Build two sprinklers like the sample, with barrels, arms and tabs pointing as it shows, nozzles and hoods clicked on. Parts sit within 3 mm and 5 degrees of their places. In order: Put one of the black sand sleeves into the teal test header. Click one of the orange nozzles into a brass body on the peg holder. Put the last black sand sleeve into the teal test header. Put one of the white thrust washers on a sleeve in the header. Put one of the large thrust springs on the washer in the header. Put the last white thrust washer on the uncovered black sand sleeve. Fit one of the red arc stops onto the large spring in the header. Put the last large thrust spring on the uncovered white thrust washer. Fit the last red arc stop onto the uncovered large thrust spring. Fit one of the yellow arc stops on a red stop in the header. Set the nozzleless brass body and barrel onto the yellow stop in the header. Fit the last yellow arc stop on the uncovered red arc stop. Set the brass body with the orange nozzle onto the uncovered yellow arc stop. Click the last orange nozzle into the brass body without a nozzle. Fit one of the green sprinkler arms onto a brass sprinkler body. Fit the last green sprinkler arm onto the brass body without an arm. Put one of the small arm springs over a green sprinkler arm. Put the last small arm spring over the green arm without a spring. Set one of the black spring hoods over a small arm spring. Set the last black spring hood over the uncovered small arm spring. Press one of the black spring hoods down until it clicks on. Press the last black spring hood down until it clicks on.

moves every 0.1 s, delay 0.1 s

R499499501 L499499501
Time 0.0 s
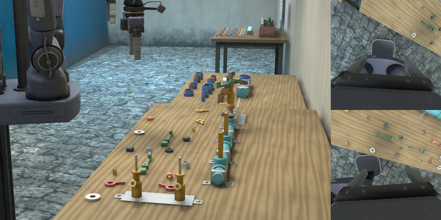C513 R472558678500600500519500402110e396479678 L445536759500600500519500402110e387475812

B501498499
B502491495
L499500500 B505481491
B508472486
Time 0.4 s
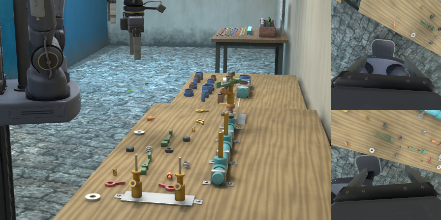C513 R472557674500600500517500402110e397479674 L446536756500600500517500402110e390475809

B510464482
B511455477
B513448474
B514442471
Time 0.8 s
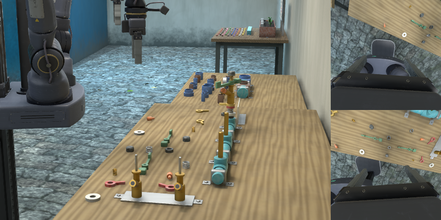C513 R475557650500600500511500401110e400479655 L454536733500600500511500401110e401475790

B515438469
B516434467
B517433466
B517431465
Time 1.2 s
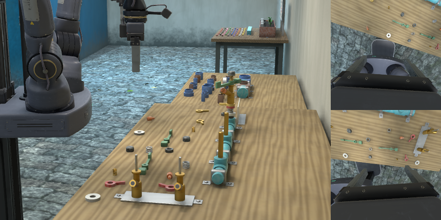C513 R476558619500600500503500400110e401479634 L463536703500600500503500400110e412475769

B516432466
B516434467
B516436468
B515441470
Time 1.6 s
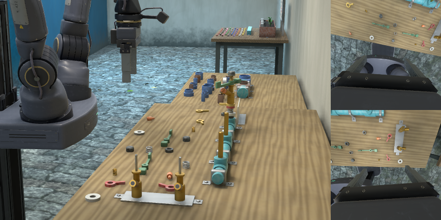C513 R474558581500600500493500400110e401479604 L469536667500600500493500400110e425475737

B513447473
B512454477
B510461481
B508469485
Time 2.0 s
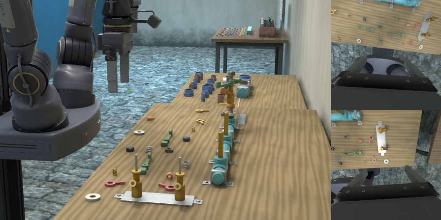C513 R469558551500600500485500401110e398479577 L471536637500600500485500401110e434475707

B506478489
B503489494
hold
hold
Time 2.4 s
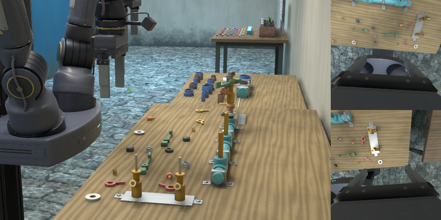C513 R467558543500600500482500402110e396479570 L471536629500600500482500402110e436475700

hold
hold
R502505505500502500460 L503503506500500500460
R506510512500505500460 L508507516500500500460
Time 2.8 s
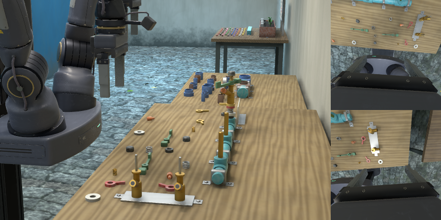C513 R468558544500600500482500402110e397479570 L471536629500600500482500402110e436475699

R512519522500510500460 L516514529500500500460
R517528529500516500460 L523521539500500500460
R520535535500522500460 L526524545500500500460
R522539538500528499460 L528526548500500500466
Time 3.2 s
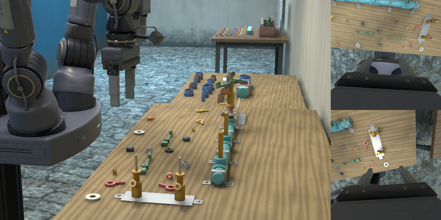C513 R473568553499600500465500406071e402478571 L479543642500600500482500402070e436475705

R523540538500532499462 L528526548
R523540538500534500500 L528525548
R523541538500535500500 L529526549
R522539537500535499500 L528526547
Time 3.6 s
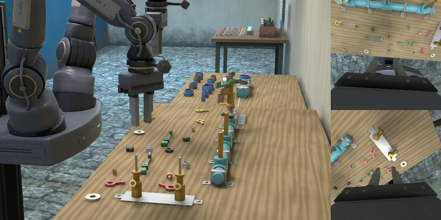C513 R485587571499600500422499437032e424480575 L493556665499600500482500402043e436476714

R521541537500535499500 L528526548
R522542537500534499500 L528526548500500499500
R522541535500530499500 L528526547
R520540534500527500500 L528527548
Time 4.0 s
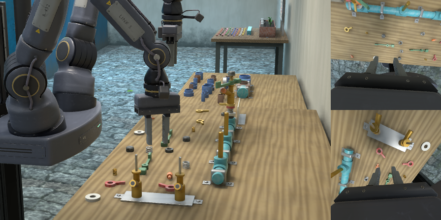C513 R493603585500600500403500476032e440484583 L504566683500600500482500402043e438477715

R517535527500520500500 L528526546
R513530521500515499500 L528526546
R507523513500509499500 L528526547
R502515505 L527525545
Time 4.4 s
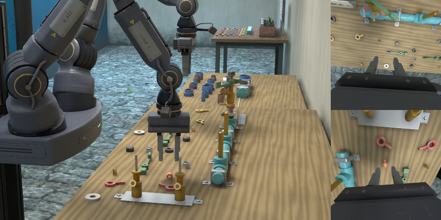C513 R500619596500600499400500505032e458494596 L518579706499600500482500402043e450481714

R500507501501501499500 L528526546
L528526545
R499499500 L528526546
L528527547
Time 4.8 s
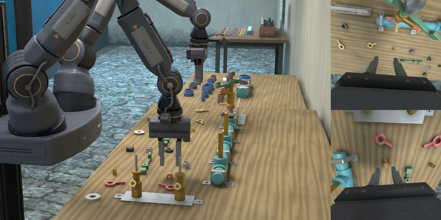C513 R500621597500600500400500506032e459495596 L528589723499600500482500402043e461486715

L528528547
L528528546
L528527545
L528527545
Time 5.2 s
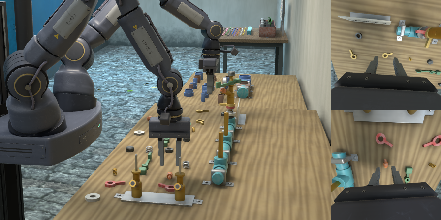C513 R500621597500600500400500506032e459495596 L541602743499600500482500402043e476499721

L528527544
L527528542
L523526537
L518523529
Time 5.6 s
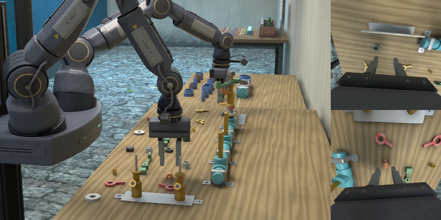C513 R500621597500600500400500506032e459495596 L553615764499600500482499402043e490523732

L511517517
L505512507
L501505501
hold
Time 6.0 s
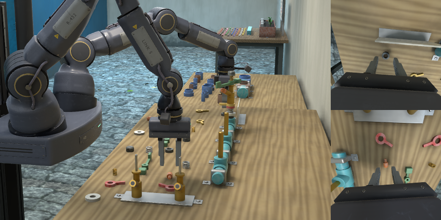C513 R500621597500600500400500506032e459495596 L556622769500600500482500402043e492533735

hold
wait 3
L499498499
R499499499 L499497499
hold
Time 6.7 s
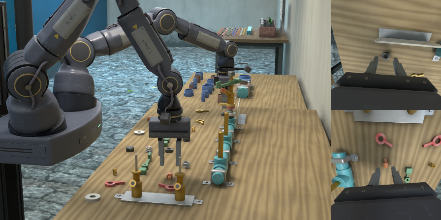C513 R500621597500600500400500506032e459495596 L557621769500600500482500402043e492533735

L498498499
L498499499
hold
R498504499 L499503499
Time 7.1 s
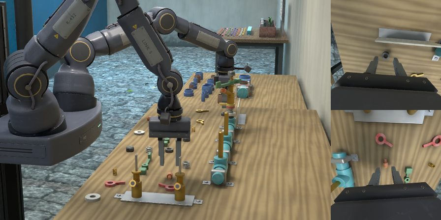C513 R500621597500600500400500506032e459495596 L556621769500600500482500402043e492532735

R498511498500499500500 L499511499
R499516498 L498516500
R500516499500499500500 L498516500
R499513500 L499513499
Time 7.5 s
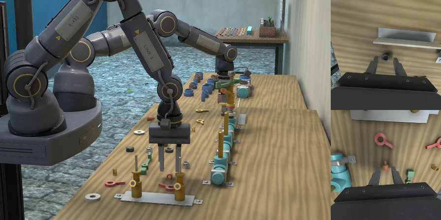C513 R500627596500600500400500504032e463499596 L556627769500600500482500402043e493536736

R499509500 L500509499
R498506499500500500468 L499505499500500500460
L499501499500500500460
L499499499500500500460
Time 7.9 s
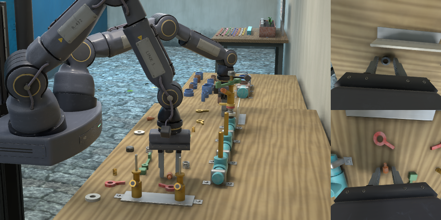C513 R500630596500600500400500504032e465500597 L556630769500600500482500402043e493538736

hold
hold
L498498499500500499466
hold
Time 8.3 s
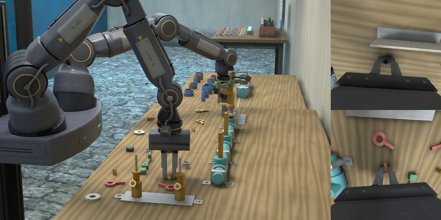C513 R500630596500600500400500504014e465501597 L556630769500600500482500402025e493537736

L499498499500500500500
hold
hold
hold
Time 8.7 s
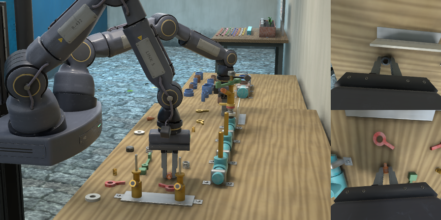C513 R500630596500600500400500504014e465501597 L556630769500600500482500402025e493538736

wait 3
R499495500 L499495500
R499487500500499500500 L499488499
R499477498501493500500 L493482495
R499468495503483500500 L482479488500501500500e493466490
R499463491504474501500 L472479478500502500500e487454486
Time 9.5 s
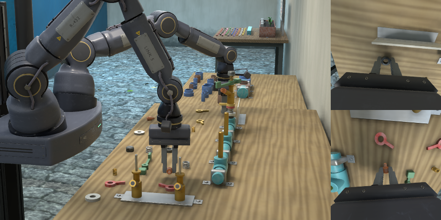C513 R500624596500600500400500500014e462497595 L555626769500600500482500402025e492534735

R499462485505468501500 L464479466500503500500
R499466481505465502500 L461481457500504500500
R498470478505464502500 L462482451500504501500
R499475477504463503500 L465485448500505501500
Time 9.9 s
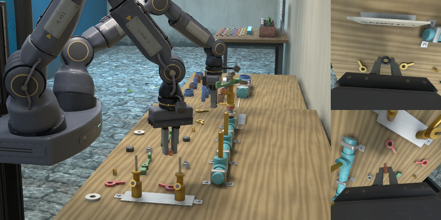C513 R500609591497600506409500458014e451491582 L542618756501600500478500402025e485512729

R499478475504463504500 L469485445500505501500
R498482475503464504500 L473486446500505501500
R498484473503463504500 L475486443500505501500
R497487473502464505500 L478486443500505500500
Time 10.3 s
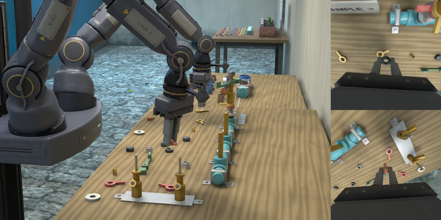C513 R500600581488599508444500417014e447491573 L530612733500600500471500404025e476497719

R498489472502464506500 L480486442499506500500
R498491471501464506500 L483486442499506500500
R499493470500464505500 L485487442500506501500
R499495469499464505500 L487487441500506501500
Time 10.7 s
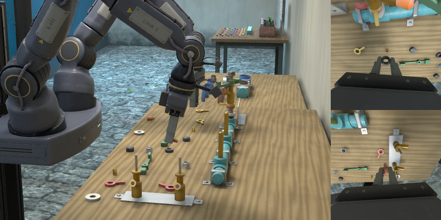C513 R499595569477597501494500400014e448493568 L522606708501600500463500407025e468489710

R499497468499464505500 L489487440500506500500
R500500468498464505500 L492487440499506500500
R500503466497464504500 L494487439499506500500
R501508467497465504500 L496488441500506500500e498501470
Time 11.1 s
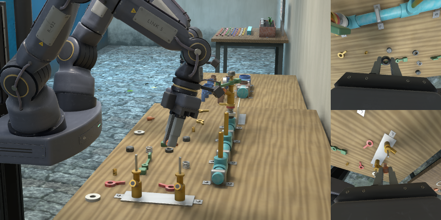C513 R499594553473595484552500414014e449496564 L517600680500600500454500411025e464486697

R502513467496464504500 L497488439500506500500e499503468
R503520471496464503500 L500488439499506500500e502505469
R503527477496466502500 L503488440499506500500
R503530485496470501500 L506489441500505500500
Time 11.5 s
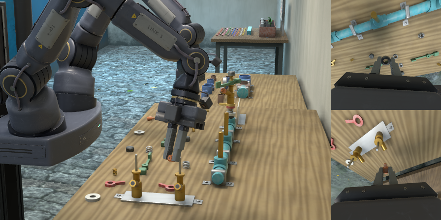C513 R501600541480593469584500446014e450498562 L517595657500600500448500415025e464487687

R502529493496477501500 L508490442500505500500
R502522501497485500500 L510490442499505500500
R502515507499492500500 L514490440499505500500
R501506507 L518492443500504499500
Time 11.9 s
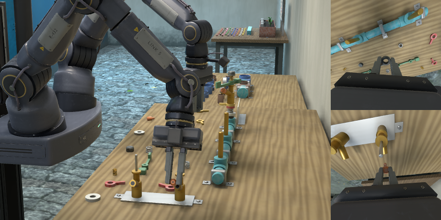C513 R502612537491591458598500479014e453502561 L521591631500600500441500419025e467492673

L521494444500504499500
R499499502500500500500 L523496451499503500500
L524500460499502500500
L519504473499502499500
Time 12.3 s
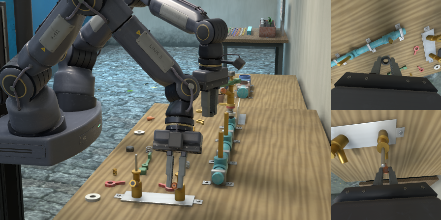C513 R502614538492591458598500482014e454502562 L531589605499600501436500423025e476511654

R499499501 L510507487
L504506496
hold
hold
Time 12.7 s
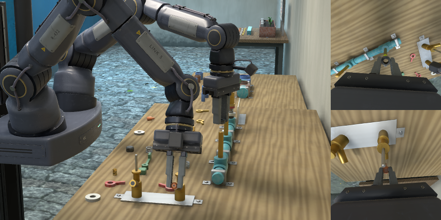C513 R502614538492591458598500482014e454502562 L535591600500600500435500424025e478517651

hold
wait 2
R499499502 L500500503
L500500504
hold
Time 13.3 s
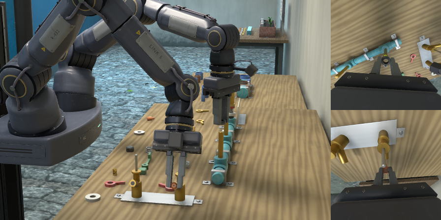C513 R502614539492591458598500481014e454502562 L535592600500600500435500424025e478517652

hold
hold
L499505500
L499511500
L499512501
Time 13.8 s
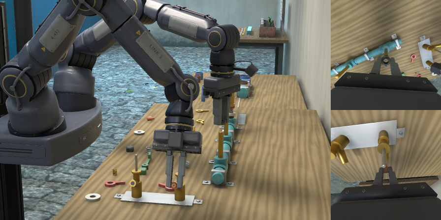C513 R502614539492591458598500481014e454502562 L535593600500600500435500424025e478517652

L499510501499500500500
L499510501
L499510501
L499512501
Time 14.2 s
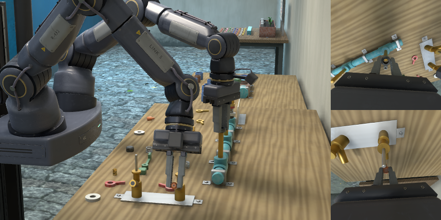C513 R502614539492591458598500481014e454502562 L535598600500600500435500424025e479519651

L499515501
L499517501
R500499502 L499518501
R501499504500499499500 L499519501
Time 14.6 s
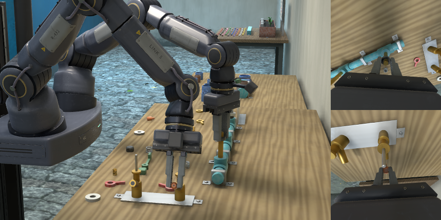C513 R502614539492591458598500481014e454502562 L535605600500600500435500424025e480522650

R502500506 L499519501
R502501506 L499517502
R501502506 L499515501
R500501505 L499510501
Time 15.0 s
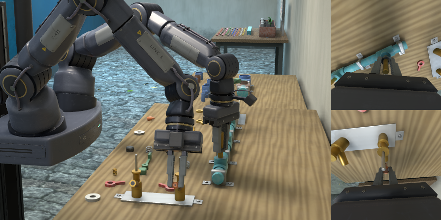C513 R503614540493591459598500482014e455502562 L535612600500600500435500424025e481525650

R499501505 L499505501500500500513
R500501506 L499502501
R500502507499499500500 L499501501
R501502508
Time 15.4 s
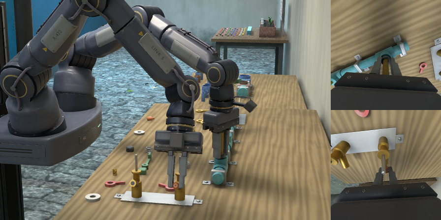C513 R503615542493591458598500482014e456503563 L535616600500600500435500424026e482526649

R501504512
R502506516
R502507518502500500500
R502507517
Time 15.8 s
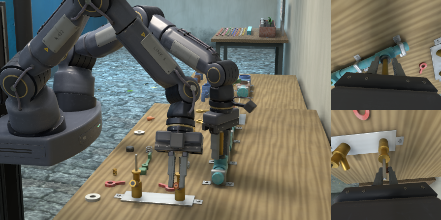C513 R504616543493589455598499482014e458503565 L535616599500600500435500424038e482526649

R502507516
hold
hold
hold
hold
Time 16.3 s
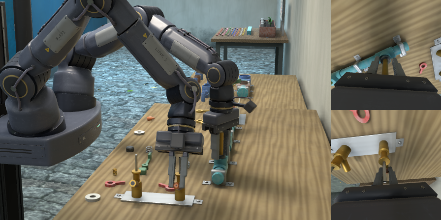C513 R504616544492589455598500482014e458504566 L535616599500600500435500424038e482526649

R501503509 L499491502
R500501504 L499480502
R500500502 L499466501
R500499502502499499513 L499457501
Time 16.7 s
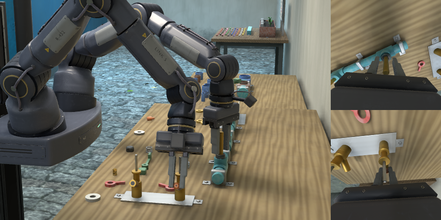C513 R504616544492590457598500482014e458503565 L535611600500600500435500424038e481524650

R500499502 L499458502
L497468505500500500505
L490483515500499500500
L482496527500498500500
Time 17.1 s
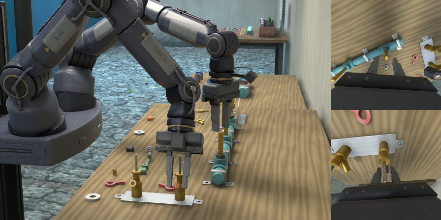C513 R504616544493590458599500483027e457503564 L534595602500600499436500423038e478514654

L474506540500497500500
R499497500 L469513548500497500500
R499490498 L468518551500497500500
R497482495500501500500 L468520550500496501500
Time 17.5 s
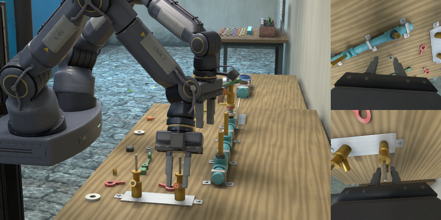C513 R504615544493591458599500483027e456502564 L522600620501600499439500421043e472499665

R491473496501505500500 L468522550501495501500e489482519
R483469500503510499527 L468523549501496501500
R466474507506518498500 L468524548500496500500
R451482515509526496500 L470525547500496500500
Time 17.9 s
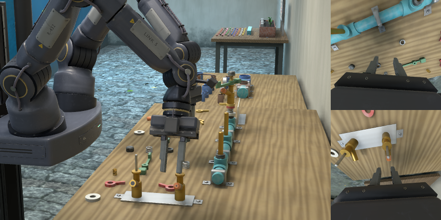C513 R496604543489592464595499469027e446495563 L509610641500600499444500417043e468492674

R444492520511532494500 L474525540
R445500521511534493500 L480522530500499500500
R447507521510535492500 L488519518500499500500
R450512521509535491500 L495514508
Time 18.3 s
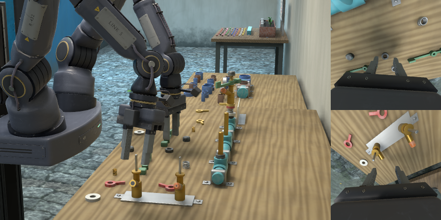C513 R476602551486597482574498433054e433488562 L501619653500600499447499416043e469492677

R451519520508534490500 L498507503
R454525518506532490500 L499502501
R465529514504525492500
R476531510503518494500
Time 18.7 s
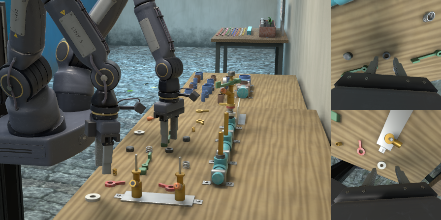C513 R455613559497600498530499405054e422485562 L500622654500600499447500415043e470494676

R488525506502510496500
R495517503501505498500
R498508502
R499502501
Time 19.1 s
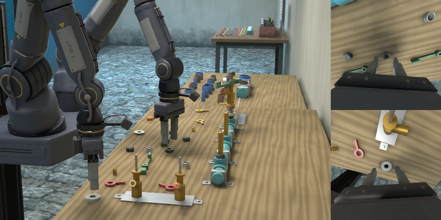C513 R452621560500600500520500402054e428488559 L500622654500600499447500415043e470494676

hold
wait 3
L500500500
hold
hold
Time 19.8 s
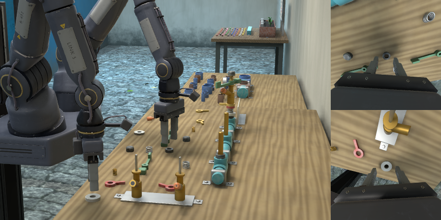C513 R452621560500600500521500402054e428488559 L500622654500600499447500415043e471494676

hold
R498506500 L498506500501500500500
R498513499 L498513499
R499516499 L499516499
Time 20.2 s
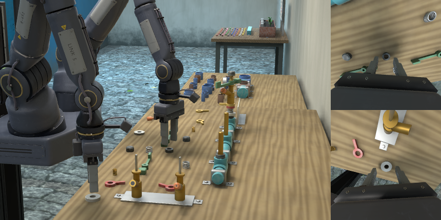C513 R452623560500600500521500402054e430488559 L500624654500600500447500415043e471494675

R499515500499500500500 L500514501
R499511500 L499510502
R499507501500500500460 L499507501500500500460
R499503501500500500460 L499504500500500500460
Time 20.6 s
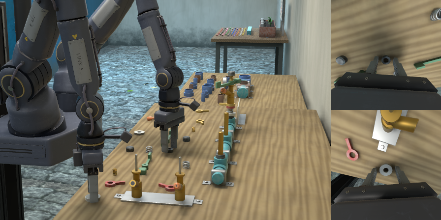C513 R452629559500600499521499402054e439493559 L500629654500600500447500415043e474498672

R499501501500500500460 L499501500500500500460
hold
hold
R499499500500500500460 L500500501500500500467
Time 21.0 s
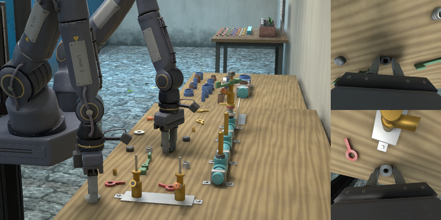C513 R452630560500600500521500402037e440494559 L500630653500600501447500415027e475499671

hold
hold
L499500501
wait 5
R500498501 L499498501
R500492501 L499492501
R500483503 L502483501
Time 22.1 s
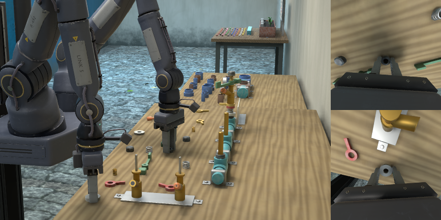C513 R452629559500600500521500402037e438493559 L500629654500600501447500415025e474498672

R501473511500502500500 L511473501
R506467519500503500500 L522466501
R519465528500504500500 L535460501
R532468532500505500500 L542459501
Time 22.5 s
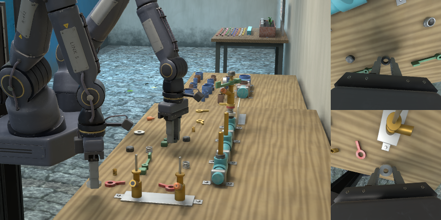C513 R454618565500600500518500402037e426485564 L507617654500600501447500415025e471493679

R540472532500505500500 L546460501
R543474530500506500500 L547461501
R546476529500507500500 L549462501
R548478527500507500500 L547466501
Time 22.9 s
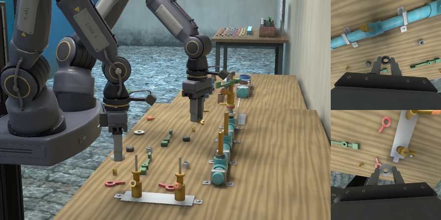C513 R471606578500600499509499400037e428483570 L526600654499600501447500415025e473494683

R550479525500508499500 L543473501
R550480523500508499500 L534483501
R551481522500507499500 L521494501
R552482521500507500500 L510503501
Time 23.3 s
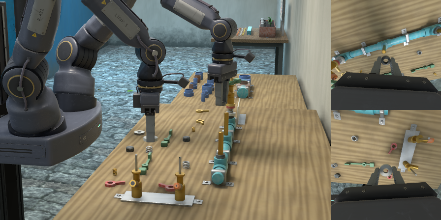C513 R493597588500600499498499400037e439485575 L544590654499600501447500415025e479499683

R552484519501507500500 L503505500
R554486517500506499500
R555488515500506499500e535521512
R553490514500505499500e536524512
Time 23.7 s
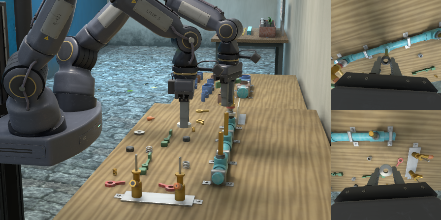C513 R516591596499600499488499401037e453492581 L545592654500600501447500415025e480500682

R546496510500504499500
R537501507500503499500
R522505504
R509508501
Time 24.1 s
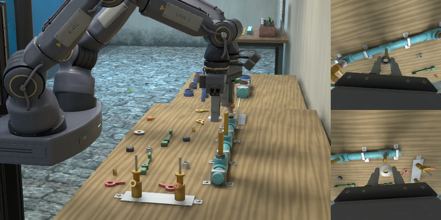C513 R534590601499600499483499402037e464501585 L545592654500600501447500415025e480500682

hold
hold
R499499500
hold
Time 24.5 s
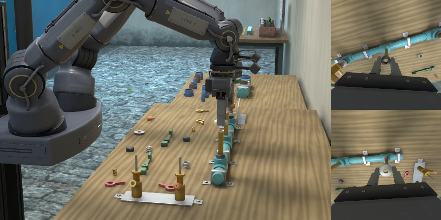C513 R535592601500600499483500402037e465502585 L545592654500600501447500415025e480500683

hold
hold
R498500500
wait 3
R500504498 L498504499499500500500
R500509497 L498510498499500499500
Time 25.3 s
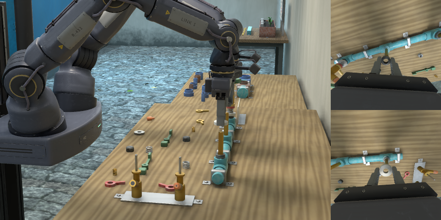C513 R535592601500600500483500402037e465502585 L545592654500600501447500415025e480500683

R500512498 L498512499
R499511500 L499510500
R499510500 L499510500
R499510500 L499510500
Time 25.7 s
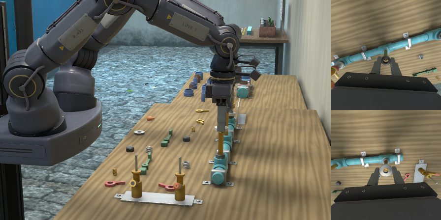C513 R536597600500600500483500402037e467504585 L545597654500600500447500415025e481501682

R499512500 L499512500
R499515500 L499514500
R499519500 L499517500
R499521500 L499518500
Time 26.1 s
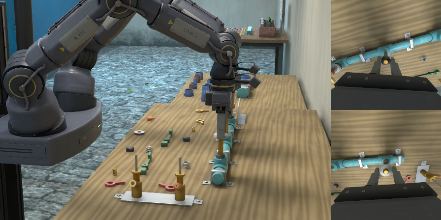C513 R536603600500600500483499402037e469507585 L545603654500600500447500415025e483504681

R499520500 L499519500
R499517500 L499519500
R499512500 L499517500
R499508500500500500512 L499515500
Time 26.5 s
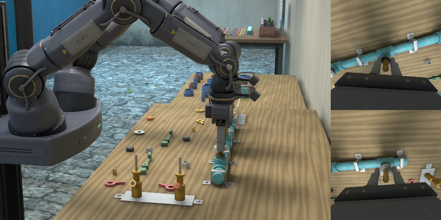C513 R536611600500600499483499402037e471510586 L545611654500600500447500415025e486508680

L499510500
L499506500500500500513
R499499500 L499503500
hold
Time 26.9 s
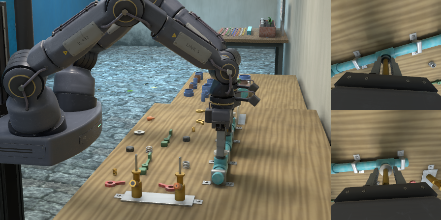C513 R536613599500600499483499402049e472511586 L545616654500600500447500415026e487510679

hold
R499499501
hold
R499498501
R499490500
R499480500 L499498501
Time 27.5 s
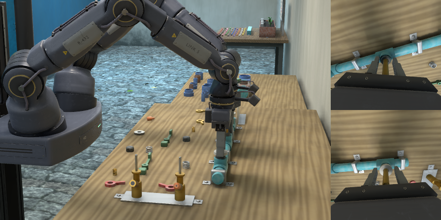C513 R536613600500600499483499402049e472511586 L545616654500600500447500415038e487510679

R499466501 L499491501
R499458501 L499482500
R496464502 L499468500
R491479506500500500488 L498459500e487483503
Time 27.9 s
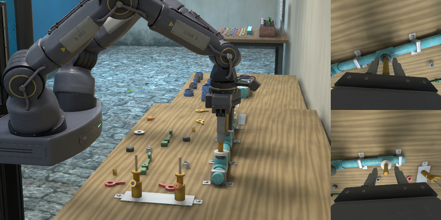C513 R536598600500600500483500402049e466503585 L545611654500600500447500415038e485506681

R480500514 L498460500e487485502
R470518521 L496468502500500500516
R462532526 L488480509500501500500
R461538528 L476492518500503500500
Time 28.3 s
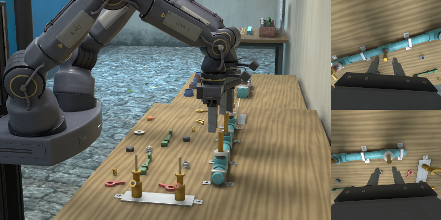C513 R526601606500600500483500402037e463499588 L544596654501600500447500415038e479499683

R465540525 L464502526500505500500
R472537519 L456507530500506500500
R483528512 L453511532500507500500
R492519505 L452513533500508500500
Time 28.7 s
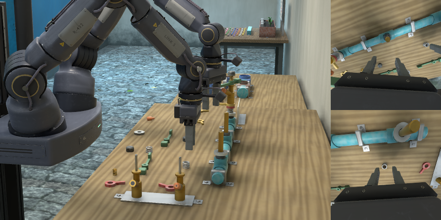C513 R513617616500600499483499402037e465501594 L528597666501600499440500420054e469489693

R498509501 L453514533500508501500
L452515533500509501500
L452515533501509500500
L452516533501509500500
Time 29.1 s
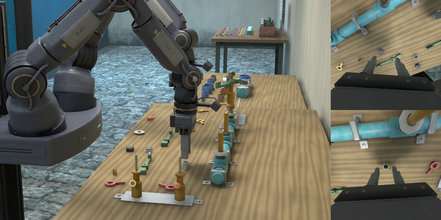C513 R512621617500600499483499402037e466502594 L511603678500600499432499427054e463485700

L453517532500509500500
L453518533500508501500
L453519532500507501500
L456520530501506500500
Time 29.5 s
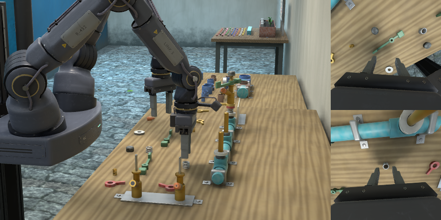C513 R512621617500600499483499402037e466502594 L491610692501600499423500436054e457482708

L463519525501505500500
L471517519500504500500
L483515511
L493512504
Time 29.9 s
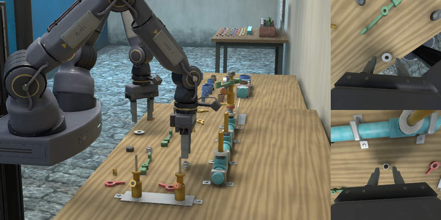C513 R512621617500600499483499402037e466502594 L474619703500600499418500443054e460484711

L497507501
hold
hold
hold
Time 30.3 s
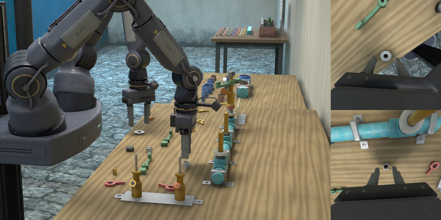C513 R512621617500600499483499402037e466502594 L473622704500600499418500443054e463486709

hold
hold
hold
L500499499
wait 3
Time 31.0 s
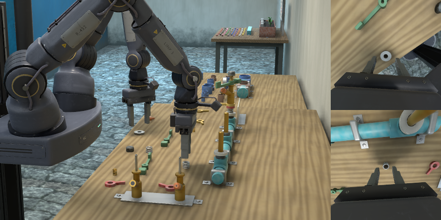C513 R512621617500600499483499402037e466502594 L473622703500600499418500443054e462486709

R500506499 L499506499
R500513499501501500500 L499513499501501500500
R501516499 L499516500
R500515499 L499514500
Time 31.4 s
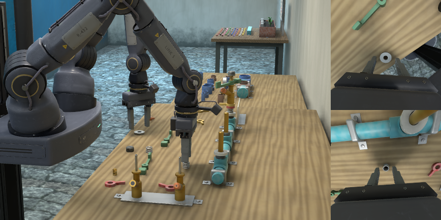C513 R512625616500600500482500402037e469505595 L473626703500600500418500443054e469489705

R499511500 L499511500
R498507500500500500463 L499507500500500500460
R499503500 L499503500500500500460
L499501499500500500460
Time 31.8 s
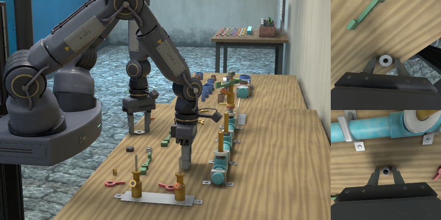C513 R512629616500600500482500402034e471507595 L473630703500600500418500443054e474493702

hold
L499500500500500500460
L499499500500500500490
L499499500500500500490
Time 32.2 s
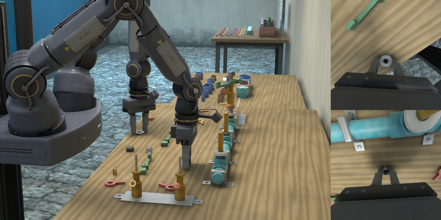C513 R512629616500600500482500402020e471508595 L473630703500600500418500443036e474493702

L500499500500500500490
hold
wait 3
R499498499 L498499499
R499492499 L498493499
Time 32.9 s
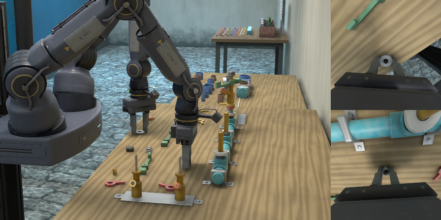C513 R512629616500600500482500402020e470507595 L474630703500600500418500443036e474493703

R500483499 L501485499
R507469495 L509479494500499500500
R514459489 L518476486500498500500
R523452482 L530473477500497500500
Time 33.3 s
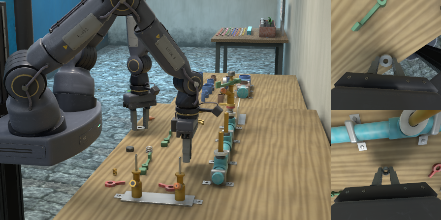C513 R515620615500600500482500402020e466502592 L476623702500600500418500442036e464486707

R527451480 L539472472500496500500e486491499
R530451479 L544472469500495500500
R530454478 L544473468500495500500
R526463480 L544475468500495499500
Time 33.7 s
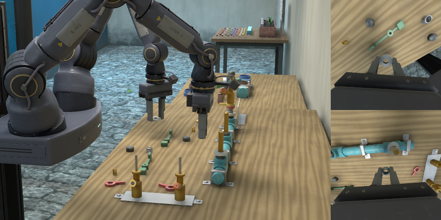C513 R525602608500600500482500402020e463499588 L491613691499600500421500438036e460484706

R522472484 L545476468500495499500
R514488489 L546476467499494500500
R507500495 L546477467499494500500
R502504498 L546478467500494499500
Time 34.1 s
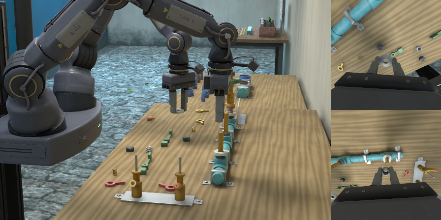C513 R535590601499600501482500402020e464501586 L513601676499600500427499431036e465486699

L546478468500494499500
L546480467500495500500
L545482469500496500500
L539487473500497499500
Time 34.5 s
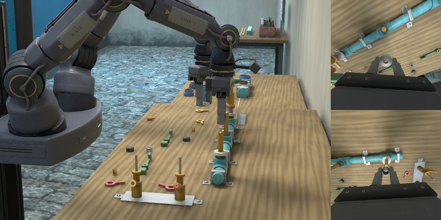C513 R535591600500600500482500402020e464502586 L533593662499600500433500426036e474493689

L531491478
L519499486499499499500
L509505493
L503505498500499499500
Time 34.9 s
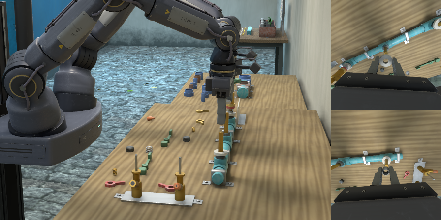C513 R535591600500600500482500402020e464501586 L544591654499600500435500424036e480499684

hold
hold
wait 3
L498499501
hold
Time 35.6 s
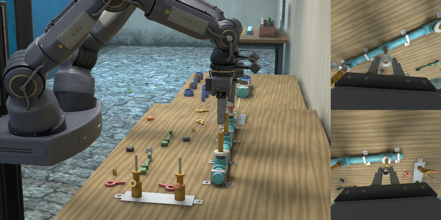C513 R535591600500600500482500402020e464501586 L545592654500600500435500424036e480500684

hold
hold
R500505499499500499500 L500505500
R501511498 L500511500
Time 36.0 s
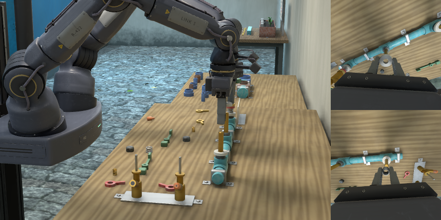C513 R535591600500600500482500402020e464502586 L545592654500600500435500424036e480500684

R500513499 L500512500
R499511500 L499511500
R499510500 L499510500
R499510500 L499510501
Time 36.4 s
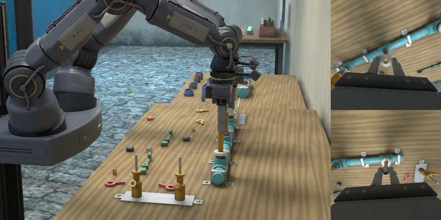C513 R536597600500600500482500402020e466503586 L545597654500600500435500424036e482501683

R499511500 L499513501
R499513501 L499516500
R499516501 L499519500
R499517500 L499519500
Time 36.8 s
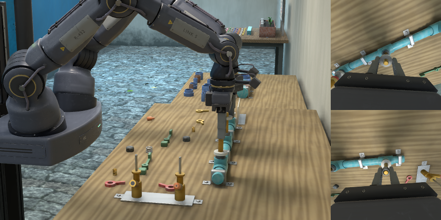C513 R536603600500600499482500402020e468506586 L545605654500600500435500424036e484505682

R499516500e507510497 L499519501
R499515500 L499518501
R499511500 L499513500
R499507501500500500512 L499508500500500500512
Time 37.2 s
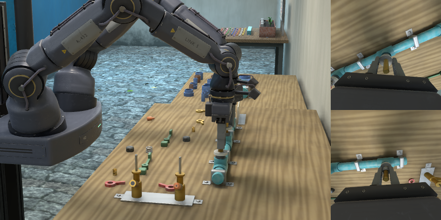C513 R536609600500600500482500402020e470509585 L545612654500600500435500424036e486507681

R499503501 L499503500
hold
hold
hold
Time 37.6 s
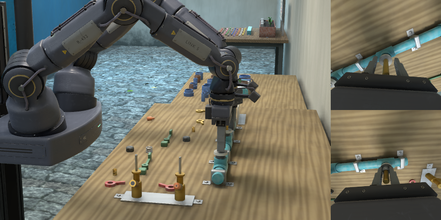C513 R536611600500600500482500402029e471510585 L545613654500600500435500424048e487509681

hold
R499499500
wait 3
R499498500 L499498501
R499491500 L499490501
R499481500 L499480501
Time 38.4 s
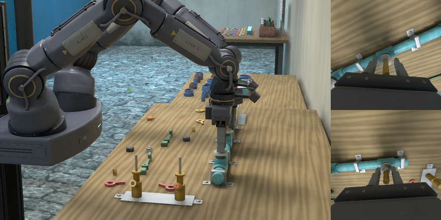C513 R536611600500600500482500402032e471510585 L545613654500600500435500424048e487509681

R499469501 L499466500
R498462500 L498458500
R494468497 L494464500
R487479492500500500514 L487476500500500500489
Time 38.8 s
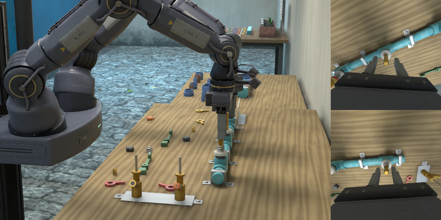C513 R536597600501600500482500402032e465503585 L545599654500600500435500424048e481501684

R473494483 L471493499500499500500e483483501
R461505473 L454505499500498500500e477479500
R453516469500501500500 L443513498500496500500
R453523469500502500500 L439518498500496500500
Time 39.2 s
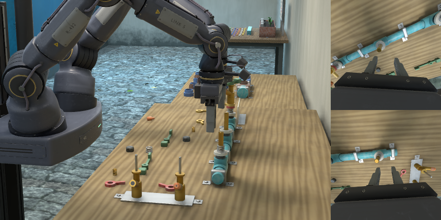C513 R526596593500600500482500402036e458497580 L533596653500600500437500423042e475495684

R454530469 L438522498500495501500
R459534472500501500500 L440524499500495501500
R468538479 L440526499500496500500
R477538486500501500500 L441527498500496500500
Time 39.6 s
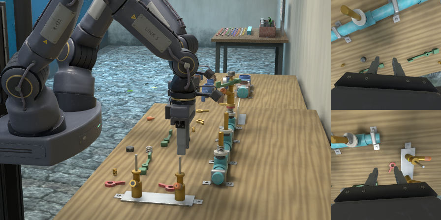C513 R507608580501600500480500402046e451494572 L508605652500600500442500418037e466488683

R488530493 L449526499500497501500
R495519498 L460525500500498501500
R498509501 L475521500
L489515500500499500500
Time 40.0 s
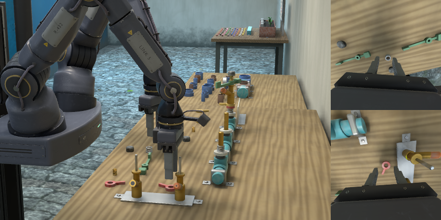C513 R501621576501600500479500402046e456499570 L485618652500600500446500416037e462488674

L496508500
hold
hold
hold
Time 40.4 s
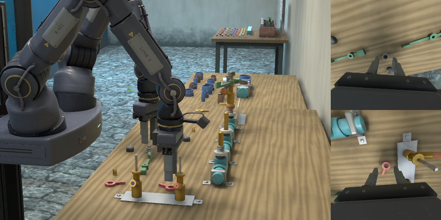C513 R501622576501600500479500402046e456498570 L484621651500600500447500415037e463490672

R500499500
R500500500
R500506500
R500512499500500501500
R500515499
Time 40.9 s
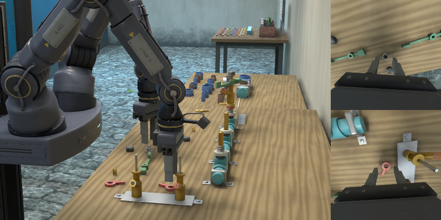C513 R501623576501600500479500402046e456499570 L484621651500600500447500415037e463490672

R500514500
R499511501
R499507501500500500460
R499503500500500500460
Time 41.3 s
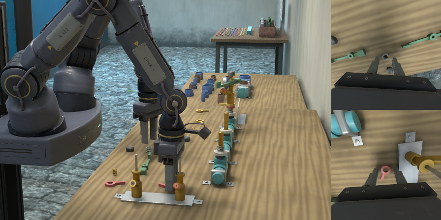C513 R501629575500600500479500402046e460503570 L484621651500600500447500415037e463490672

R500501500500500499460
R499500501499500499460
R499499501499500500470
hold
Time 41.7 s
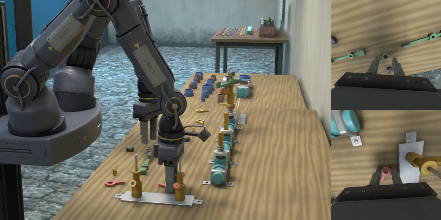C513 R501630575500600500479500402029e461504570 L484621651500600500447500415037e463490672

hold
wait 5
R499498500
R499492500
R500484502500501500500
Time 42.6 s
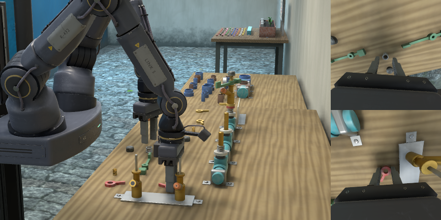C513 R501630575500600499479499402029e461504571 L484621651500600500447500415037e463490672

R506476506500506500500
R513470511500513500500
R521465516500522500500
R527463520500528500500
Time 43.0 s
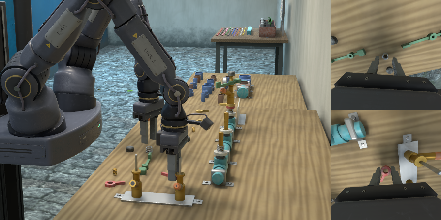C513 R505619578500600499466499406029e457498575 L484621651500600500447500415037e463490672

R530463522500531500500
R529466522500532500500
R530467523500534499500e506499521
R530469523500533499500
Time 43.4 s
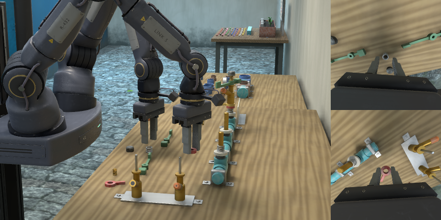C513 R518604587499600500428499431029e458495584 L484621651500600500447500415037e463490672

R530471523500530500500
R529474522500525500500
R526480520500519500500
R521486516500514499500
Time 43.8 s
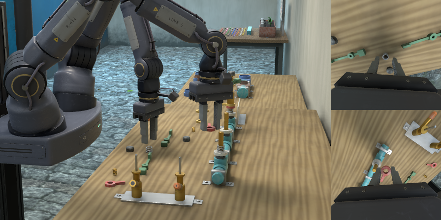C513 R530592597499600500406499466029e462498593 L484621651500600500447500415037e463490672

R513497510500508499500
R505504505500503500500
R501505501500501500500
R500502500
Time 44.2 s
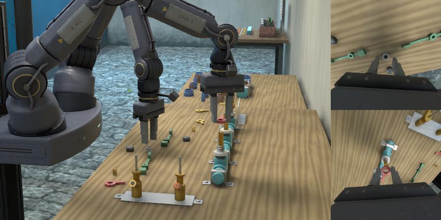C513 R535592600499600500403499476029e464500595 L484621651500600500447500415037e463490672

hold
hold
R499505498500498499500 L499506501
R499510496500496499500 L499513501499500500500
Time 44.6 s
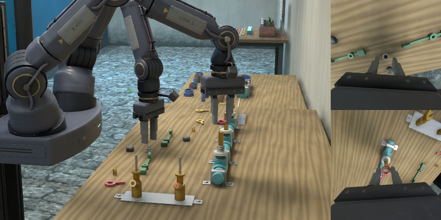C513 R536592600500600500403500475029e465500595 L484621651500600500447500415037e463490672

R499512497 L500516500
R500510499500499500500 L500515500
R499509500 L499511500
R499510501 L499507500500500499463
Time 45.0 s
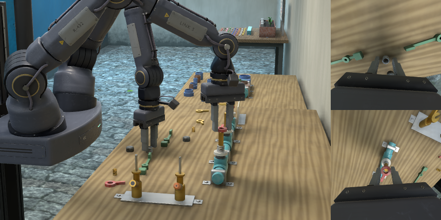C513 R536598599500600500404500472029e466502595 L484628652500600499447499415037e468495668

R499511501
R499514500 L499501501
R499513500
R499513500
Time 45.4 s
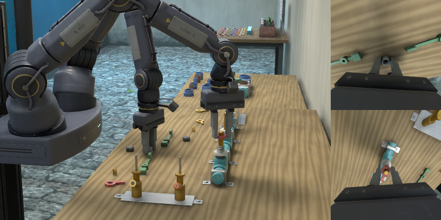C513 R536603599500600500404500472029e468504595 L484629652500600499447500415020e468495667

R499511500
R500507500500500500512
hold
hold
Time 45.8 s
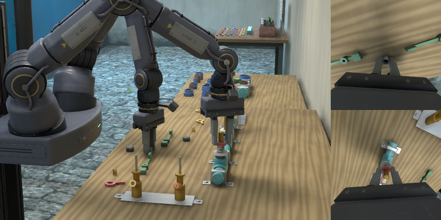C513 R536607599500600500404500472029e469506595 L484629652500600499447500415020e468495667

R499500500
L500498500
L500492500
L501484500
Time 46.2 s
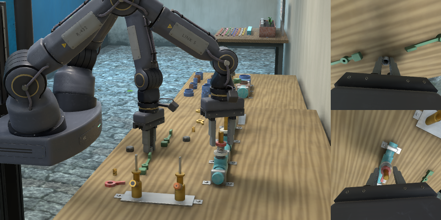C513 R536607599500600500404500472041e469506595 L484629652500600499447500415020e468495667

L511476501
R499497501 L524470501
R500490501 L538466502
R500482501 L546465502
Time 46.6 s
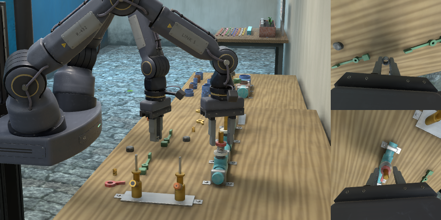C513 R536606599500600500404500472041e469506595 L491618652500600499447500415020e465490674

R499473500 L551465502
R495470499500499500505 L551467502
R484477497500496500500 L552468502
R470488494500492500500 L553469502
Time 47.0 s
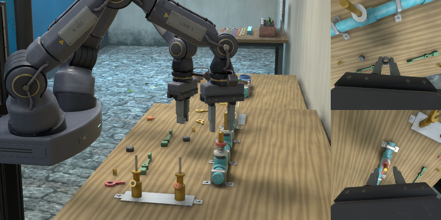C513 R533595599500600500405500470041e464499594 L516602653500600499447499415020e468489684

R455497491500487500500 L554471502
R444502489500482500500 L554473502
R440507488500477500500 L547479502
R438510487500474500500 L538486501
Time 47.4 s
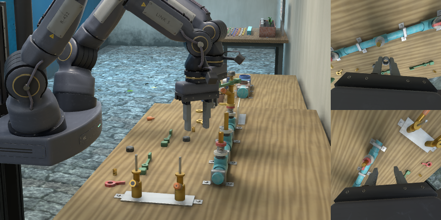C513 R512596594501600500415501447046e450488587 L538591654500600500447499416020e476495685

R439512487499473501500 L523497501
R438515487499472501500 L512504500
R439517488500473501500
R440520488500474501500 L500501500
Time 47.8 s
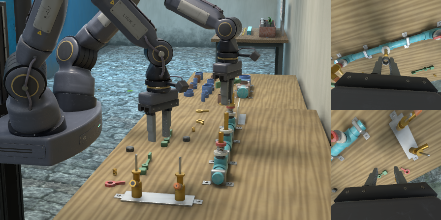C513 R486602588501600500443500418046e436483579 L545591654500600499447500415020e480500684

R444523488500476500500
R447527489500478500500
R456530491500482501500
R469530494499488501500
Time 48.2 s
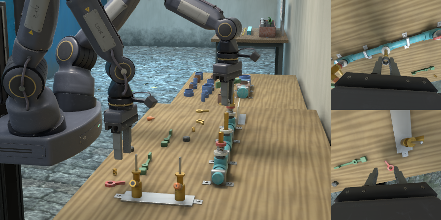C513 R465613583501600500472500404046e434483575 L545591654500600499447500415020e480499684

R483525497499493501500
R493516500500497500500
R497508500
hold
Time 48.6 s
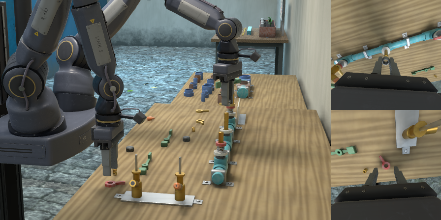C513 R460621583500600500479500402046e442487576 L545591654500600499447500415020e480499684

hold
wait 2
R500500501
R501500501
hold
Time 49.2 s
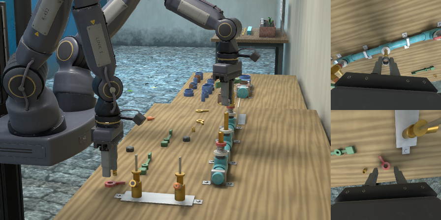C513 R460622583500600500479500402046e443487577 L545591654500600499447500415020e480499684

hold
hold
R498506500 L499506500
R498513500 L499511500
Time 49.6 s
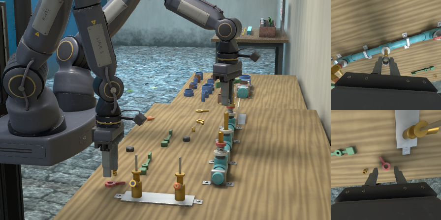C513 R460622583500600500479500402046e444487577 L545592654500600499447500415020e480500684

R498516500 L499513500500500501500
R499514500 L499511500
R499511501 L499510500
R499507501500500500460 L499509501
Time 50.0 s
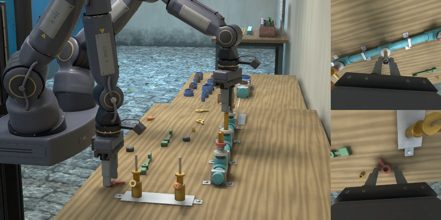C513 R460628582500600500479500402046e451491579 L545597654499600500447499415020e482502683

R499503501500500500460 L499512501
R499501500500500500460 L499515500
L499516500
L499517500e504508493
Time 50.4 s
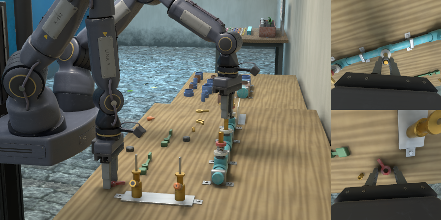C513 R460630582500600500479500402030e454493580 L545604654499600500447499415020e484504682

R499499501500500500470 L499517500e504508493
L499515500
L499510501
R500498500 L499507501500500500512
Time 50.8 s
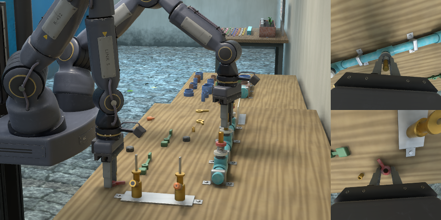C513 R460630583500600500479500402029e454493580 L545610654499600500447499415020e485507680

R500492500 L499503500
R500483501500499500500
R506470507500496500500
R515459514500492500500
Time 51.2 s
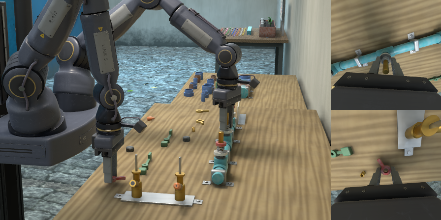C513 R461625583500600500480500402029e449490579 L545611654499600500447499415032e486508680

R526458523500489500500
R534463530500487500500 L499497501
R539469534500485500500 L500490501
R541473535500483500500 L500480501
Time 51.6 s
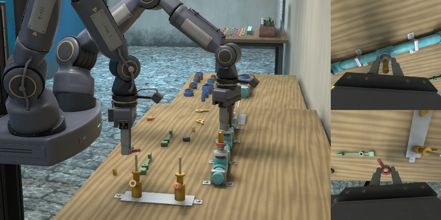C513 R475607595500600500500500400029e435483577 L545610654499600500447499415032e485507680

R541477536500482500500 L499468500
R543479537500481500500 L498461501500499500500
R543481538500481500500 L492466508500496500500
R543483538501480500500 L485476516500492500514
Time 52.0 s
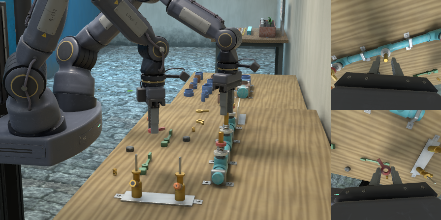C513 R491599609499600499524499403029e441485580 L545597654500600499448499415032e482502682

R543484538501480499500 L477487530500485500500
R544486537500480499500 L471494544501478500500
R545487539500480499500 L469500554500472500500
R545489539500481499500 L472503557500468500500
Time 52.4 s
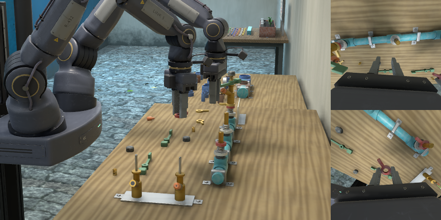C513 R512591627499600500555500416029e456493590 L533593672500600500477500403044e470490692

R545491538500483499500 L477506557500466501500
R545492538500484500500 L481507557500464501500
R545494538500485500500 L485508558501463500500
R544496537501487499500 L488509558501463500500
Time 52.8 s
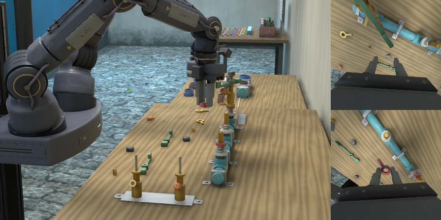C513 R531588644499600499573500432029e470506602 L525596696500600500528500404046e465486700

R538500531501490498500 L491510557500463500500
R530504525500493499500 L494511557500463500500
R517508514500496499500 L499514557501465500500
R508510506 L504518559501465501500
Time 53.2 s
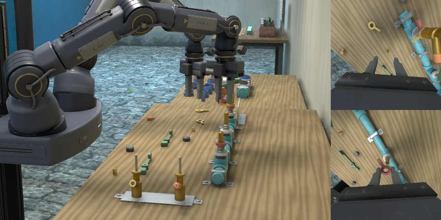C513 R544590655499600499581500441029e477521615 L523601721500600500574500432046e467488706

L510523555500467500500
L515528546500472500500
L514533531501479500500
L511534517501484500500
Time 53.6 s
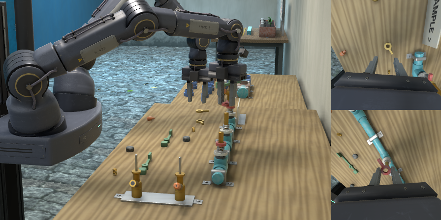C513 R545592655500600500581500441029e478522615 L528613741499600500595501469046e480500712

L506526506500491499500
L502517501500496499500
R498499499 L500508499
hold
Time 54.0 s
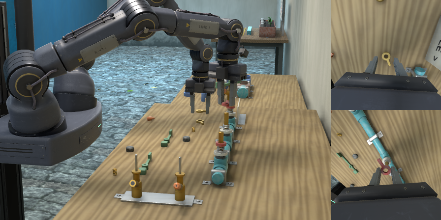C513 R545592655500600500581500441029e478522615 L530622743499600499598501478046e485505713

hold
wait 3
R498499498 L499498498
hold
hold
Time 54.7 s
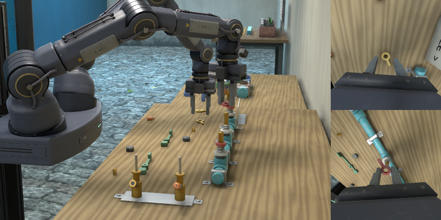C513 R545592655500600500581500441029e478522615 L530622743500600500597500478046e485506713

hold
R499505498 L498506499
R499511497 L498513499
R499513497 L499516500
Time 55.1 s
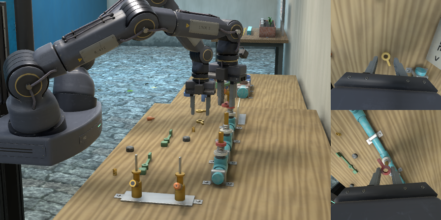C513 R545593654500600500581500441029e478522615 L530624742500600500597500478046e486506713

R499511498 L500514500501500499500
R499509499 L499510499
R498509499 L498506499500500500460
R498511499 L498503499500500500460
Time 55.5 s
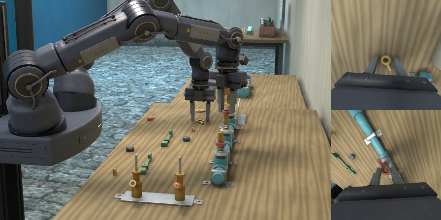C513 R545598654500600500581500441029e479524614 L530629742500600500597500478046e488510713

R499513499 L499501499500500500460
R499513499
R499513499 L499499500500500500460
R499510499 L499498500500500500471
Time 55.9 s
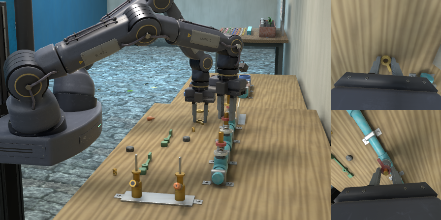C513 R545604654500600500581500441029e480526614 L530630742500600500597500478029e489511713

R498507499500500500512
R498503500
R499501500
hold
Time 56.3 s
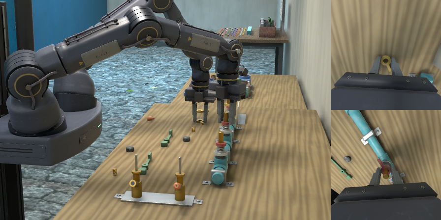C513 R545607654500600500581500441034e480527614 L530630743500600500597500478029e489511714

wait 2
L499498499
L499491499500501499500
R498499499 L498480499500503499500
L495465496500508500500e485478493
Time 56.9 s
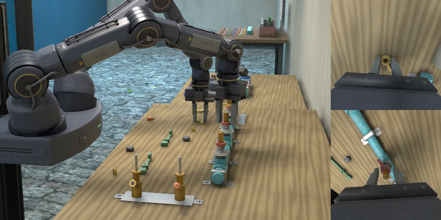C513 R545607654500600500581500441041e480528615 L530629743500600500597500477029e488510714

R498497499 L491454490500515500500
R499490499 L486452477500522500500
R499481499 L483455465500527501500
R498471499 L484462453501531501500
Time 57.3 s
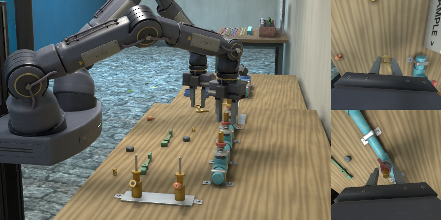C513 R545604654500600500581500441041e480526614 L526610736501600500588499453029e474493709

R496466495e495487493 L489470446501533500500
R487467483500499499500 L494476442500536500500
R477474469500498500500 L499481442500536501500
R469480457500497500500 L503483442500537501500
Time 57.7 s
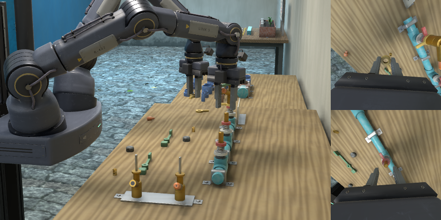C513 R542592649500600499581499442041e475515606 L522598714500600500555500417029e464486704

R464486451500496500500 L507484442500537500500
R462491449500496500500 L510486444499536500500
R460493448500495501500 L513488442499536500500
R461496448500495501500 L517489443500534500500
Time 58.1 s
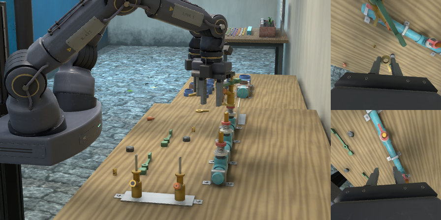C513 R529587632501600500584499446041e466502592 L526592692500600500511500401029e464485700

R462498449500495500500 L521490444500533500500
R462499449500494500500 L524493446500530500500
R462500449500494501500 L526496450499526499500
R462502449500495501500 L526500458499520499500
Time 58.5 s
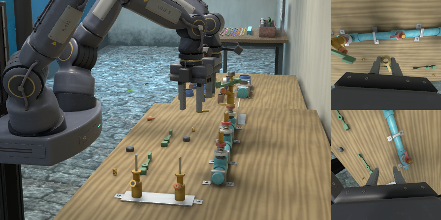C513 R511586607501600500589499454041e447490573 L536588666499600501458500409029e473492689

R461504448500495501500 L523504468500514499500
R462506450499495500500 L514508483500508500500
R462507449499495500500 L506510493499504500500
R462510450500495500500 L502507500
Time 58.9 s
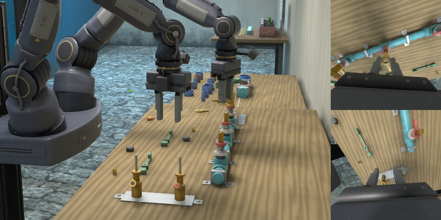C513 R495588584501600500592499460041e430486564 L544591654499600501442500419029e480499684

R464513452500496501500
R468518458499497501500
R475523466499498500500 L499499500
R485530480500498500500
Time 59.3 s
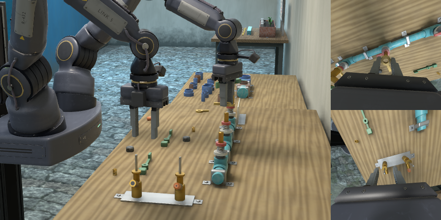C513 R483594567500600500594500465041e422485561 L545592654500600500441500419029e480500684

R494533494
R498528500
R499518501
R499508501
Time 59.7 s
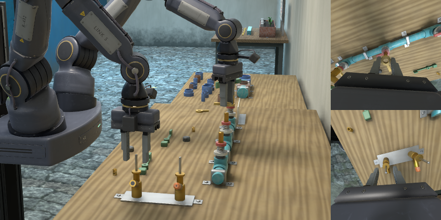C513 R479608561500600500594500467041e429489557 L545592654500600500442500419029e480500684

hold
L499499501
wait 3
R500499501 L499499502
R500499502 L499500503
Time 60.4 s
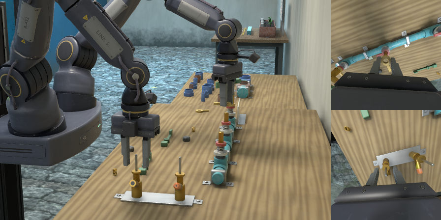C513 R479609561500600500594500467041e429490557 L545592654500600500442500419029e480500684

hold
hold
hold
R499507500 L500504499500501499500
R499514500 L500510499500502499500
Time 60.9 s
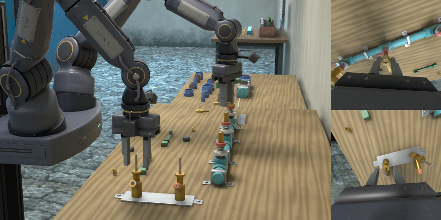C513 R479609562500600500594500467041e430490557 L545592654500600500441500419029e480500684

R499518500 L499512499
R499518501 L499511500
R499517501 L499510501
R500515501 L499510501
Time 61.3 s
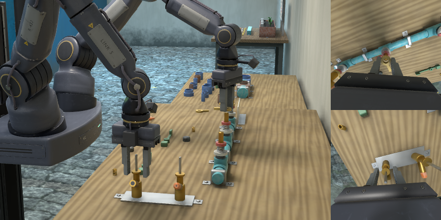C513 R479616562500600500594500467041e435493555 L545597654501600500440500420029e481501683

R499511500 L499510501
R499506500499500500460 L499509501
R499503501 L499509501
L499509501
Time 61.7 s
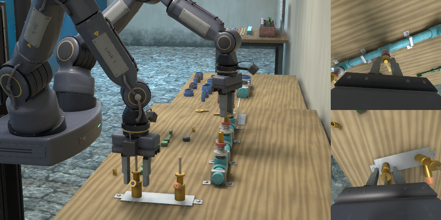C513 R479621562500600500594500467041e439495555 L545601654501600500440500420029e483503683

L499508500
L499505500500500500512
L499502501
hold
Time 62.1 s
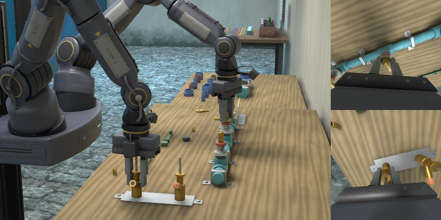C513 R479622562500600499594500467025e439496555 L545605654500600500440500420029e484504682

L499500501
hold
hold
R499498500
R499491500
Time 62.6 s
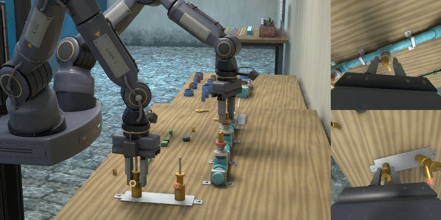C513 R479622562500600499594500467025e439496555 L545605654500600500440500420041e484504682

R500482502 L499498500
R503470507 L499490501
R508461513500502500500 L499481501
R517460525500504500500 L498474502500499500500
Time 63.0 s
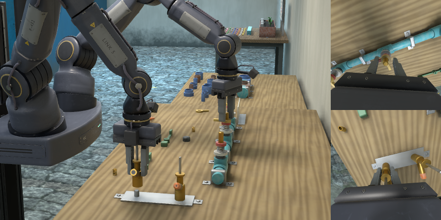C513 R481610564500600499594500466025e432490558 L545601654500600500440500420041e483503683

R526464538500505500500 L493471506500498500505
R531471545500506500500 L482475518500496500500e480478510
R532475547500508500500 L470482530500494500500
R532479547500508499500 L464489540500491500500
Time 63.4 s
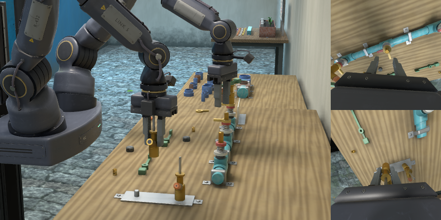C513 R493598581499600499590500457025e436488565 L538591660501600500445500417041e474494687

R534481549500508499500 L463494549500489500500
R533484549501509500500e529509518 L466498552500487500500
R534485549501509500500e531511520 L468500555500486501500
R535486549500509499500 L471501557500485501500
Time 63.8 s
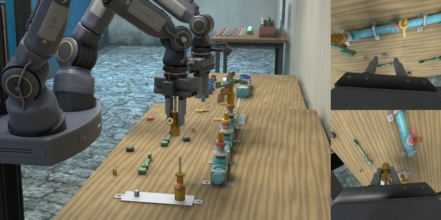C513 R506591600500600500585500447025e444490571 L525590679501600500459500409046e465486697

R535486549500509499500 L475502558500484500500
R535488550500510500500 L478503560501483500500
R534489548500509500500 L482504559501483500500
R534490548500508499500 L486505559500483500500
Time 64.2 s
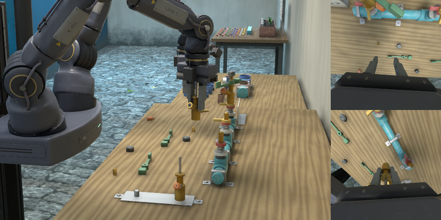C513 R523586623499600499576500435025e460497587 L514592707501600500485500401046e454482711

R534491549500508499500 L488505560500483501500
R535493549500507499500 L491506561500483501500
R534495547501506499500 L496507561501483500500
R530497542501505499500 L500508562501482500500
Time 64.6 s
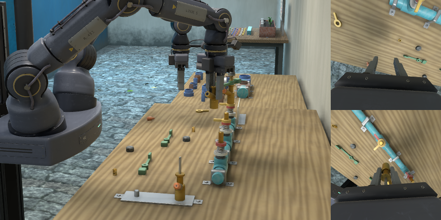C513 R538583645499600499568500427025e471509605 L510595733500600500510500401046e454483718

R525499533500504499500 L504508560500483500500
R516503520 L508510560500484500500
R507506509 L513511558501484500500
R501504502 L518514554501485499500
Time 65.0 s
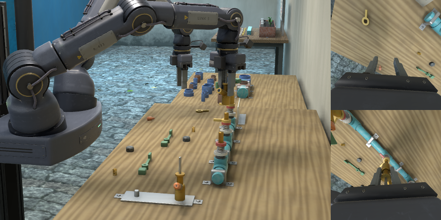C513 R545584655500600499566499425025e476519616 L513599756500600499531499405046e461488723

L524517553501486499500
R499499499 L529522546500488500500
L533528539500488500500
L528534526501490499500
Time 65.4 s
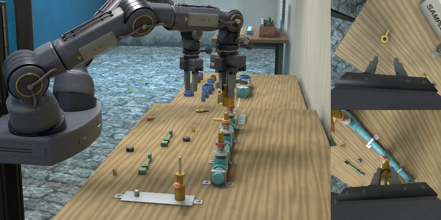C513 R545585655500600499566499425025e477520617 L526609780500600499552500414046e478507734

L521535514501493499500
R498498498500501500500 L512527504
L505518500500498499500
R498499499 L500508499
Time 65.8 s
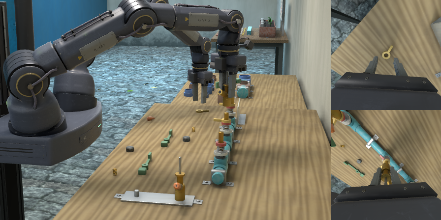C513 R545585655500600499565499424025e476520617 L532620784500600500557500418046e484518737

hold
hold
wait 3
R498499498 L499498498
R498499497
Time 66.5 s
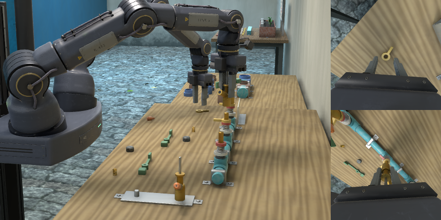C513 R545585655500600499565499424025e476520617 L532622784501600500558500418046e485519737

L499498498
R498498499
hold
hold
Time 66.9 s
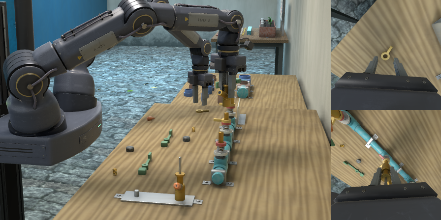C513 R545585655500600499565499424025e476520616 L532622783501600500558500418046e485519737

R499504499501500500500 L498505500
R499509499 L498512500500500501500
R499511499 L498515500
R499509499 L499514499
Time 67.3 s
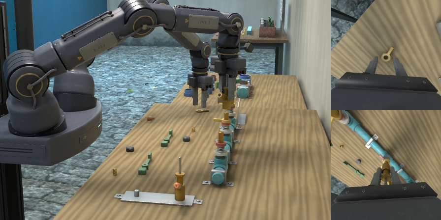C513 R545588655500600500565500424025e477521616 L532626783499600500558500418046e486522738

R499509499 L499510499
R498509499 L499507499501500499460
R498509499 L499503500501500499460
R498511500 L499500500500500500460
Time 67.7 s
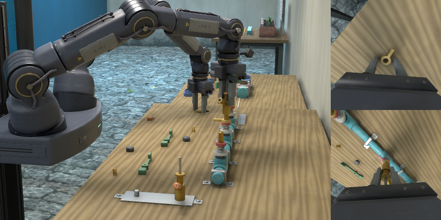C513 R545593654500600500565500424025e478522616 L532630783500600500558500418046e487524738

R498508500
R498506500501499500512
L498499499
hold
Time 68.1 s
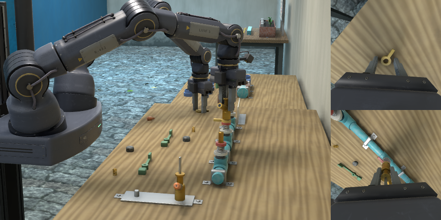C513 R545596654500600500566500425025e478523615 L532630783500600500558500418046e487524738

L499498499500500500460
R498499501 L499498499500500500471
hold
L499499499
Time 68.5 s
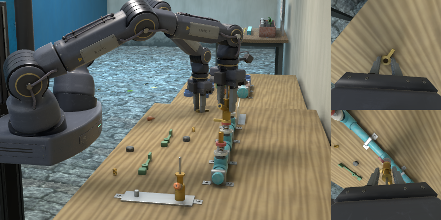C513 R545596655500600500566500425037e478523615 L532630783500600500558500418029e487524738

R499499498
L499498499
L499491499
R499498499 L498483497500501500500e499491494
R499490499 L493478488500505500500
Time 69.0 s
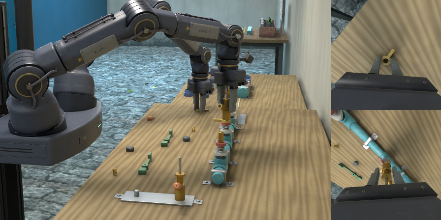C513 R545596655500600500566500425037e478523615 L532628783500600500558500418029e486522737

R498480499 L488476475500511500500
R498465500 L484475461500516500500
R498455499 L483477450500520500500
R498455499 L485479443500524500500
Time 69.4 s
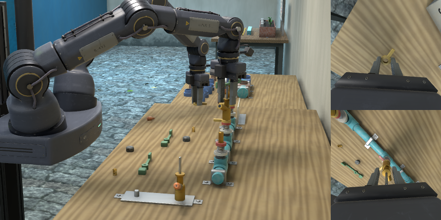C513 R545585655500600500566500425037e476519616 L527618771500600500542500409029e480507730

R497463497500500500505 L487481442500527501500
R493476486500499500500 L489482441500529501500
R488488472500498500500 L490482440500530500500
R482496456500496500500 L491483440500532500500
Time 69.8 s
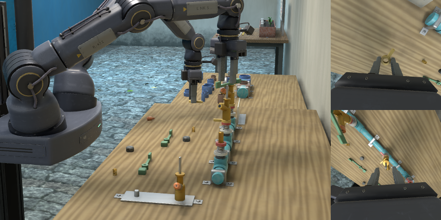C513 R544572651500600500567500425037e473512612 L522611746500600501503501400029e471494721

R477500447500493500500 L493484441499533500500
R475503443500492500500e479473450 L495484442499534501500
R475505442500491500500e478479452 L496484441500536501500
R476507442500491500500 L496485442500536500500
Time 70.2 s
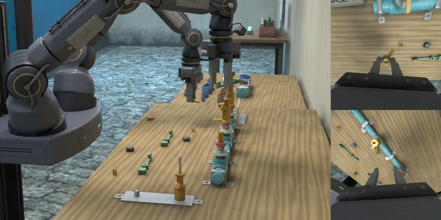C513 R535573629500600500574500432042e464500591 L520604722500600500455500411029e465488715

R476508443500491500500 L497485444500535500500
R476509444500490500500 L498486446500534500500
R475511443500489500500 L500486444499536500500
R476512443499490500500 L500487444499536500500
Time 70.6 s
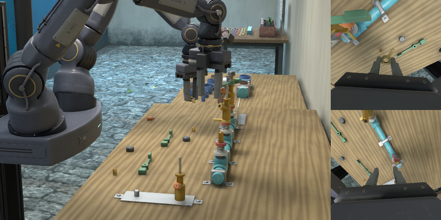C513 R526576608501600501581500442042e456495579 L519599701500600501420500440029e463486711

R476513444499490500500 L500487445500535500500e505501483
R477514445500490501500 L501487446500535500500e507502481
R476517444500491501500 L502487443500536500500
R477520446500492500500 L503487443499535500500
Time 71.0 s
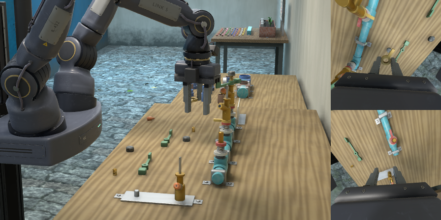C513 R517582584500600500589500455042e446493567 L520593677500600501401500489029e465486704

R478523449500492500500 L504488442499535500500
R481527456499493500500 L505488442499535500500
R485531466499495500500 L506489442500534500500
R491535480500497500500 L508489441500533500500
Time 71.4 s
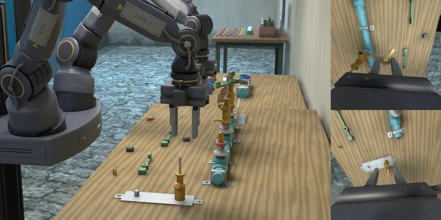C513 R507594560500600500594500466042e440495556 L523588649500600500411499546029e472491693

R496536492 L509490441500532500500
R499528499 L510491441499529500500
R499517501 L511494442499527500500
R499508502 L513497443499525499500
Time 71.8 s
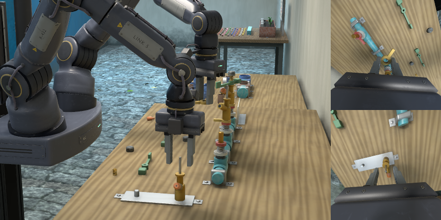C513 R506607556500600501595500468042e444499554 L527584627499600501437499578029e478498682

L515502447499522499500
L514510458499517499500
L512517469499513500500
L508517485499508500500
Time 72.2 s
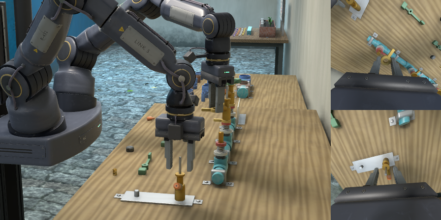C513 R506609556500600501595500468042e445500554 L533586604499600501466499594029e484514664

L503514495500504499500
L500506501500501499500
L499502501
hold
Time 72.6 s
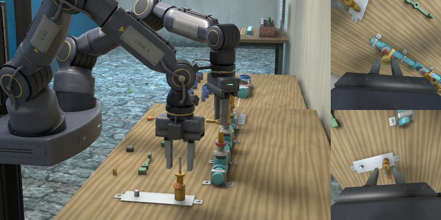C513 R506609556500600501595500468042e445500554 L535592600500600501473499596029e486520659

hold
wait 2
L499499503
R500499503 L499499504
hold
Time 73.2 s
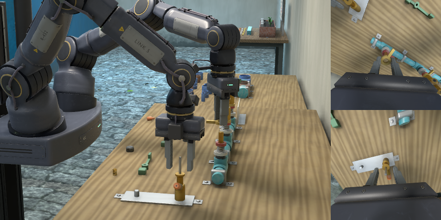C513 R506609556500600501595500468042e445500554 L535592600500600500473499596029e486520660

hold
hold
L500506501499499500500
R499500501 L501512500499498499500
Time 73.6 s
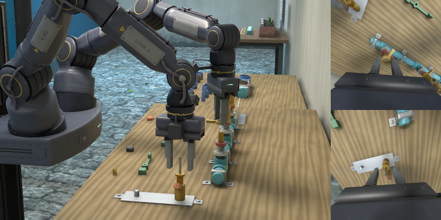C513 R506609557500600501595500468042e445500554 L535592600500600500473500596029e486520660

R499506502 L500513500
R499513502499500500500 L499510501
R500517501 L499510502
R500518501 L500509502
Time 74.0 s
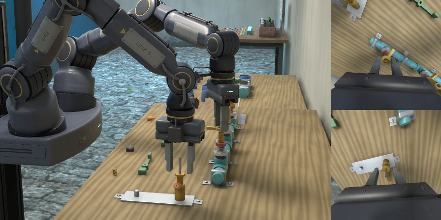C513 R506612557500600500595500468042e447501554 L535597600500600500471500596029e486521660

R499517501 L499509501
R499515501 L499510501
R500510501 L499510501
R499507501500501499460 L499510502
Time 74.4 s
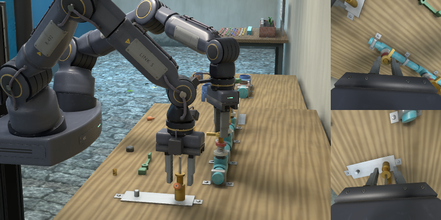C513 R506620557500600500595500468042e451506553 L535602600500600500471500596029e487523659

R499503501500501499460 L499507502
R499500501500500500460 L499504501500500500512
R500499501499500500461 L499502501
hold
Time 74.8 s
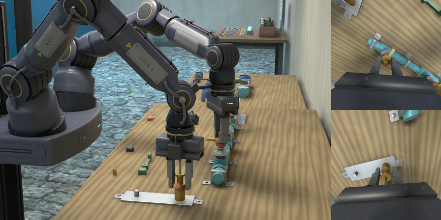C513 R506622557500600500595500467025e452506553 L535605600500600500471500596029e488525659

hold
hold
hold
hold
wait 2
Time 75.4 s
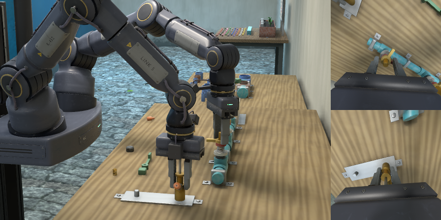C513 R506622557500600499594500467025e452506553 L535605600500600500471500596041e488525659

hold
R499498501 L499498501
R499491501 L499491502
R500482502 L499482502
R502467505500502500500 L498474503500499500500
R505455510500505500500 L497470508500496500491
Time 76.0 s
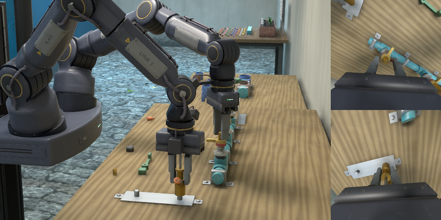C513 R506617557500600499594500467025e450504554 L535600600500600500471500596041e487523660

R512450519500509500500 L492474523500491500500
R518455530500512500500 L486482539500486500500
R523461537500514500500 L482489550499480500500
R526466540500515500500 L480493555499475500500
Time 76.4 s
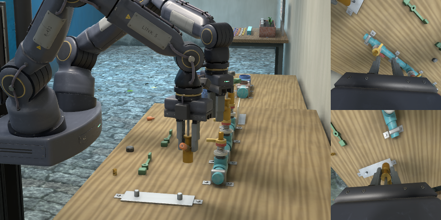C513 R512598567500600499589499454025e446497560 L531591611501600500457501590032e484511668

R529470543500516500500 L478496559500470501500e480464538
R529476544500516500500 L478498558501469501500
R529480545500515500500 L478500557501467501500
R528483545500513499500 L479501557500465501500
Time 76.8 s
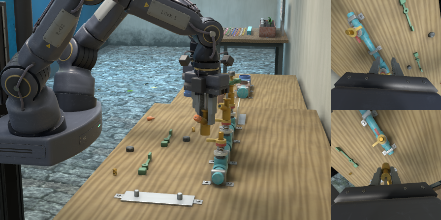C513 R525586585500600499575500434025e453496570 L522590635501600500422501563032e476496685

R524490538500509499500 L480502555500465500500
R519496529500506500500 L480503553500465500500
R511503517501504500500 L481504550500465501500
R505507508 L481504550500464501500
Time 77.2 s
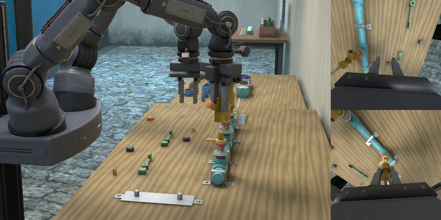C513 R535583600500600500566500425025e463501581 L513591662500600499400501508032e463485700

R500505501 L481504548501465500500
L481505548501465500500
R499499500 L482506548500466501500
L482506549500465501500
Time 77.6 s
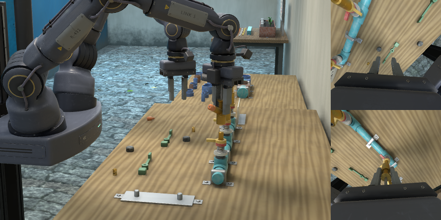C513 R535585601500600500566500425025e463501581 L506593679501600499407500463032e456482707

R499499500 L482507549500465500500
L481508549501465500500
L481509550501465500500
L481510551500465500500
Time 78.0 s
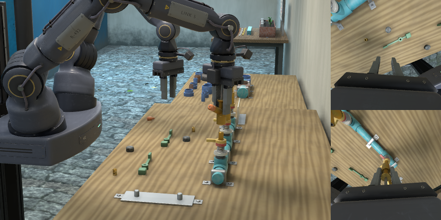C513 R535585601500600500566500425025e463502581 L497597703500600500444500417032e447480716

L480512552500465500500
L479514554500466501500
L479516554500467501500
L480518554501469500500
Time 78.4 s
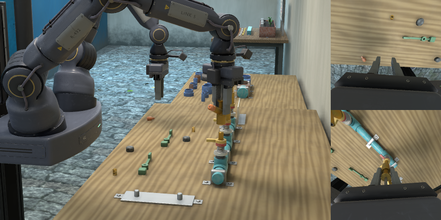C513 R535585601500600500566500425025e463502581 L490603723500600499485499401032e444480720

L481522551501472500500
L482525548500475500500
L486528538500481500500
L490528526501486500500
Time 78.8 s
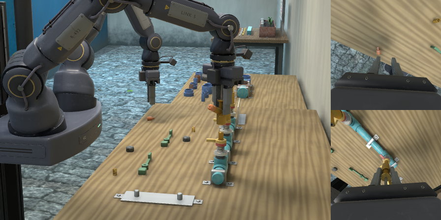C513 R535585601500600500566500425025e463502581 L482613744500600499525499403032e450483725

L494523513501491500500
L497515504500496500500
L498507500
L499502500
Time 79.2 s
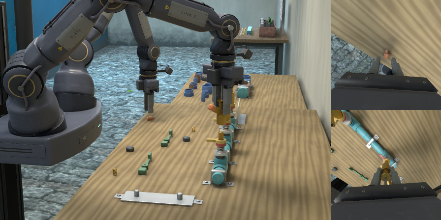C513 R535585601500600500566500425025e463502581 L480622750500600499536499407032e459490730

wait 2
L499499499
hold
R499499499 L499499498
R498499498 L500499497
hold
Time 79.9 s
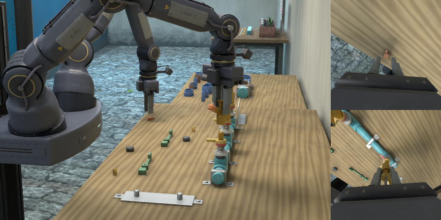C513 R535585601500600500566500425025e463502581 L480622749500600499536499407032e459490730

hold
hold
R500505499 L498506500501499500500
R500510498499501500500 L498512500
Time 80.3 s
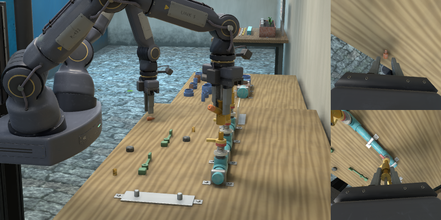C513 R535585600500600500566500425025e463502581 L480622749500600499536499407032e460491731

R500512498 L499514499
R499510500 L499513500
R498510500 L499511500
R499509499 L499507500500500499468
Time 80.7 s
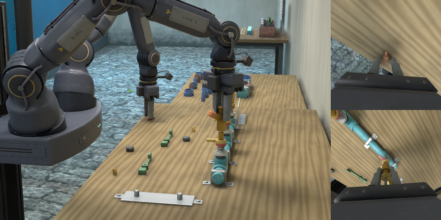C513 R536590600500600499565499424025e465503581 L480628749500600500536500407032e465495733

R499509499 L499503499
R499509500
R499507500
R499506500501500500512
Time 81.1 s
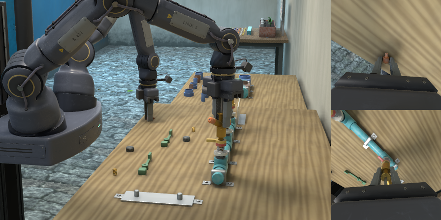C513 R536595600500600499565499424025e466505581 L480630749501600500536500407015e465496734

R499503500
hold
hold
hold
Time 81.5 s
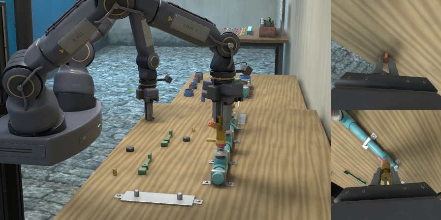C513 R536596600500600500565500424025e466505581 L480630749501600500536500407014e465496734

hold
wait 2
L499498500
L499492500
R499498499 L500483498
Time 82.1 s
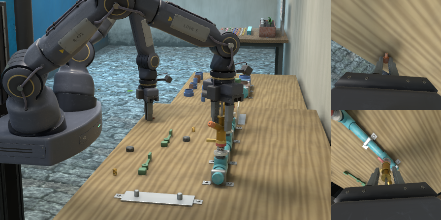C513 R536596600500600500565500424037e466505581 L480629749500600500536500407014e465496734

R498491499e498499497 L503471489500498502500
R498481499e495495497 L508462477499497503500
R499465499e491490500 L513461465499496504500e485477463
R499453500e489487502 L516467457498495504500e488483466
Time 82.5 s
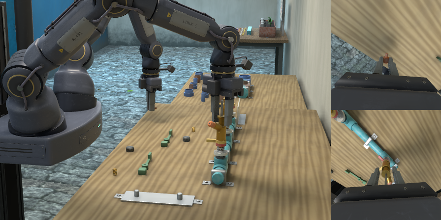C513 R535588600500600500565500424037e464503580 L484615740497600499540500408014e457485722

R497450501500502500500e488487503 L519471451498494505500
R493457502500506500500e487487503 L520475449497493505500
R481471504500513500500e482483501 L521477447497493505500
R468486507500520500500 L521479446496493505500
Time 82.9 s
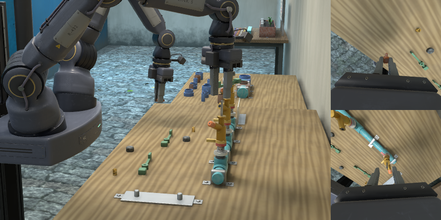C513 R534571601500600500560500420037e460498581 L491605722491600496548500412014e455482713

R459501510500526500500 L521482446496492506500
R456510511500532500500 L521483446496492506500
R457517511500535500500 L522484445496492506500
R460519510500536500500 L522484445495492505500
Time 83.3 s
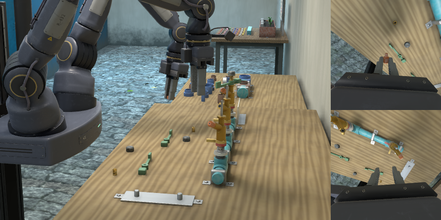C513 R515574605501600500517499401037e445487581 L502596697482598488558501419014e458482700

R465520509500536500500 L522486446495492505500
R467522509500536500500 L523487445495492505500
R470524507500536500500 L523488446495493505500
R471524507500536500500 L524489447495493504500
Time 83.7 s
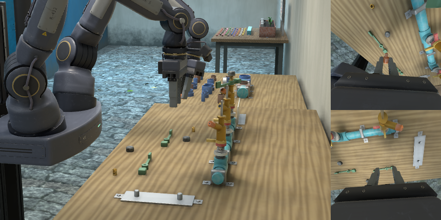C513 R502582608501600499471499404037e440484583 L511592676477595481566501425014e463485693

R472527507500536500500 L524489446495493504500
R474529507501535500500 L524490447496493503500
R475532506501535500500 L525493448496494503500
R477535505500535500500 L524495452496495502500
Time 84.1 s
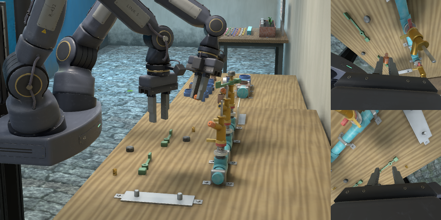C513 R491595611500600500427500432037e438482588 L522587653474593473573501432014e470491683

R480539505500534500500 L522498463497497501500
R483541505500532500500 L518501474498498501500
R488539503500526500500 L513504489
R493533502500518499500 L508505501499499500500
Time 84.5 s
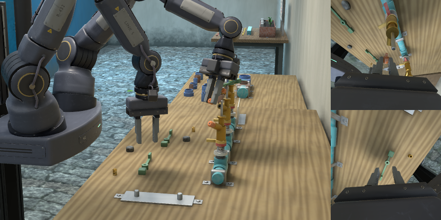C513 R483614613500600499403500477037e448486600 L532588639472591468576501435014e479501675

R496525501500511499500 L504502504
R497517501500506500500
R499508500
L498500501
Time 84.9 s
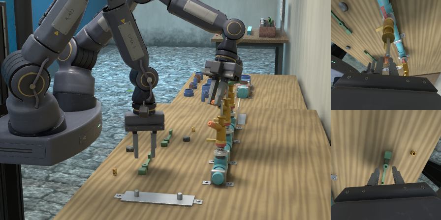C513 R482622613500600499401500489037e453490604 L533588639473591468577500436014e480502676

hold
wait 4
R500499501 L499499501
hold
hold
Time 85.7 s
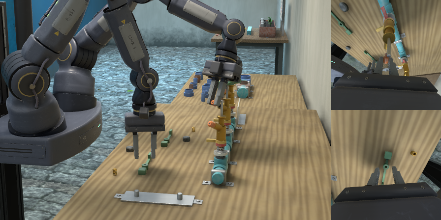C513 R482621613500600499401500488037e454490604 L533588640473591468577500436014e480502676

hold
L501501502
L503502503
L503502504
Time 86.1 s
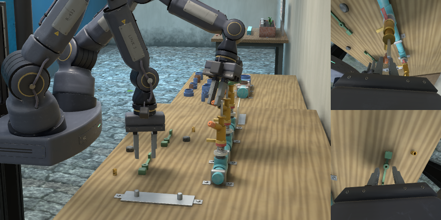C513 R482621614500600499401500488037e454490604 L533589640473591468577500436014e480502676

L502502503500500499500
L502501503e501503497
L502501503
L502501503
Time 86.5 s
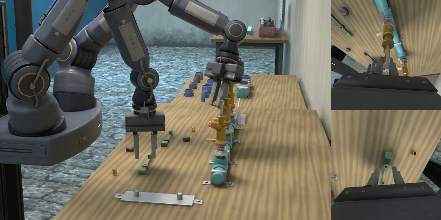C513 R482621614500600499401500488037e453491604 L535590642473591468577500436014e481503676

L502502504
L504503506
L506505509
L509507513
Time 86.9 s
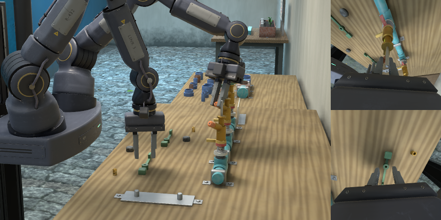C513 R482621613500600499401500488037e453491604 L536590643473590467576499435014e482504677

L511509515
R500500501 L511509515
hold
hold
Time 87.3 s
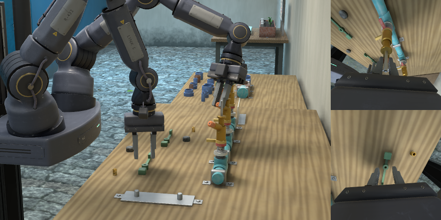C513 R482622613500600500401500488037e454491604 L537591643471589466576499435014e484506677

hold
L503505508
L500502504
L499501503
L498500502502499499513
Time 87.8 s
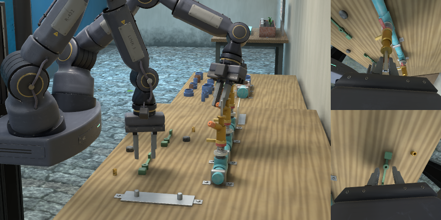C513 R482622613500600499401500488037e454491604 L537591643472590466576499435014e483505677

hold
hold
hold
hold
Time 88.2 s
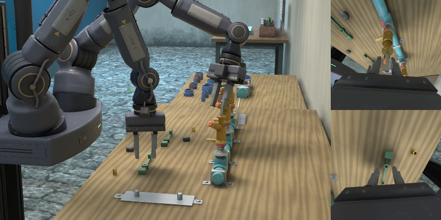C513 R483622614500600499401500488037e454491604 L537591644473591468577500436027e482505677

hold
hold
hold
L498498500
L497491498
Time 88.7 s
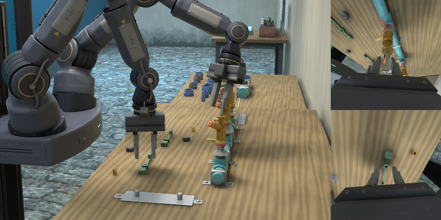C513 R482621614500600499401500488037e453491604 L537591644473591468577500436027e482504677

L495483496
L491480498
L485483503501498499509
L475494515503495497500
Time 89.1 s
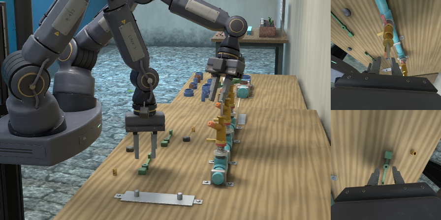C513 R482622613500600499401500488037e453491604 L534585643474591468577500436027e478499678

L465506528506492496500
L459517537509488494500
L459523540511485493500
L459530541512484493500e470481500
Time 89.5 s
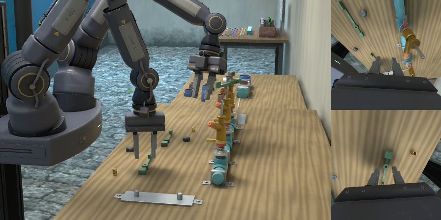C513 R482622614500600499401500488037e453491604 L522587653483595472584499446036e467489681

L461535539513483494500
L464540537514484495500
L467544534513485496500
L476544526510488498500
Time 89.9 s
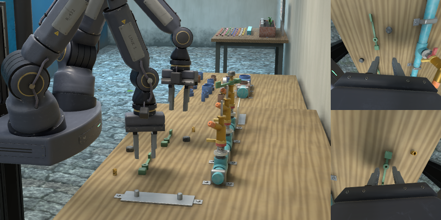C513 R482622614500600499401500488037e454491604 L504605671498600490595499470036e458485678

L484540517507491499500
L491532509505495499500
L496520504503498499500
L498509501
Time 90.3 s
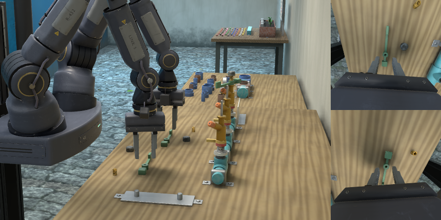C513 R482622614500600499401500488037e454491604 L498619678500600499598500481036e464490673

L499503500
hold
hold
R499506500 L500505499499499500500
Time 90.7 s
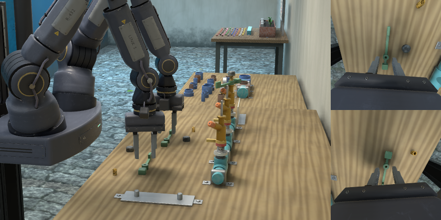C513 R482622614500600499401500488037e454490604 L498622678500600500598500481036e466492672

R498513500 L500511499
R499515500501500500500 L500515500
R499514500 L499514499
R499511499 L498511499
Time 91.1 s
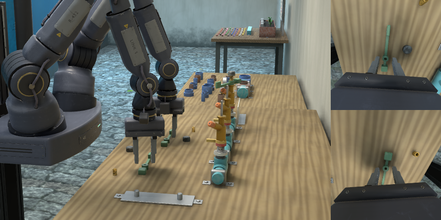C513 R482626614500600500401500488037e457493605 L498626678500600500598500482036e470494672

R499507500500500500463 L499507500500500500464
R499503500 L499504500
R499501500
hold
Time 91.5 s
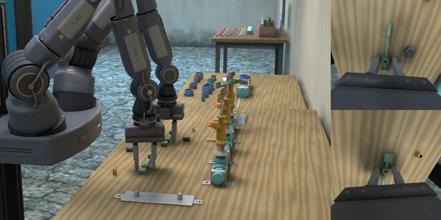C513 R482629613500600500401500488037e460496605 L498630677500600500598500482036e473497672

hold
hold
hold
hold
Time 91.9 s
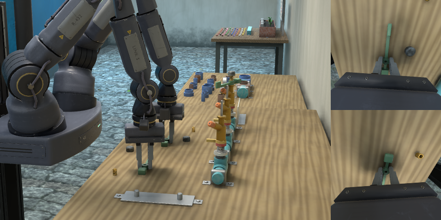C513 R482630613500600500401500488018e460496605 L498630677500600500598500482019e473497672

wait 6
R499498500 L499498501
R499492500500499500500 L499491501500501500500
R499483500500497500500 L499482500500504500500
R496471500500490500500 L500473498500514500500
R495462500500481500500 L503467498500524500500
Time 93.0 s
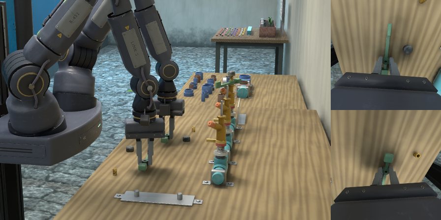C513 R482625613500600500401500485018e458494604 L498625678500600499597500477019e470494673

R500458498500473500500e468479472 L506466497500531500500
R507457497500468500500e471484468 L507467496500535500500
R514460495500466500500e478490470 L509470495500536499500
R517464495500465500500e485494475 L510473495500536499500
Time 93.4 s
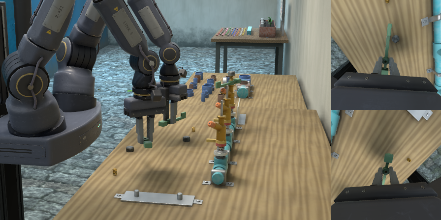C513 R483607613500600500415500447018e445485594 L501611676500600499577500436019e460486678

R519468495499465500500e490498479 L511475494500537500500
R520471495499466500500e494500483 L511477494501536500500
R521472495500465500500e498501486 L512478494501536500500
R521475494500466500500 L512480494500536500500
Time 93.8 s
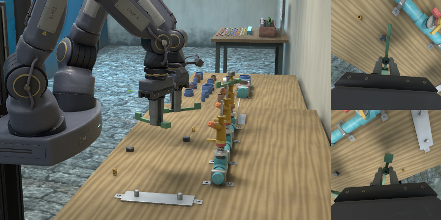C513 R492594610500600500453500412018e440483584 L506600673500600500533500405019e456483686

R522477494500466500500 L512481494500536500500
R523477495500465500500 L512481493500536500500
R524477495500465500500 L513481493500536500500
R524478494500465500500 L513482493500536499500
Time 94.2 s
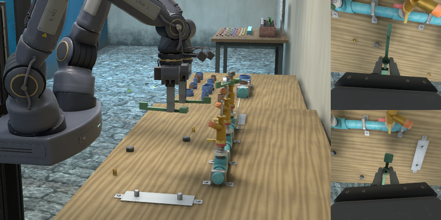C513 R503583608500600500508500400018e441485579 L512592670500600500474500404019e457482693

R526478494500465500500 L514483493500537499500
R528479493500465500500 L514483492500536500500
R530480493500465499500 L514483492500536500500
R532480493500465499500 L515484492500537500500
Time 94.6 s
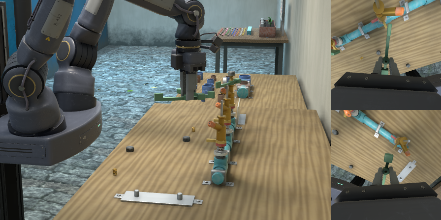C513 R514575605500600500551500414018e445488577 L518585668500600500433500426019e459482696

R535480492500467499500 L515484492500537500500
R535484492500471500500 L516484492500536500500
R532490493500476500500 L517484491499536500500
R527497494500483500500 L518484491500536499500e511507497
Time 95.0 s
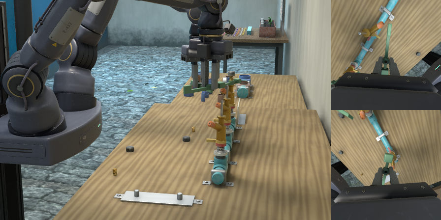C513 R529568602499600500584501445018e454494577 L525579664500600500404500471019e463484698

R517503497500489499500 L519484490500537499500
R507507499499495499500 L520484488500537500500
R501505500499498499500 L522484488500536500500
L525484487500535499500
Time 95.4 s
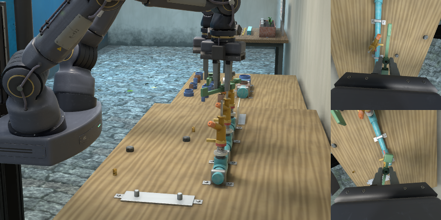C513 R535569601500600500590500457018e461500578 L534572659500600500403500525019e468488697

L524488488500529499500
L521492489500523500500
L514499493500515500500
L507505496499508499500
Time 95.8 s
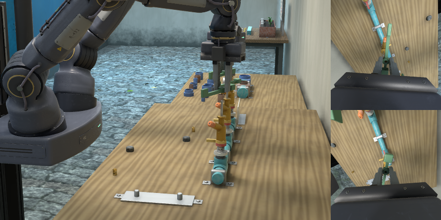C513 R535569601500600500591500458018e461500578 L544568654499600500422500562019e477495693

L502505499499503499500
L499502500500501500500
hold
hold
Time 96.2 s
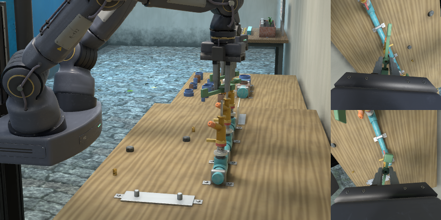C513 R535569601500600500591500458018e461500578 L545570654500600499423500564019e478496693

R499505498 L499505501
R499511497501500500500 L499511501
R499513498 L499512501
R499511500 L499510500
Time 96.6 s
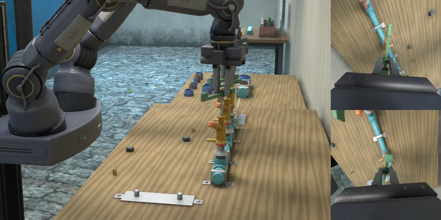C513 R535573600500600501591500458018e461501577 L545573654500600500423500564019e479497693

R499509500 L498509501
R499510500 L498510501
R499512500 L499512500
R499514500 L499514500
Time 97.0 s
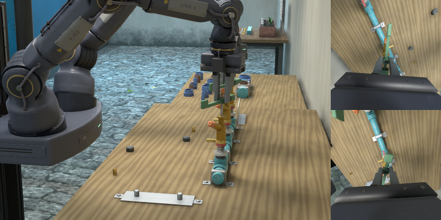C513 R535578600500600500591500458018e462502576 L545578654500600500423500564019e480498693

R499515500 L499516500
R499516501 L499516501
R499512501 L499512501
R499508500500500500513 L499508500500500500512
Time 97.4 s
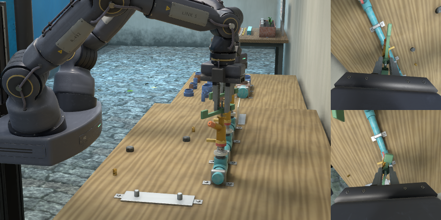C513 R536585600500600501591500458018e464504576 L545585654500600500423500564019e481499692

R498504500 L499504500
L499501500
hold
hold
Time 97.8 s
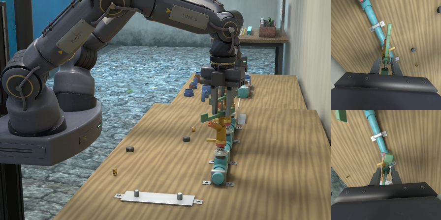C513 R535586600500600501591500458031e464504576 L545586654500600500423500564031e482500692

hold
hold
hold
hold
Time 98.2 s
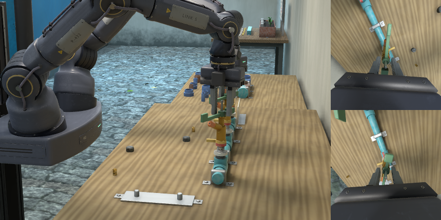C513 R535586600500600501591500458031e464504576 L545586654500600500423500564031e482500692

hold
R499498500 L499498500
R499491500 L499491500
R499483500 L499482500
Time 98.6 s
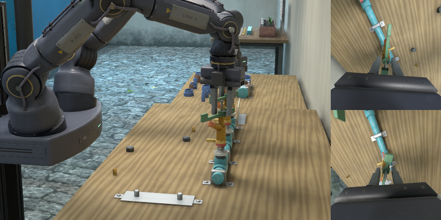C513 R535585600500600501591500458031e464504576 L545585654500600500423500564031e482500692

R499473501 L498471501
R497468501 L496466502500499500500
R489474501 L489473507500495499500
R478488501500501500497 L479488514500490500500
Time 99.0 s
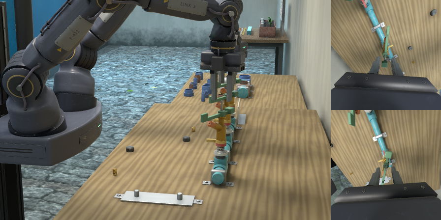C513 R535574600500600501591500458031e461501577 L544574655500600500423500563031e479497693

R462500501 L470502525500482500500
R450509502500502500500 L465513534500475500500
R443515502500502500500 L465521539500469500500e475483516
R442518502500502500500 L468526540500466500500
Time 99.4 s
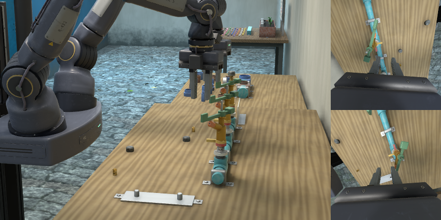C513 R515576600501600500589500455028e446490572 L530577668501600500405501532031e466487702

R443522502500503501500 L473528539500464501500
R445524502500503501500 L478528538500464501500
R445527501500502501500 L482530538500464500500
R446529501500502500500 L484531538500464500500
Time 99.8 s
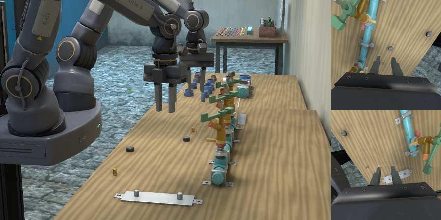C513 R491587601500600500588500452028e433485570 L520590685500600500402500479031e461484707

R449532502500503500500 L488532539500465500500
R450536502500503501500 L492536541500464500500
R455539502500502501500 L499538539500467500500
R460542501500502500500 L505539537500471501500
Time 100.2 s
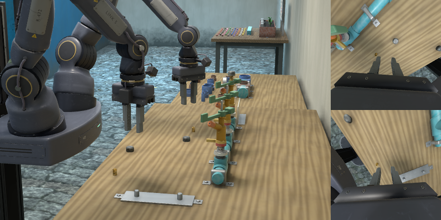C513 R473600601500600500586500449028e430483570 L517603699501600499422500438031e463486708

R471542501500502500500 L511535529501477500500
R480540501 L513531520501483500500
R489530500e533513512 L510523510500490500500
R495518500e522510508 L504516504500495500500
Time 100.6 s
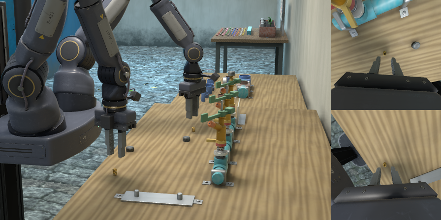C513 R462618602500600500585500447028e441487575 L521618710499600500445500416031e475494708

R498508500e511505504 L500507500
R499502500e503502502 L499501500500500499500
Re500501500
hold
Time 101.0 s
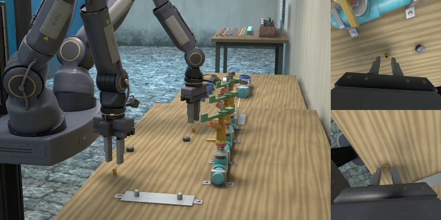C513 R461621602500600500585500447028e447489577 L522621711500600500447500415031e478497708

L500499499
hold
R500504500 L499503499
R500510500 L499510498
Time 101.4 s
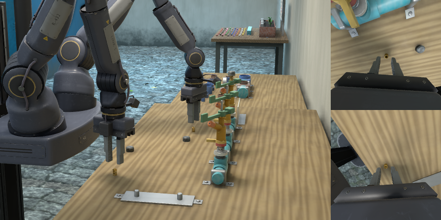C513 R461621602500600500585500447028e447489577 L522621711500600500447500415031e478497709

R500514500 L500515498
R499515500 L500515498
R499513500 L499512499
R499509500 L499508500
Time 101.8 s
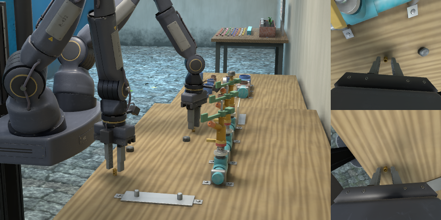C513 R462627602500600500585500447028e453492583 L522627710500600500447500415031e482500708

R499506500500500500472 L499505500500501500469
hold
L500500500500500500500
hold
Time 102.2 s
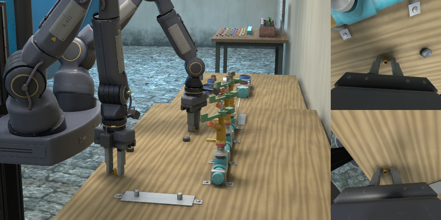C513 R462629602500600500585500447026e457494587 L522629710500600500446500416021e483502708

hold
hold
hold
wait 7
R499496500 L499495500
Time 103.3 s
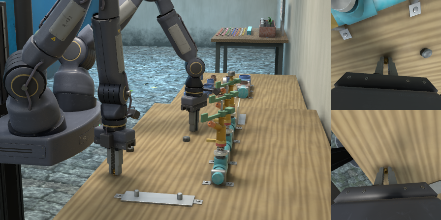C513 R462629602500600500585500447011e456494587 L522629710500600500447500415011e483502708

R499489500 L498488500
R505481499500501500500 L495477496
R514474499500503500500 L488467490500501500500
R526466499500506500500 L485458481
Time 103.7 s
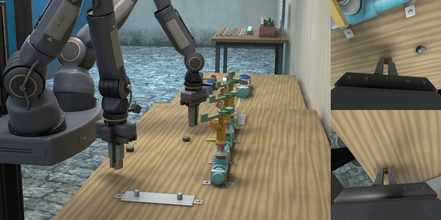C513 R465622602500600500584500445011e449491577 L520621708500600500446500416011e477496708

R536461499500509500500 L486454473500502500500
R542460499500511500500 L492454466500503500500e469476485
R544461499500512500500 L499456463500503501500e475483485
R546461499500514500500 L505456461500503501500
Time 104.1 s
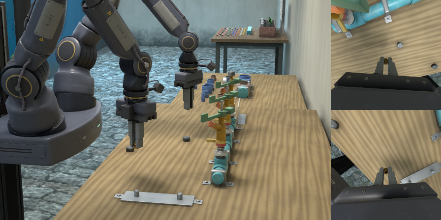C513 R482605601500600500574500433011e440488571 L517601695500600500443500418011e464485702

R547461499500515500500 L510457460500503500500
R546462499500515499500 L514459460500503500500
R546463499500515499500 L518461461500503500500
R547464499500514500500 L522462461500503500500
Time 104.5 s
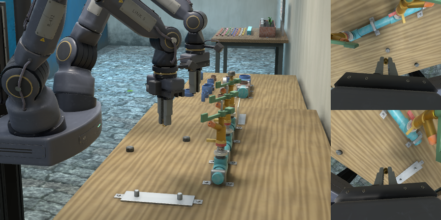C513 R502589601500600500558500418011e442488572 L523584678500600500440500420011e460483697

R548464499500514500500 L525464460500503500500
R549465499500513499500 L528467461500503500500
R548467499499512499500 L531472464
R545470499499510499500 L532478468499502500500
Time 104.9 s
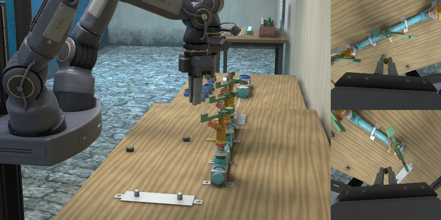C513 R522574601499600500541500409011e451492577 L536570662500600501437500423011e466487688

R539476499500507499500 L529488475
R527487499500504499500 L520498485
R514498500500502500500 L510506493500500499500
R505503500 L503507498
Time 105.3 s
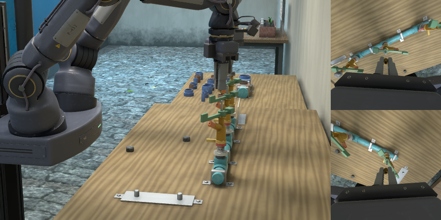C513 R535568600499600500535500406011e460498581 L545568654500600500436500424011e473494682

R501502500
hold
hold
R500505500499501499500 L499505501
R500511499 L499511500
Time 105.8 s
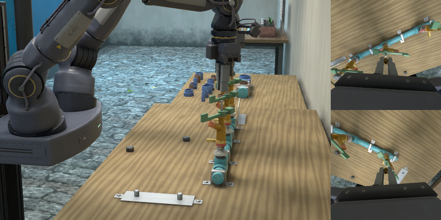C513 R536569600500600500534500406011e460499581 L545569654500600500436500423011e474494682

R499513499 L499513500
R499511499 L499511500
R499509500 L499510500
R499509500 L498510500
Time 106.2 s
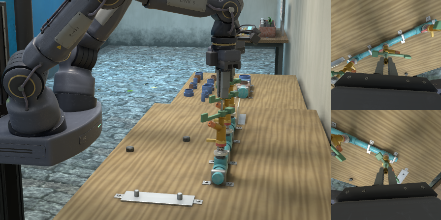C513 R536574600500600499534499406011e461500581 L545574654500600500436500423011e475495682

R499512500 L499512500
R499513500 L499513501
R499512500 L499512501
R499509500500500500513 L499509501500500499513
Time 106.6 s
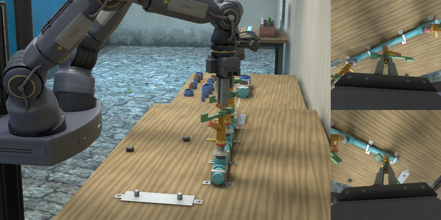C513 R536580600500600499534499406011e462501580 L545580654500600500436500423011e476496681

R498505500 L499505500
hold
hold
R500499501
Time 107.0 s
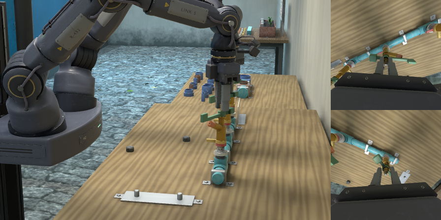C513 R536582600500600499534499406024e463501580 L545582654501600500436500424011e476497681

hold
hold
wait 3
R499498500 L499498501
R499491500 L499490501
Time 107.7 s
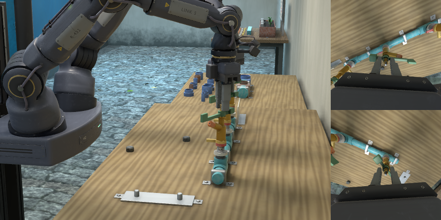C513 R536582600500600499534499406024e463501580 L545582654501600500436500424024e476496681

R498482501 L498482501
R496477503500499499500 L497478502
R492479506500498500518 L493483505500500500518
R480488516500497500500 L486500513500499500500
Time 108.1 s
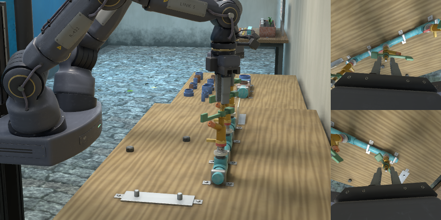C513 R535575600501600500534499406024e460498581 L545575654501600500436500423024e473494683

R468499527500495500500 L477519522500498500500
R458507535500492500500 L471534528500497500500e489489512
R453513538500490500500 L468542530500496500500e492492511
R452517539500488500500 L468547531500496500500e496496510
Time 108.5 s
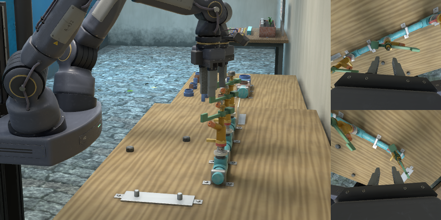C513 R524574610501600500541499409041e454493582 L537582662501600500438500422043e469490687

R454519539500488500500 L469546530500496500500e501500509
R454521539500487501500 L470547529500495500500e506503507
R455523538500486501500 L471547527500495500500e510506505
R455526537500486500500 L474545524e514510503
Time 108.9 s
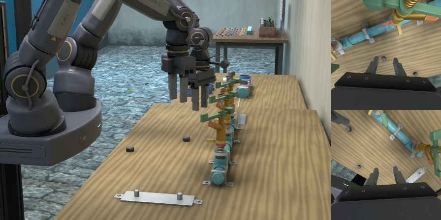C513 R501584628501600499559499419042e448487586 L522605676501600500444500417042e470490691

R455528536500486500500 L479540520500498500500e516512501
R456530535500486500500 L487530512500498500500
R459533534501487501500 L494518505
R461538532501488501500 L498508501
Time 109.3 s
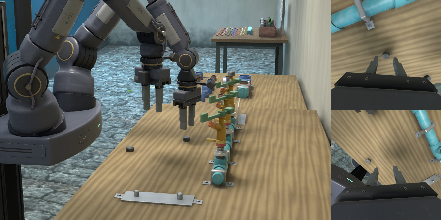C513 R485595642501600499572498431042e449487592 L515619683501600500446500416042e475494692

R465542529500489500500e519514535 L499502500
R473542522500491500500
R482540514501494500500
R490531506501497500500
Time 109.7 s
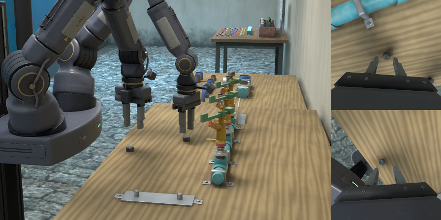C513 R470614655500600499583499445042e458495610 L515622683500600500446500416042e476495691

R496519502500498500500
R499508500
hold
R499500499
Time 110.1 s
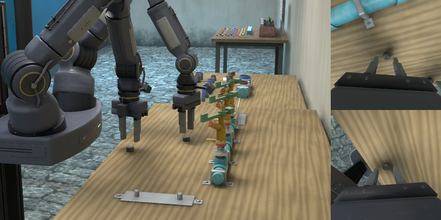C513 R469622656500600499585499447042e460497614 L515622683500600500446500416042e476495691

hold
hold
hold
R499505499 L499506498
R499512498501500500500 L499512497
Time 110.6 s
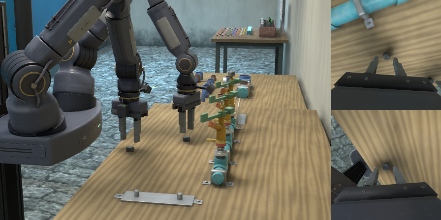C513 R469622656500600499585499447042e460497614 L515622683501600500446500416042e476495691

R499515498 L499515498500499501500
R499514499 L499514499
R499511500 L499511500
R499507500500500500460 L499507500500500500460
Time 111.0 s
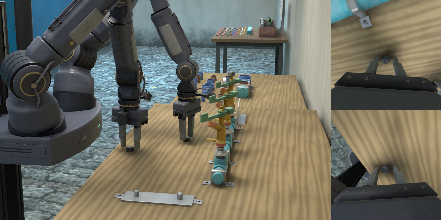C513 R469628655500600500585500447042e462500618 L515628683499600500447500415042e480499690

R499503499500500500460 L499503499500500499460
R499501499500500500460 L499500499500500499460
R499500500500500500466 L499499500
hold
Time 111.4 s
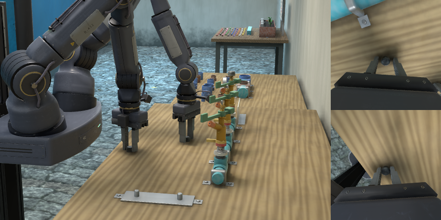C513 R469630655500600500585500447025e463502619 L515630683500600500447500415038e482500689

L499500500500500500469
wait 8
R499498499 L499498499
R499493499 L499492499
R500485498 L500482499500501500500
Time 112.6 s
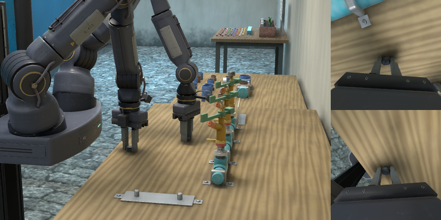C513 R469629655500600500585500447024e462501618 L515629683500600500447500415025e481499690

R506477493500502499500 L506469494
R515472487500504500500 L512459487500502500500
R525468479500506500500 L518451481500503500500
R531465473500508500500 L521450478500503500500
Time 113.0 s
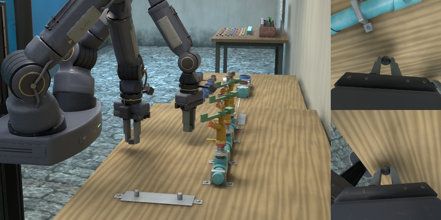C513 R472621652500600500583500444024e460497611 L518618680500600500446500416025e475494691

R534464470500510500500 L523449476500503500500
R536464469500511500500 L524449475500504500500
R536465469500512500500 L525450476500504500500
R536465469500513500500 L525451475500504500500
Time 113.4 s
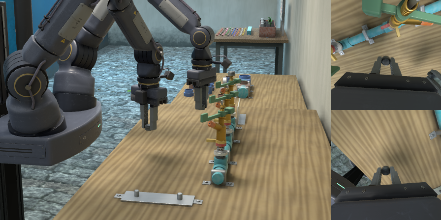C513 R486606640500600500575500433024e456492593 L528596670500600500442500419025e469489690

R537466469499513500500 L525452474500504500500
R538467469499513499500 L525454474500504500500
R537468469500513499500 L523462478500503500500
R536468468500513500500 L518472482
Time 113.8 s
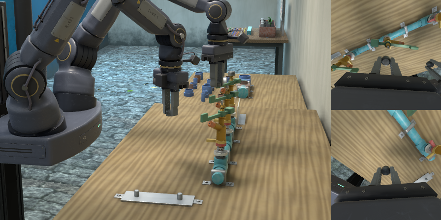C513 R505590626500600500559500419024e451490584 L540574659500600500436500423025e471491685

R538467467500513500500 L512486488
R538469468500512500500 L506500494
R537471469499510500500
R537472469499509500500 L500501500
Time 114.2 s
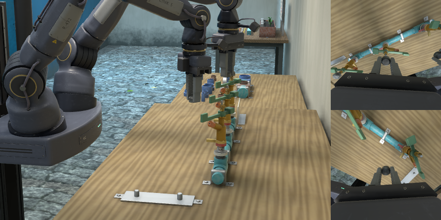C513 R521576612500600501543501410024e454493581 L545569654500600500436500423025e474494683

R532478473500507499500
R525485479500505499500
R516494487
R508502493
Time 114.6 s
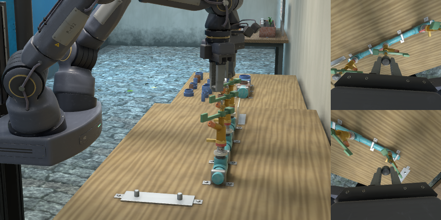C513 R534568601500600501534500406024e459498581 L545569654500600500436500423025e474494683

hold
R499501500
hold
L499500500
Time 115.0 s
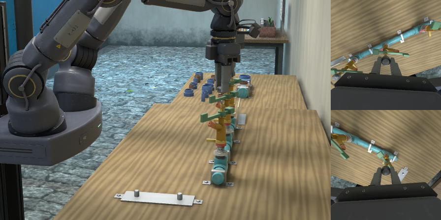C513 R535569600500600500534500406024e460498581 L545569654500600500436500423025e474494683

R499500500500501500500
hold
R499503500 L499502500
R499508500 L499507500e501502495
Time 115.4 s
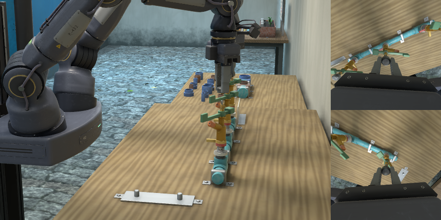C513 R535570600500600500533500406024e460498581 L545570654500600500436500423025e474494683

R500512500 L499511500
R500512500 L499512500500501499500
R499510500 L499511501
R499508500 L499509501500500500500
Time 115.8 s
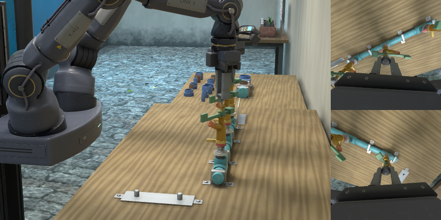C513 R536574600500600500534500406024e461499581 L545575654500600500435500424025e474495681

R499506500 L499506500
R499505500 L499504500
R499503500500500500510 L499502500500500500510
R499501500500500500509 L499501501500500500508
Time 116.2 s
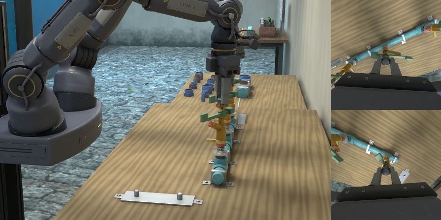C513 R536577600500600500534500406024e461500580 L545577654500600500436500424025e475495681

hold
hold
hold
hold
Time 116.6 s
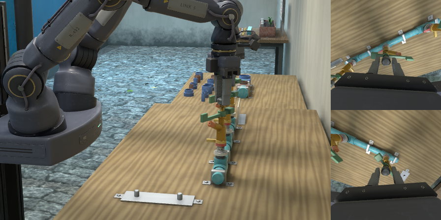C513 R536578600500600500534500406033e462500580 L545578654500600500436500423033e475495681

R499495501 L499495500
R499489501 L499489500
R499486501 L499487500
R498490500 L498490500
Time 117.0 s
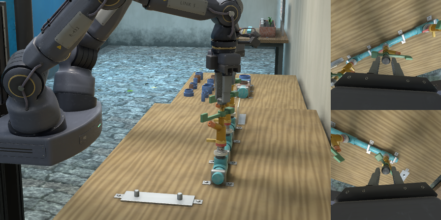C513 R536574600500600500534500406033e461499581 L545574654500600500436500424033e474495681

R499495500 L499495500
hold
R499499501 L499499501
R498499501499500500467 L498499501500500500467
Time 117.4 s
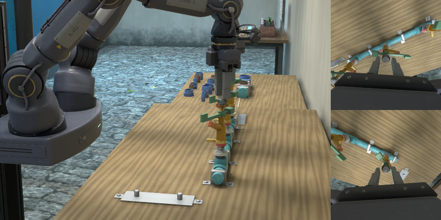C513 R536573600500600500534500406033e461499581 L545573654500600500436500424033e474495682

hold
R499499500
hold
hold
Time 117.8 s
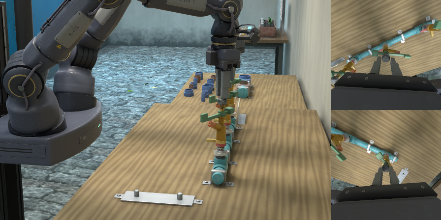C513 R536573600500600499534499406011e461499581 L545573654500600500436500424020e474494682

hold
hold
hold
L499500500
R499502500 L499502500
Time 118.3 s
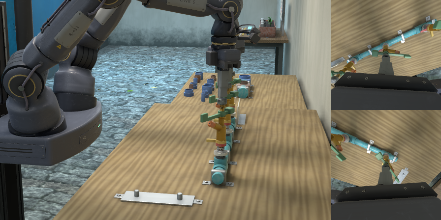C513 R536573600500600499534499406000e461499581 L545573654500600500436500424000e474494682

R499505500 L499505500
R499508500e503505496 L499508500
R499509501 L499509500
R499514500 L499514501
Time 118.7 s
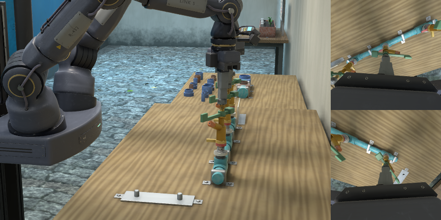C513 R536574600501600499534499406000e461499580 L545574654501600500436500424000e474495681

R499519500 L499518501
R499519500 L499519501
hold
hold
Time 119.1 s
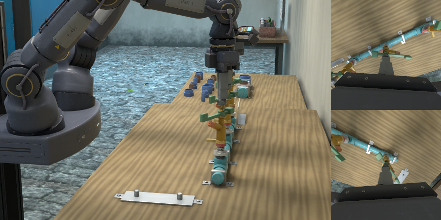C513 R535574600502600499534499406000e462500580 L545575654502600499436500423000e475495681

R499510500 L499511500
R498501500 L499503500501501502500
R495493497 L497493498501508502500
R487487493501502500500 L493485495502516502534
R470488485501506500500 L489485492503525502500
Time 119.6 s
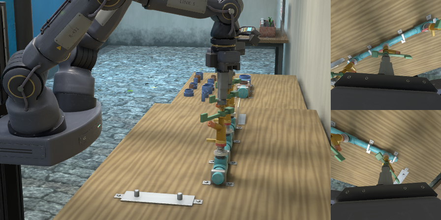C513 R535573599500600499533500406000e459498579 L545573653499600501430500429000e474495681

R455496478500509500500 L486493489504531502500
R447504472500512500500 L488501489505533502500
R445509470500515500540 L490504491505533502500
R443511469500516500540 L491506492506533502500
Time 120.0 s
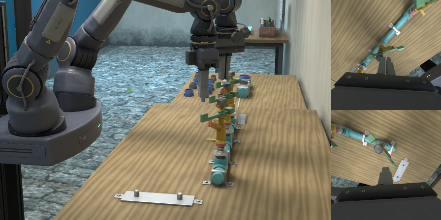C513 R516573589500600500519500402000e441487571 L540571649498600508406501466018e474495680

R444512470500516500540 L492506492506533501500
R443514469500517501540 L493508493506534500500
R445514471500515501540 L494509494505533499500
R449513474500512501540 L495512494505533498500
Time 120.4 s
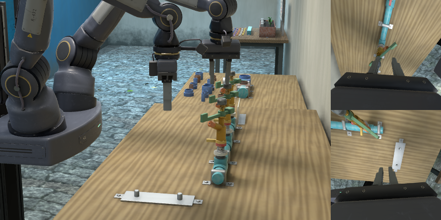C513 R492578575500600500494500400029e421482568 L537574645503598517401500515034e473495678

R457510479500509500540 L496512495505532498500
R469508484499506500540 L497514497504529498500e496498497
R482505491499503501540 L499514499503522498500
R491502496500501501531 L500514501502514498500
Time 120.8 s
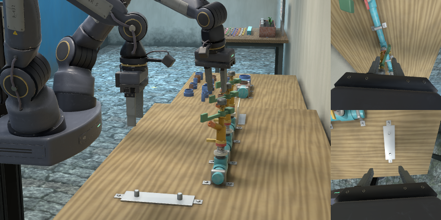C513 R478582567501600500483500401079e412480568 L536579643512597520415500553034e472494677

L501511502
L500506502
L500501502500500500500
L499499501
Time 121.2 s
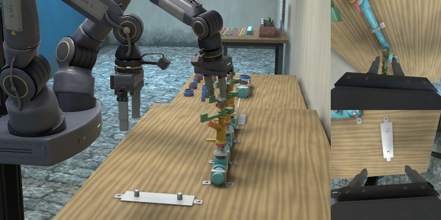C513 R475583566500600500482500402110e411480568 L537584644516597520422500563034e472494677

hold
L499500501
L500505502
L500510503
L501513504499499500500
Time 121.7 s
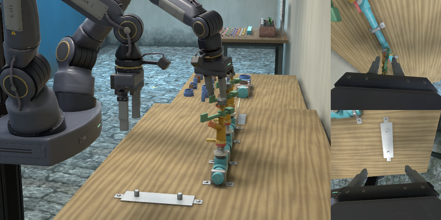C513 R475583566500600500482500402110e411480568 L537585644516597520422500563034e472494677

L501513504
L501511504
L500508502
hold
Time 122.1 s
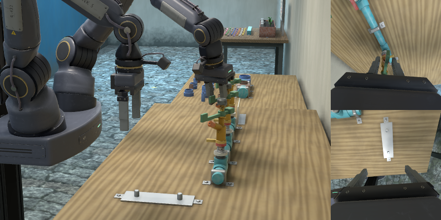C513 R476583566500600500482500402110e411480568 L537590645516597520422500562034e474496677

hold
L500499501500500499480
hold
hold
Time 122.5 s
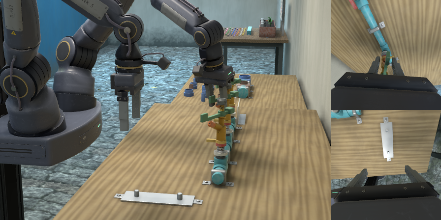C513 R475583566500600500482500402110e411480568 L538591645517597520422501562034e474496676

hold
hold
hold
hold
hold
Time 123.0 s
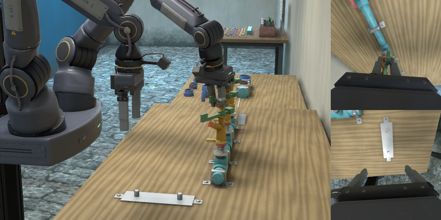C513 R476583566500600500482500402110e411480568 L538591645517597520422501562016e474496676

L499500501500500500518
hold
hold
L499499501
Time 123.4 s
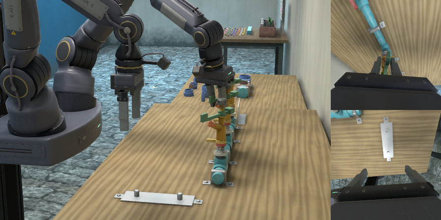C513 R476583566500600500482500402110e411480568 L538591645517597520422501563032e474496676

L499498501
L498495500
L498492499
L497488498
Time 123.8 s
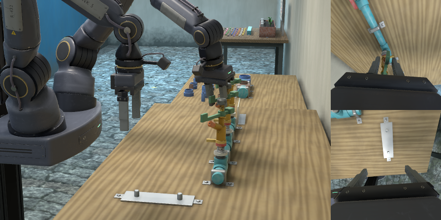C513 R476583566500600500482500402110e411480568 L537590645517597520422501562034e474496676

L497485498
L497486498
L497490499
L498494500
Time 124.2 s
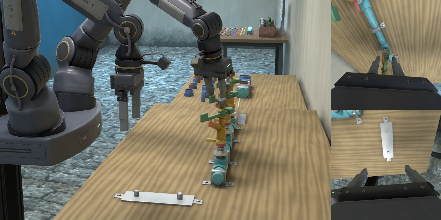C513 R475583566500600500482500402110e411480568 L536584644517597520422501562034e472494677

hold
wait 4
L499500502
hold
hold
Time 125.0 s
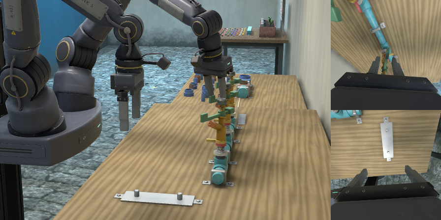C513 R476583566500600500482500402110e411480568 L536584644517597520422501562034e472494677

hold
L498491499
L496483499
L492479502499497500500
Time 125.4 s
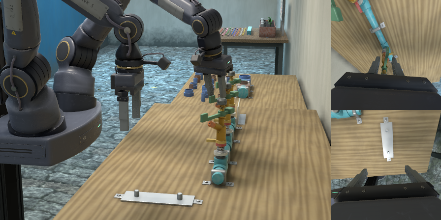C513 R476583566500600500482500402110e411480568 L536582643517597520422501562034e471494678

L489482509499492501500
L484488522498483502500
L479495533497475502500
L477500539497468502500
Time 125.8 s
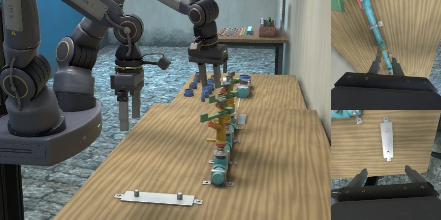C513 R476583566500600500482500402110e411480568 L531576649512597520412501548034e467490681

L478502538496465502500
L479503536496464501500
L480503533496464500500
L482503531495464500500
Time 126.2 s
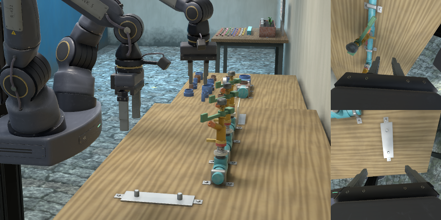C513 R476583566500600500482500402110e411480568 L521577666499599517400501492034e461484692

L482503531495463500500
L483504531496463499500
L483504530496465498540e484492515
L483504532496464497540
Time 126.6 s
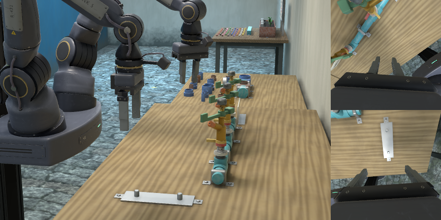C513 R476583566500600500482500402110e411480568 L514579677494599509415500447034e456481698

L483504532497464497540
L482505534498465497540
L482506537498466497540
L483506535498472497540
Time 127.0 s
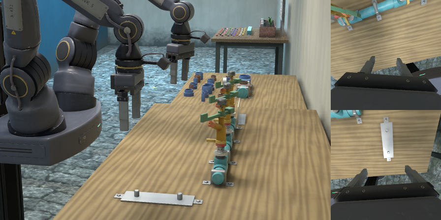C513 R476583566500600500482500402110e411480568 L507581691496600502453500412069e448478706

L485505530499479498536
R499500500 L489503522500486498500
L493502514500492499500
L495501506500496500500
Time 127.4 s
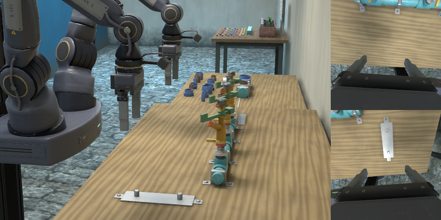C513 R475583566500600500482500402110e411480568 L502583703500600499480499402110e441477714

L498500502
hold
hold
hold
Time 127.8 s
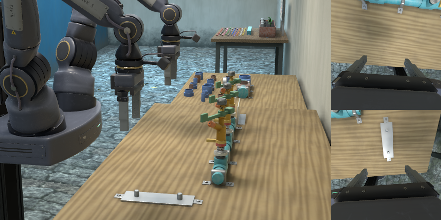C513 R475583566500600500482500402110e411480568 L501583704499600499482499402110e440477715

L499499500
hold
hold
L499499500
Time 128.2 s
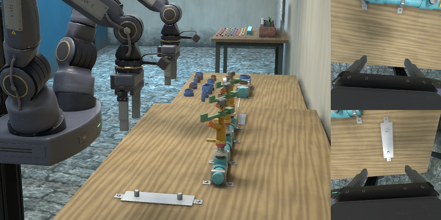C513 R475583566500600500482500402110e411480568 L501583704499600499482499402110e440477715

hold
hold
hold
hold
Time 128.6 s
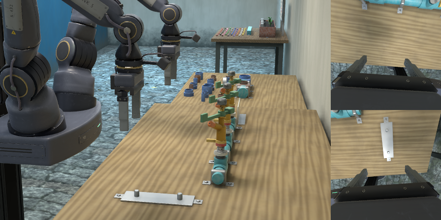C513 R475583566500600500482500402110e411480568 L501583704499600499482499402110e440477715

done
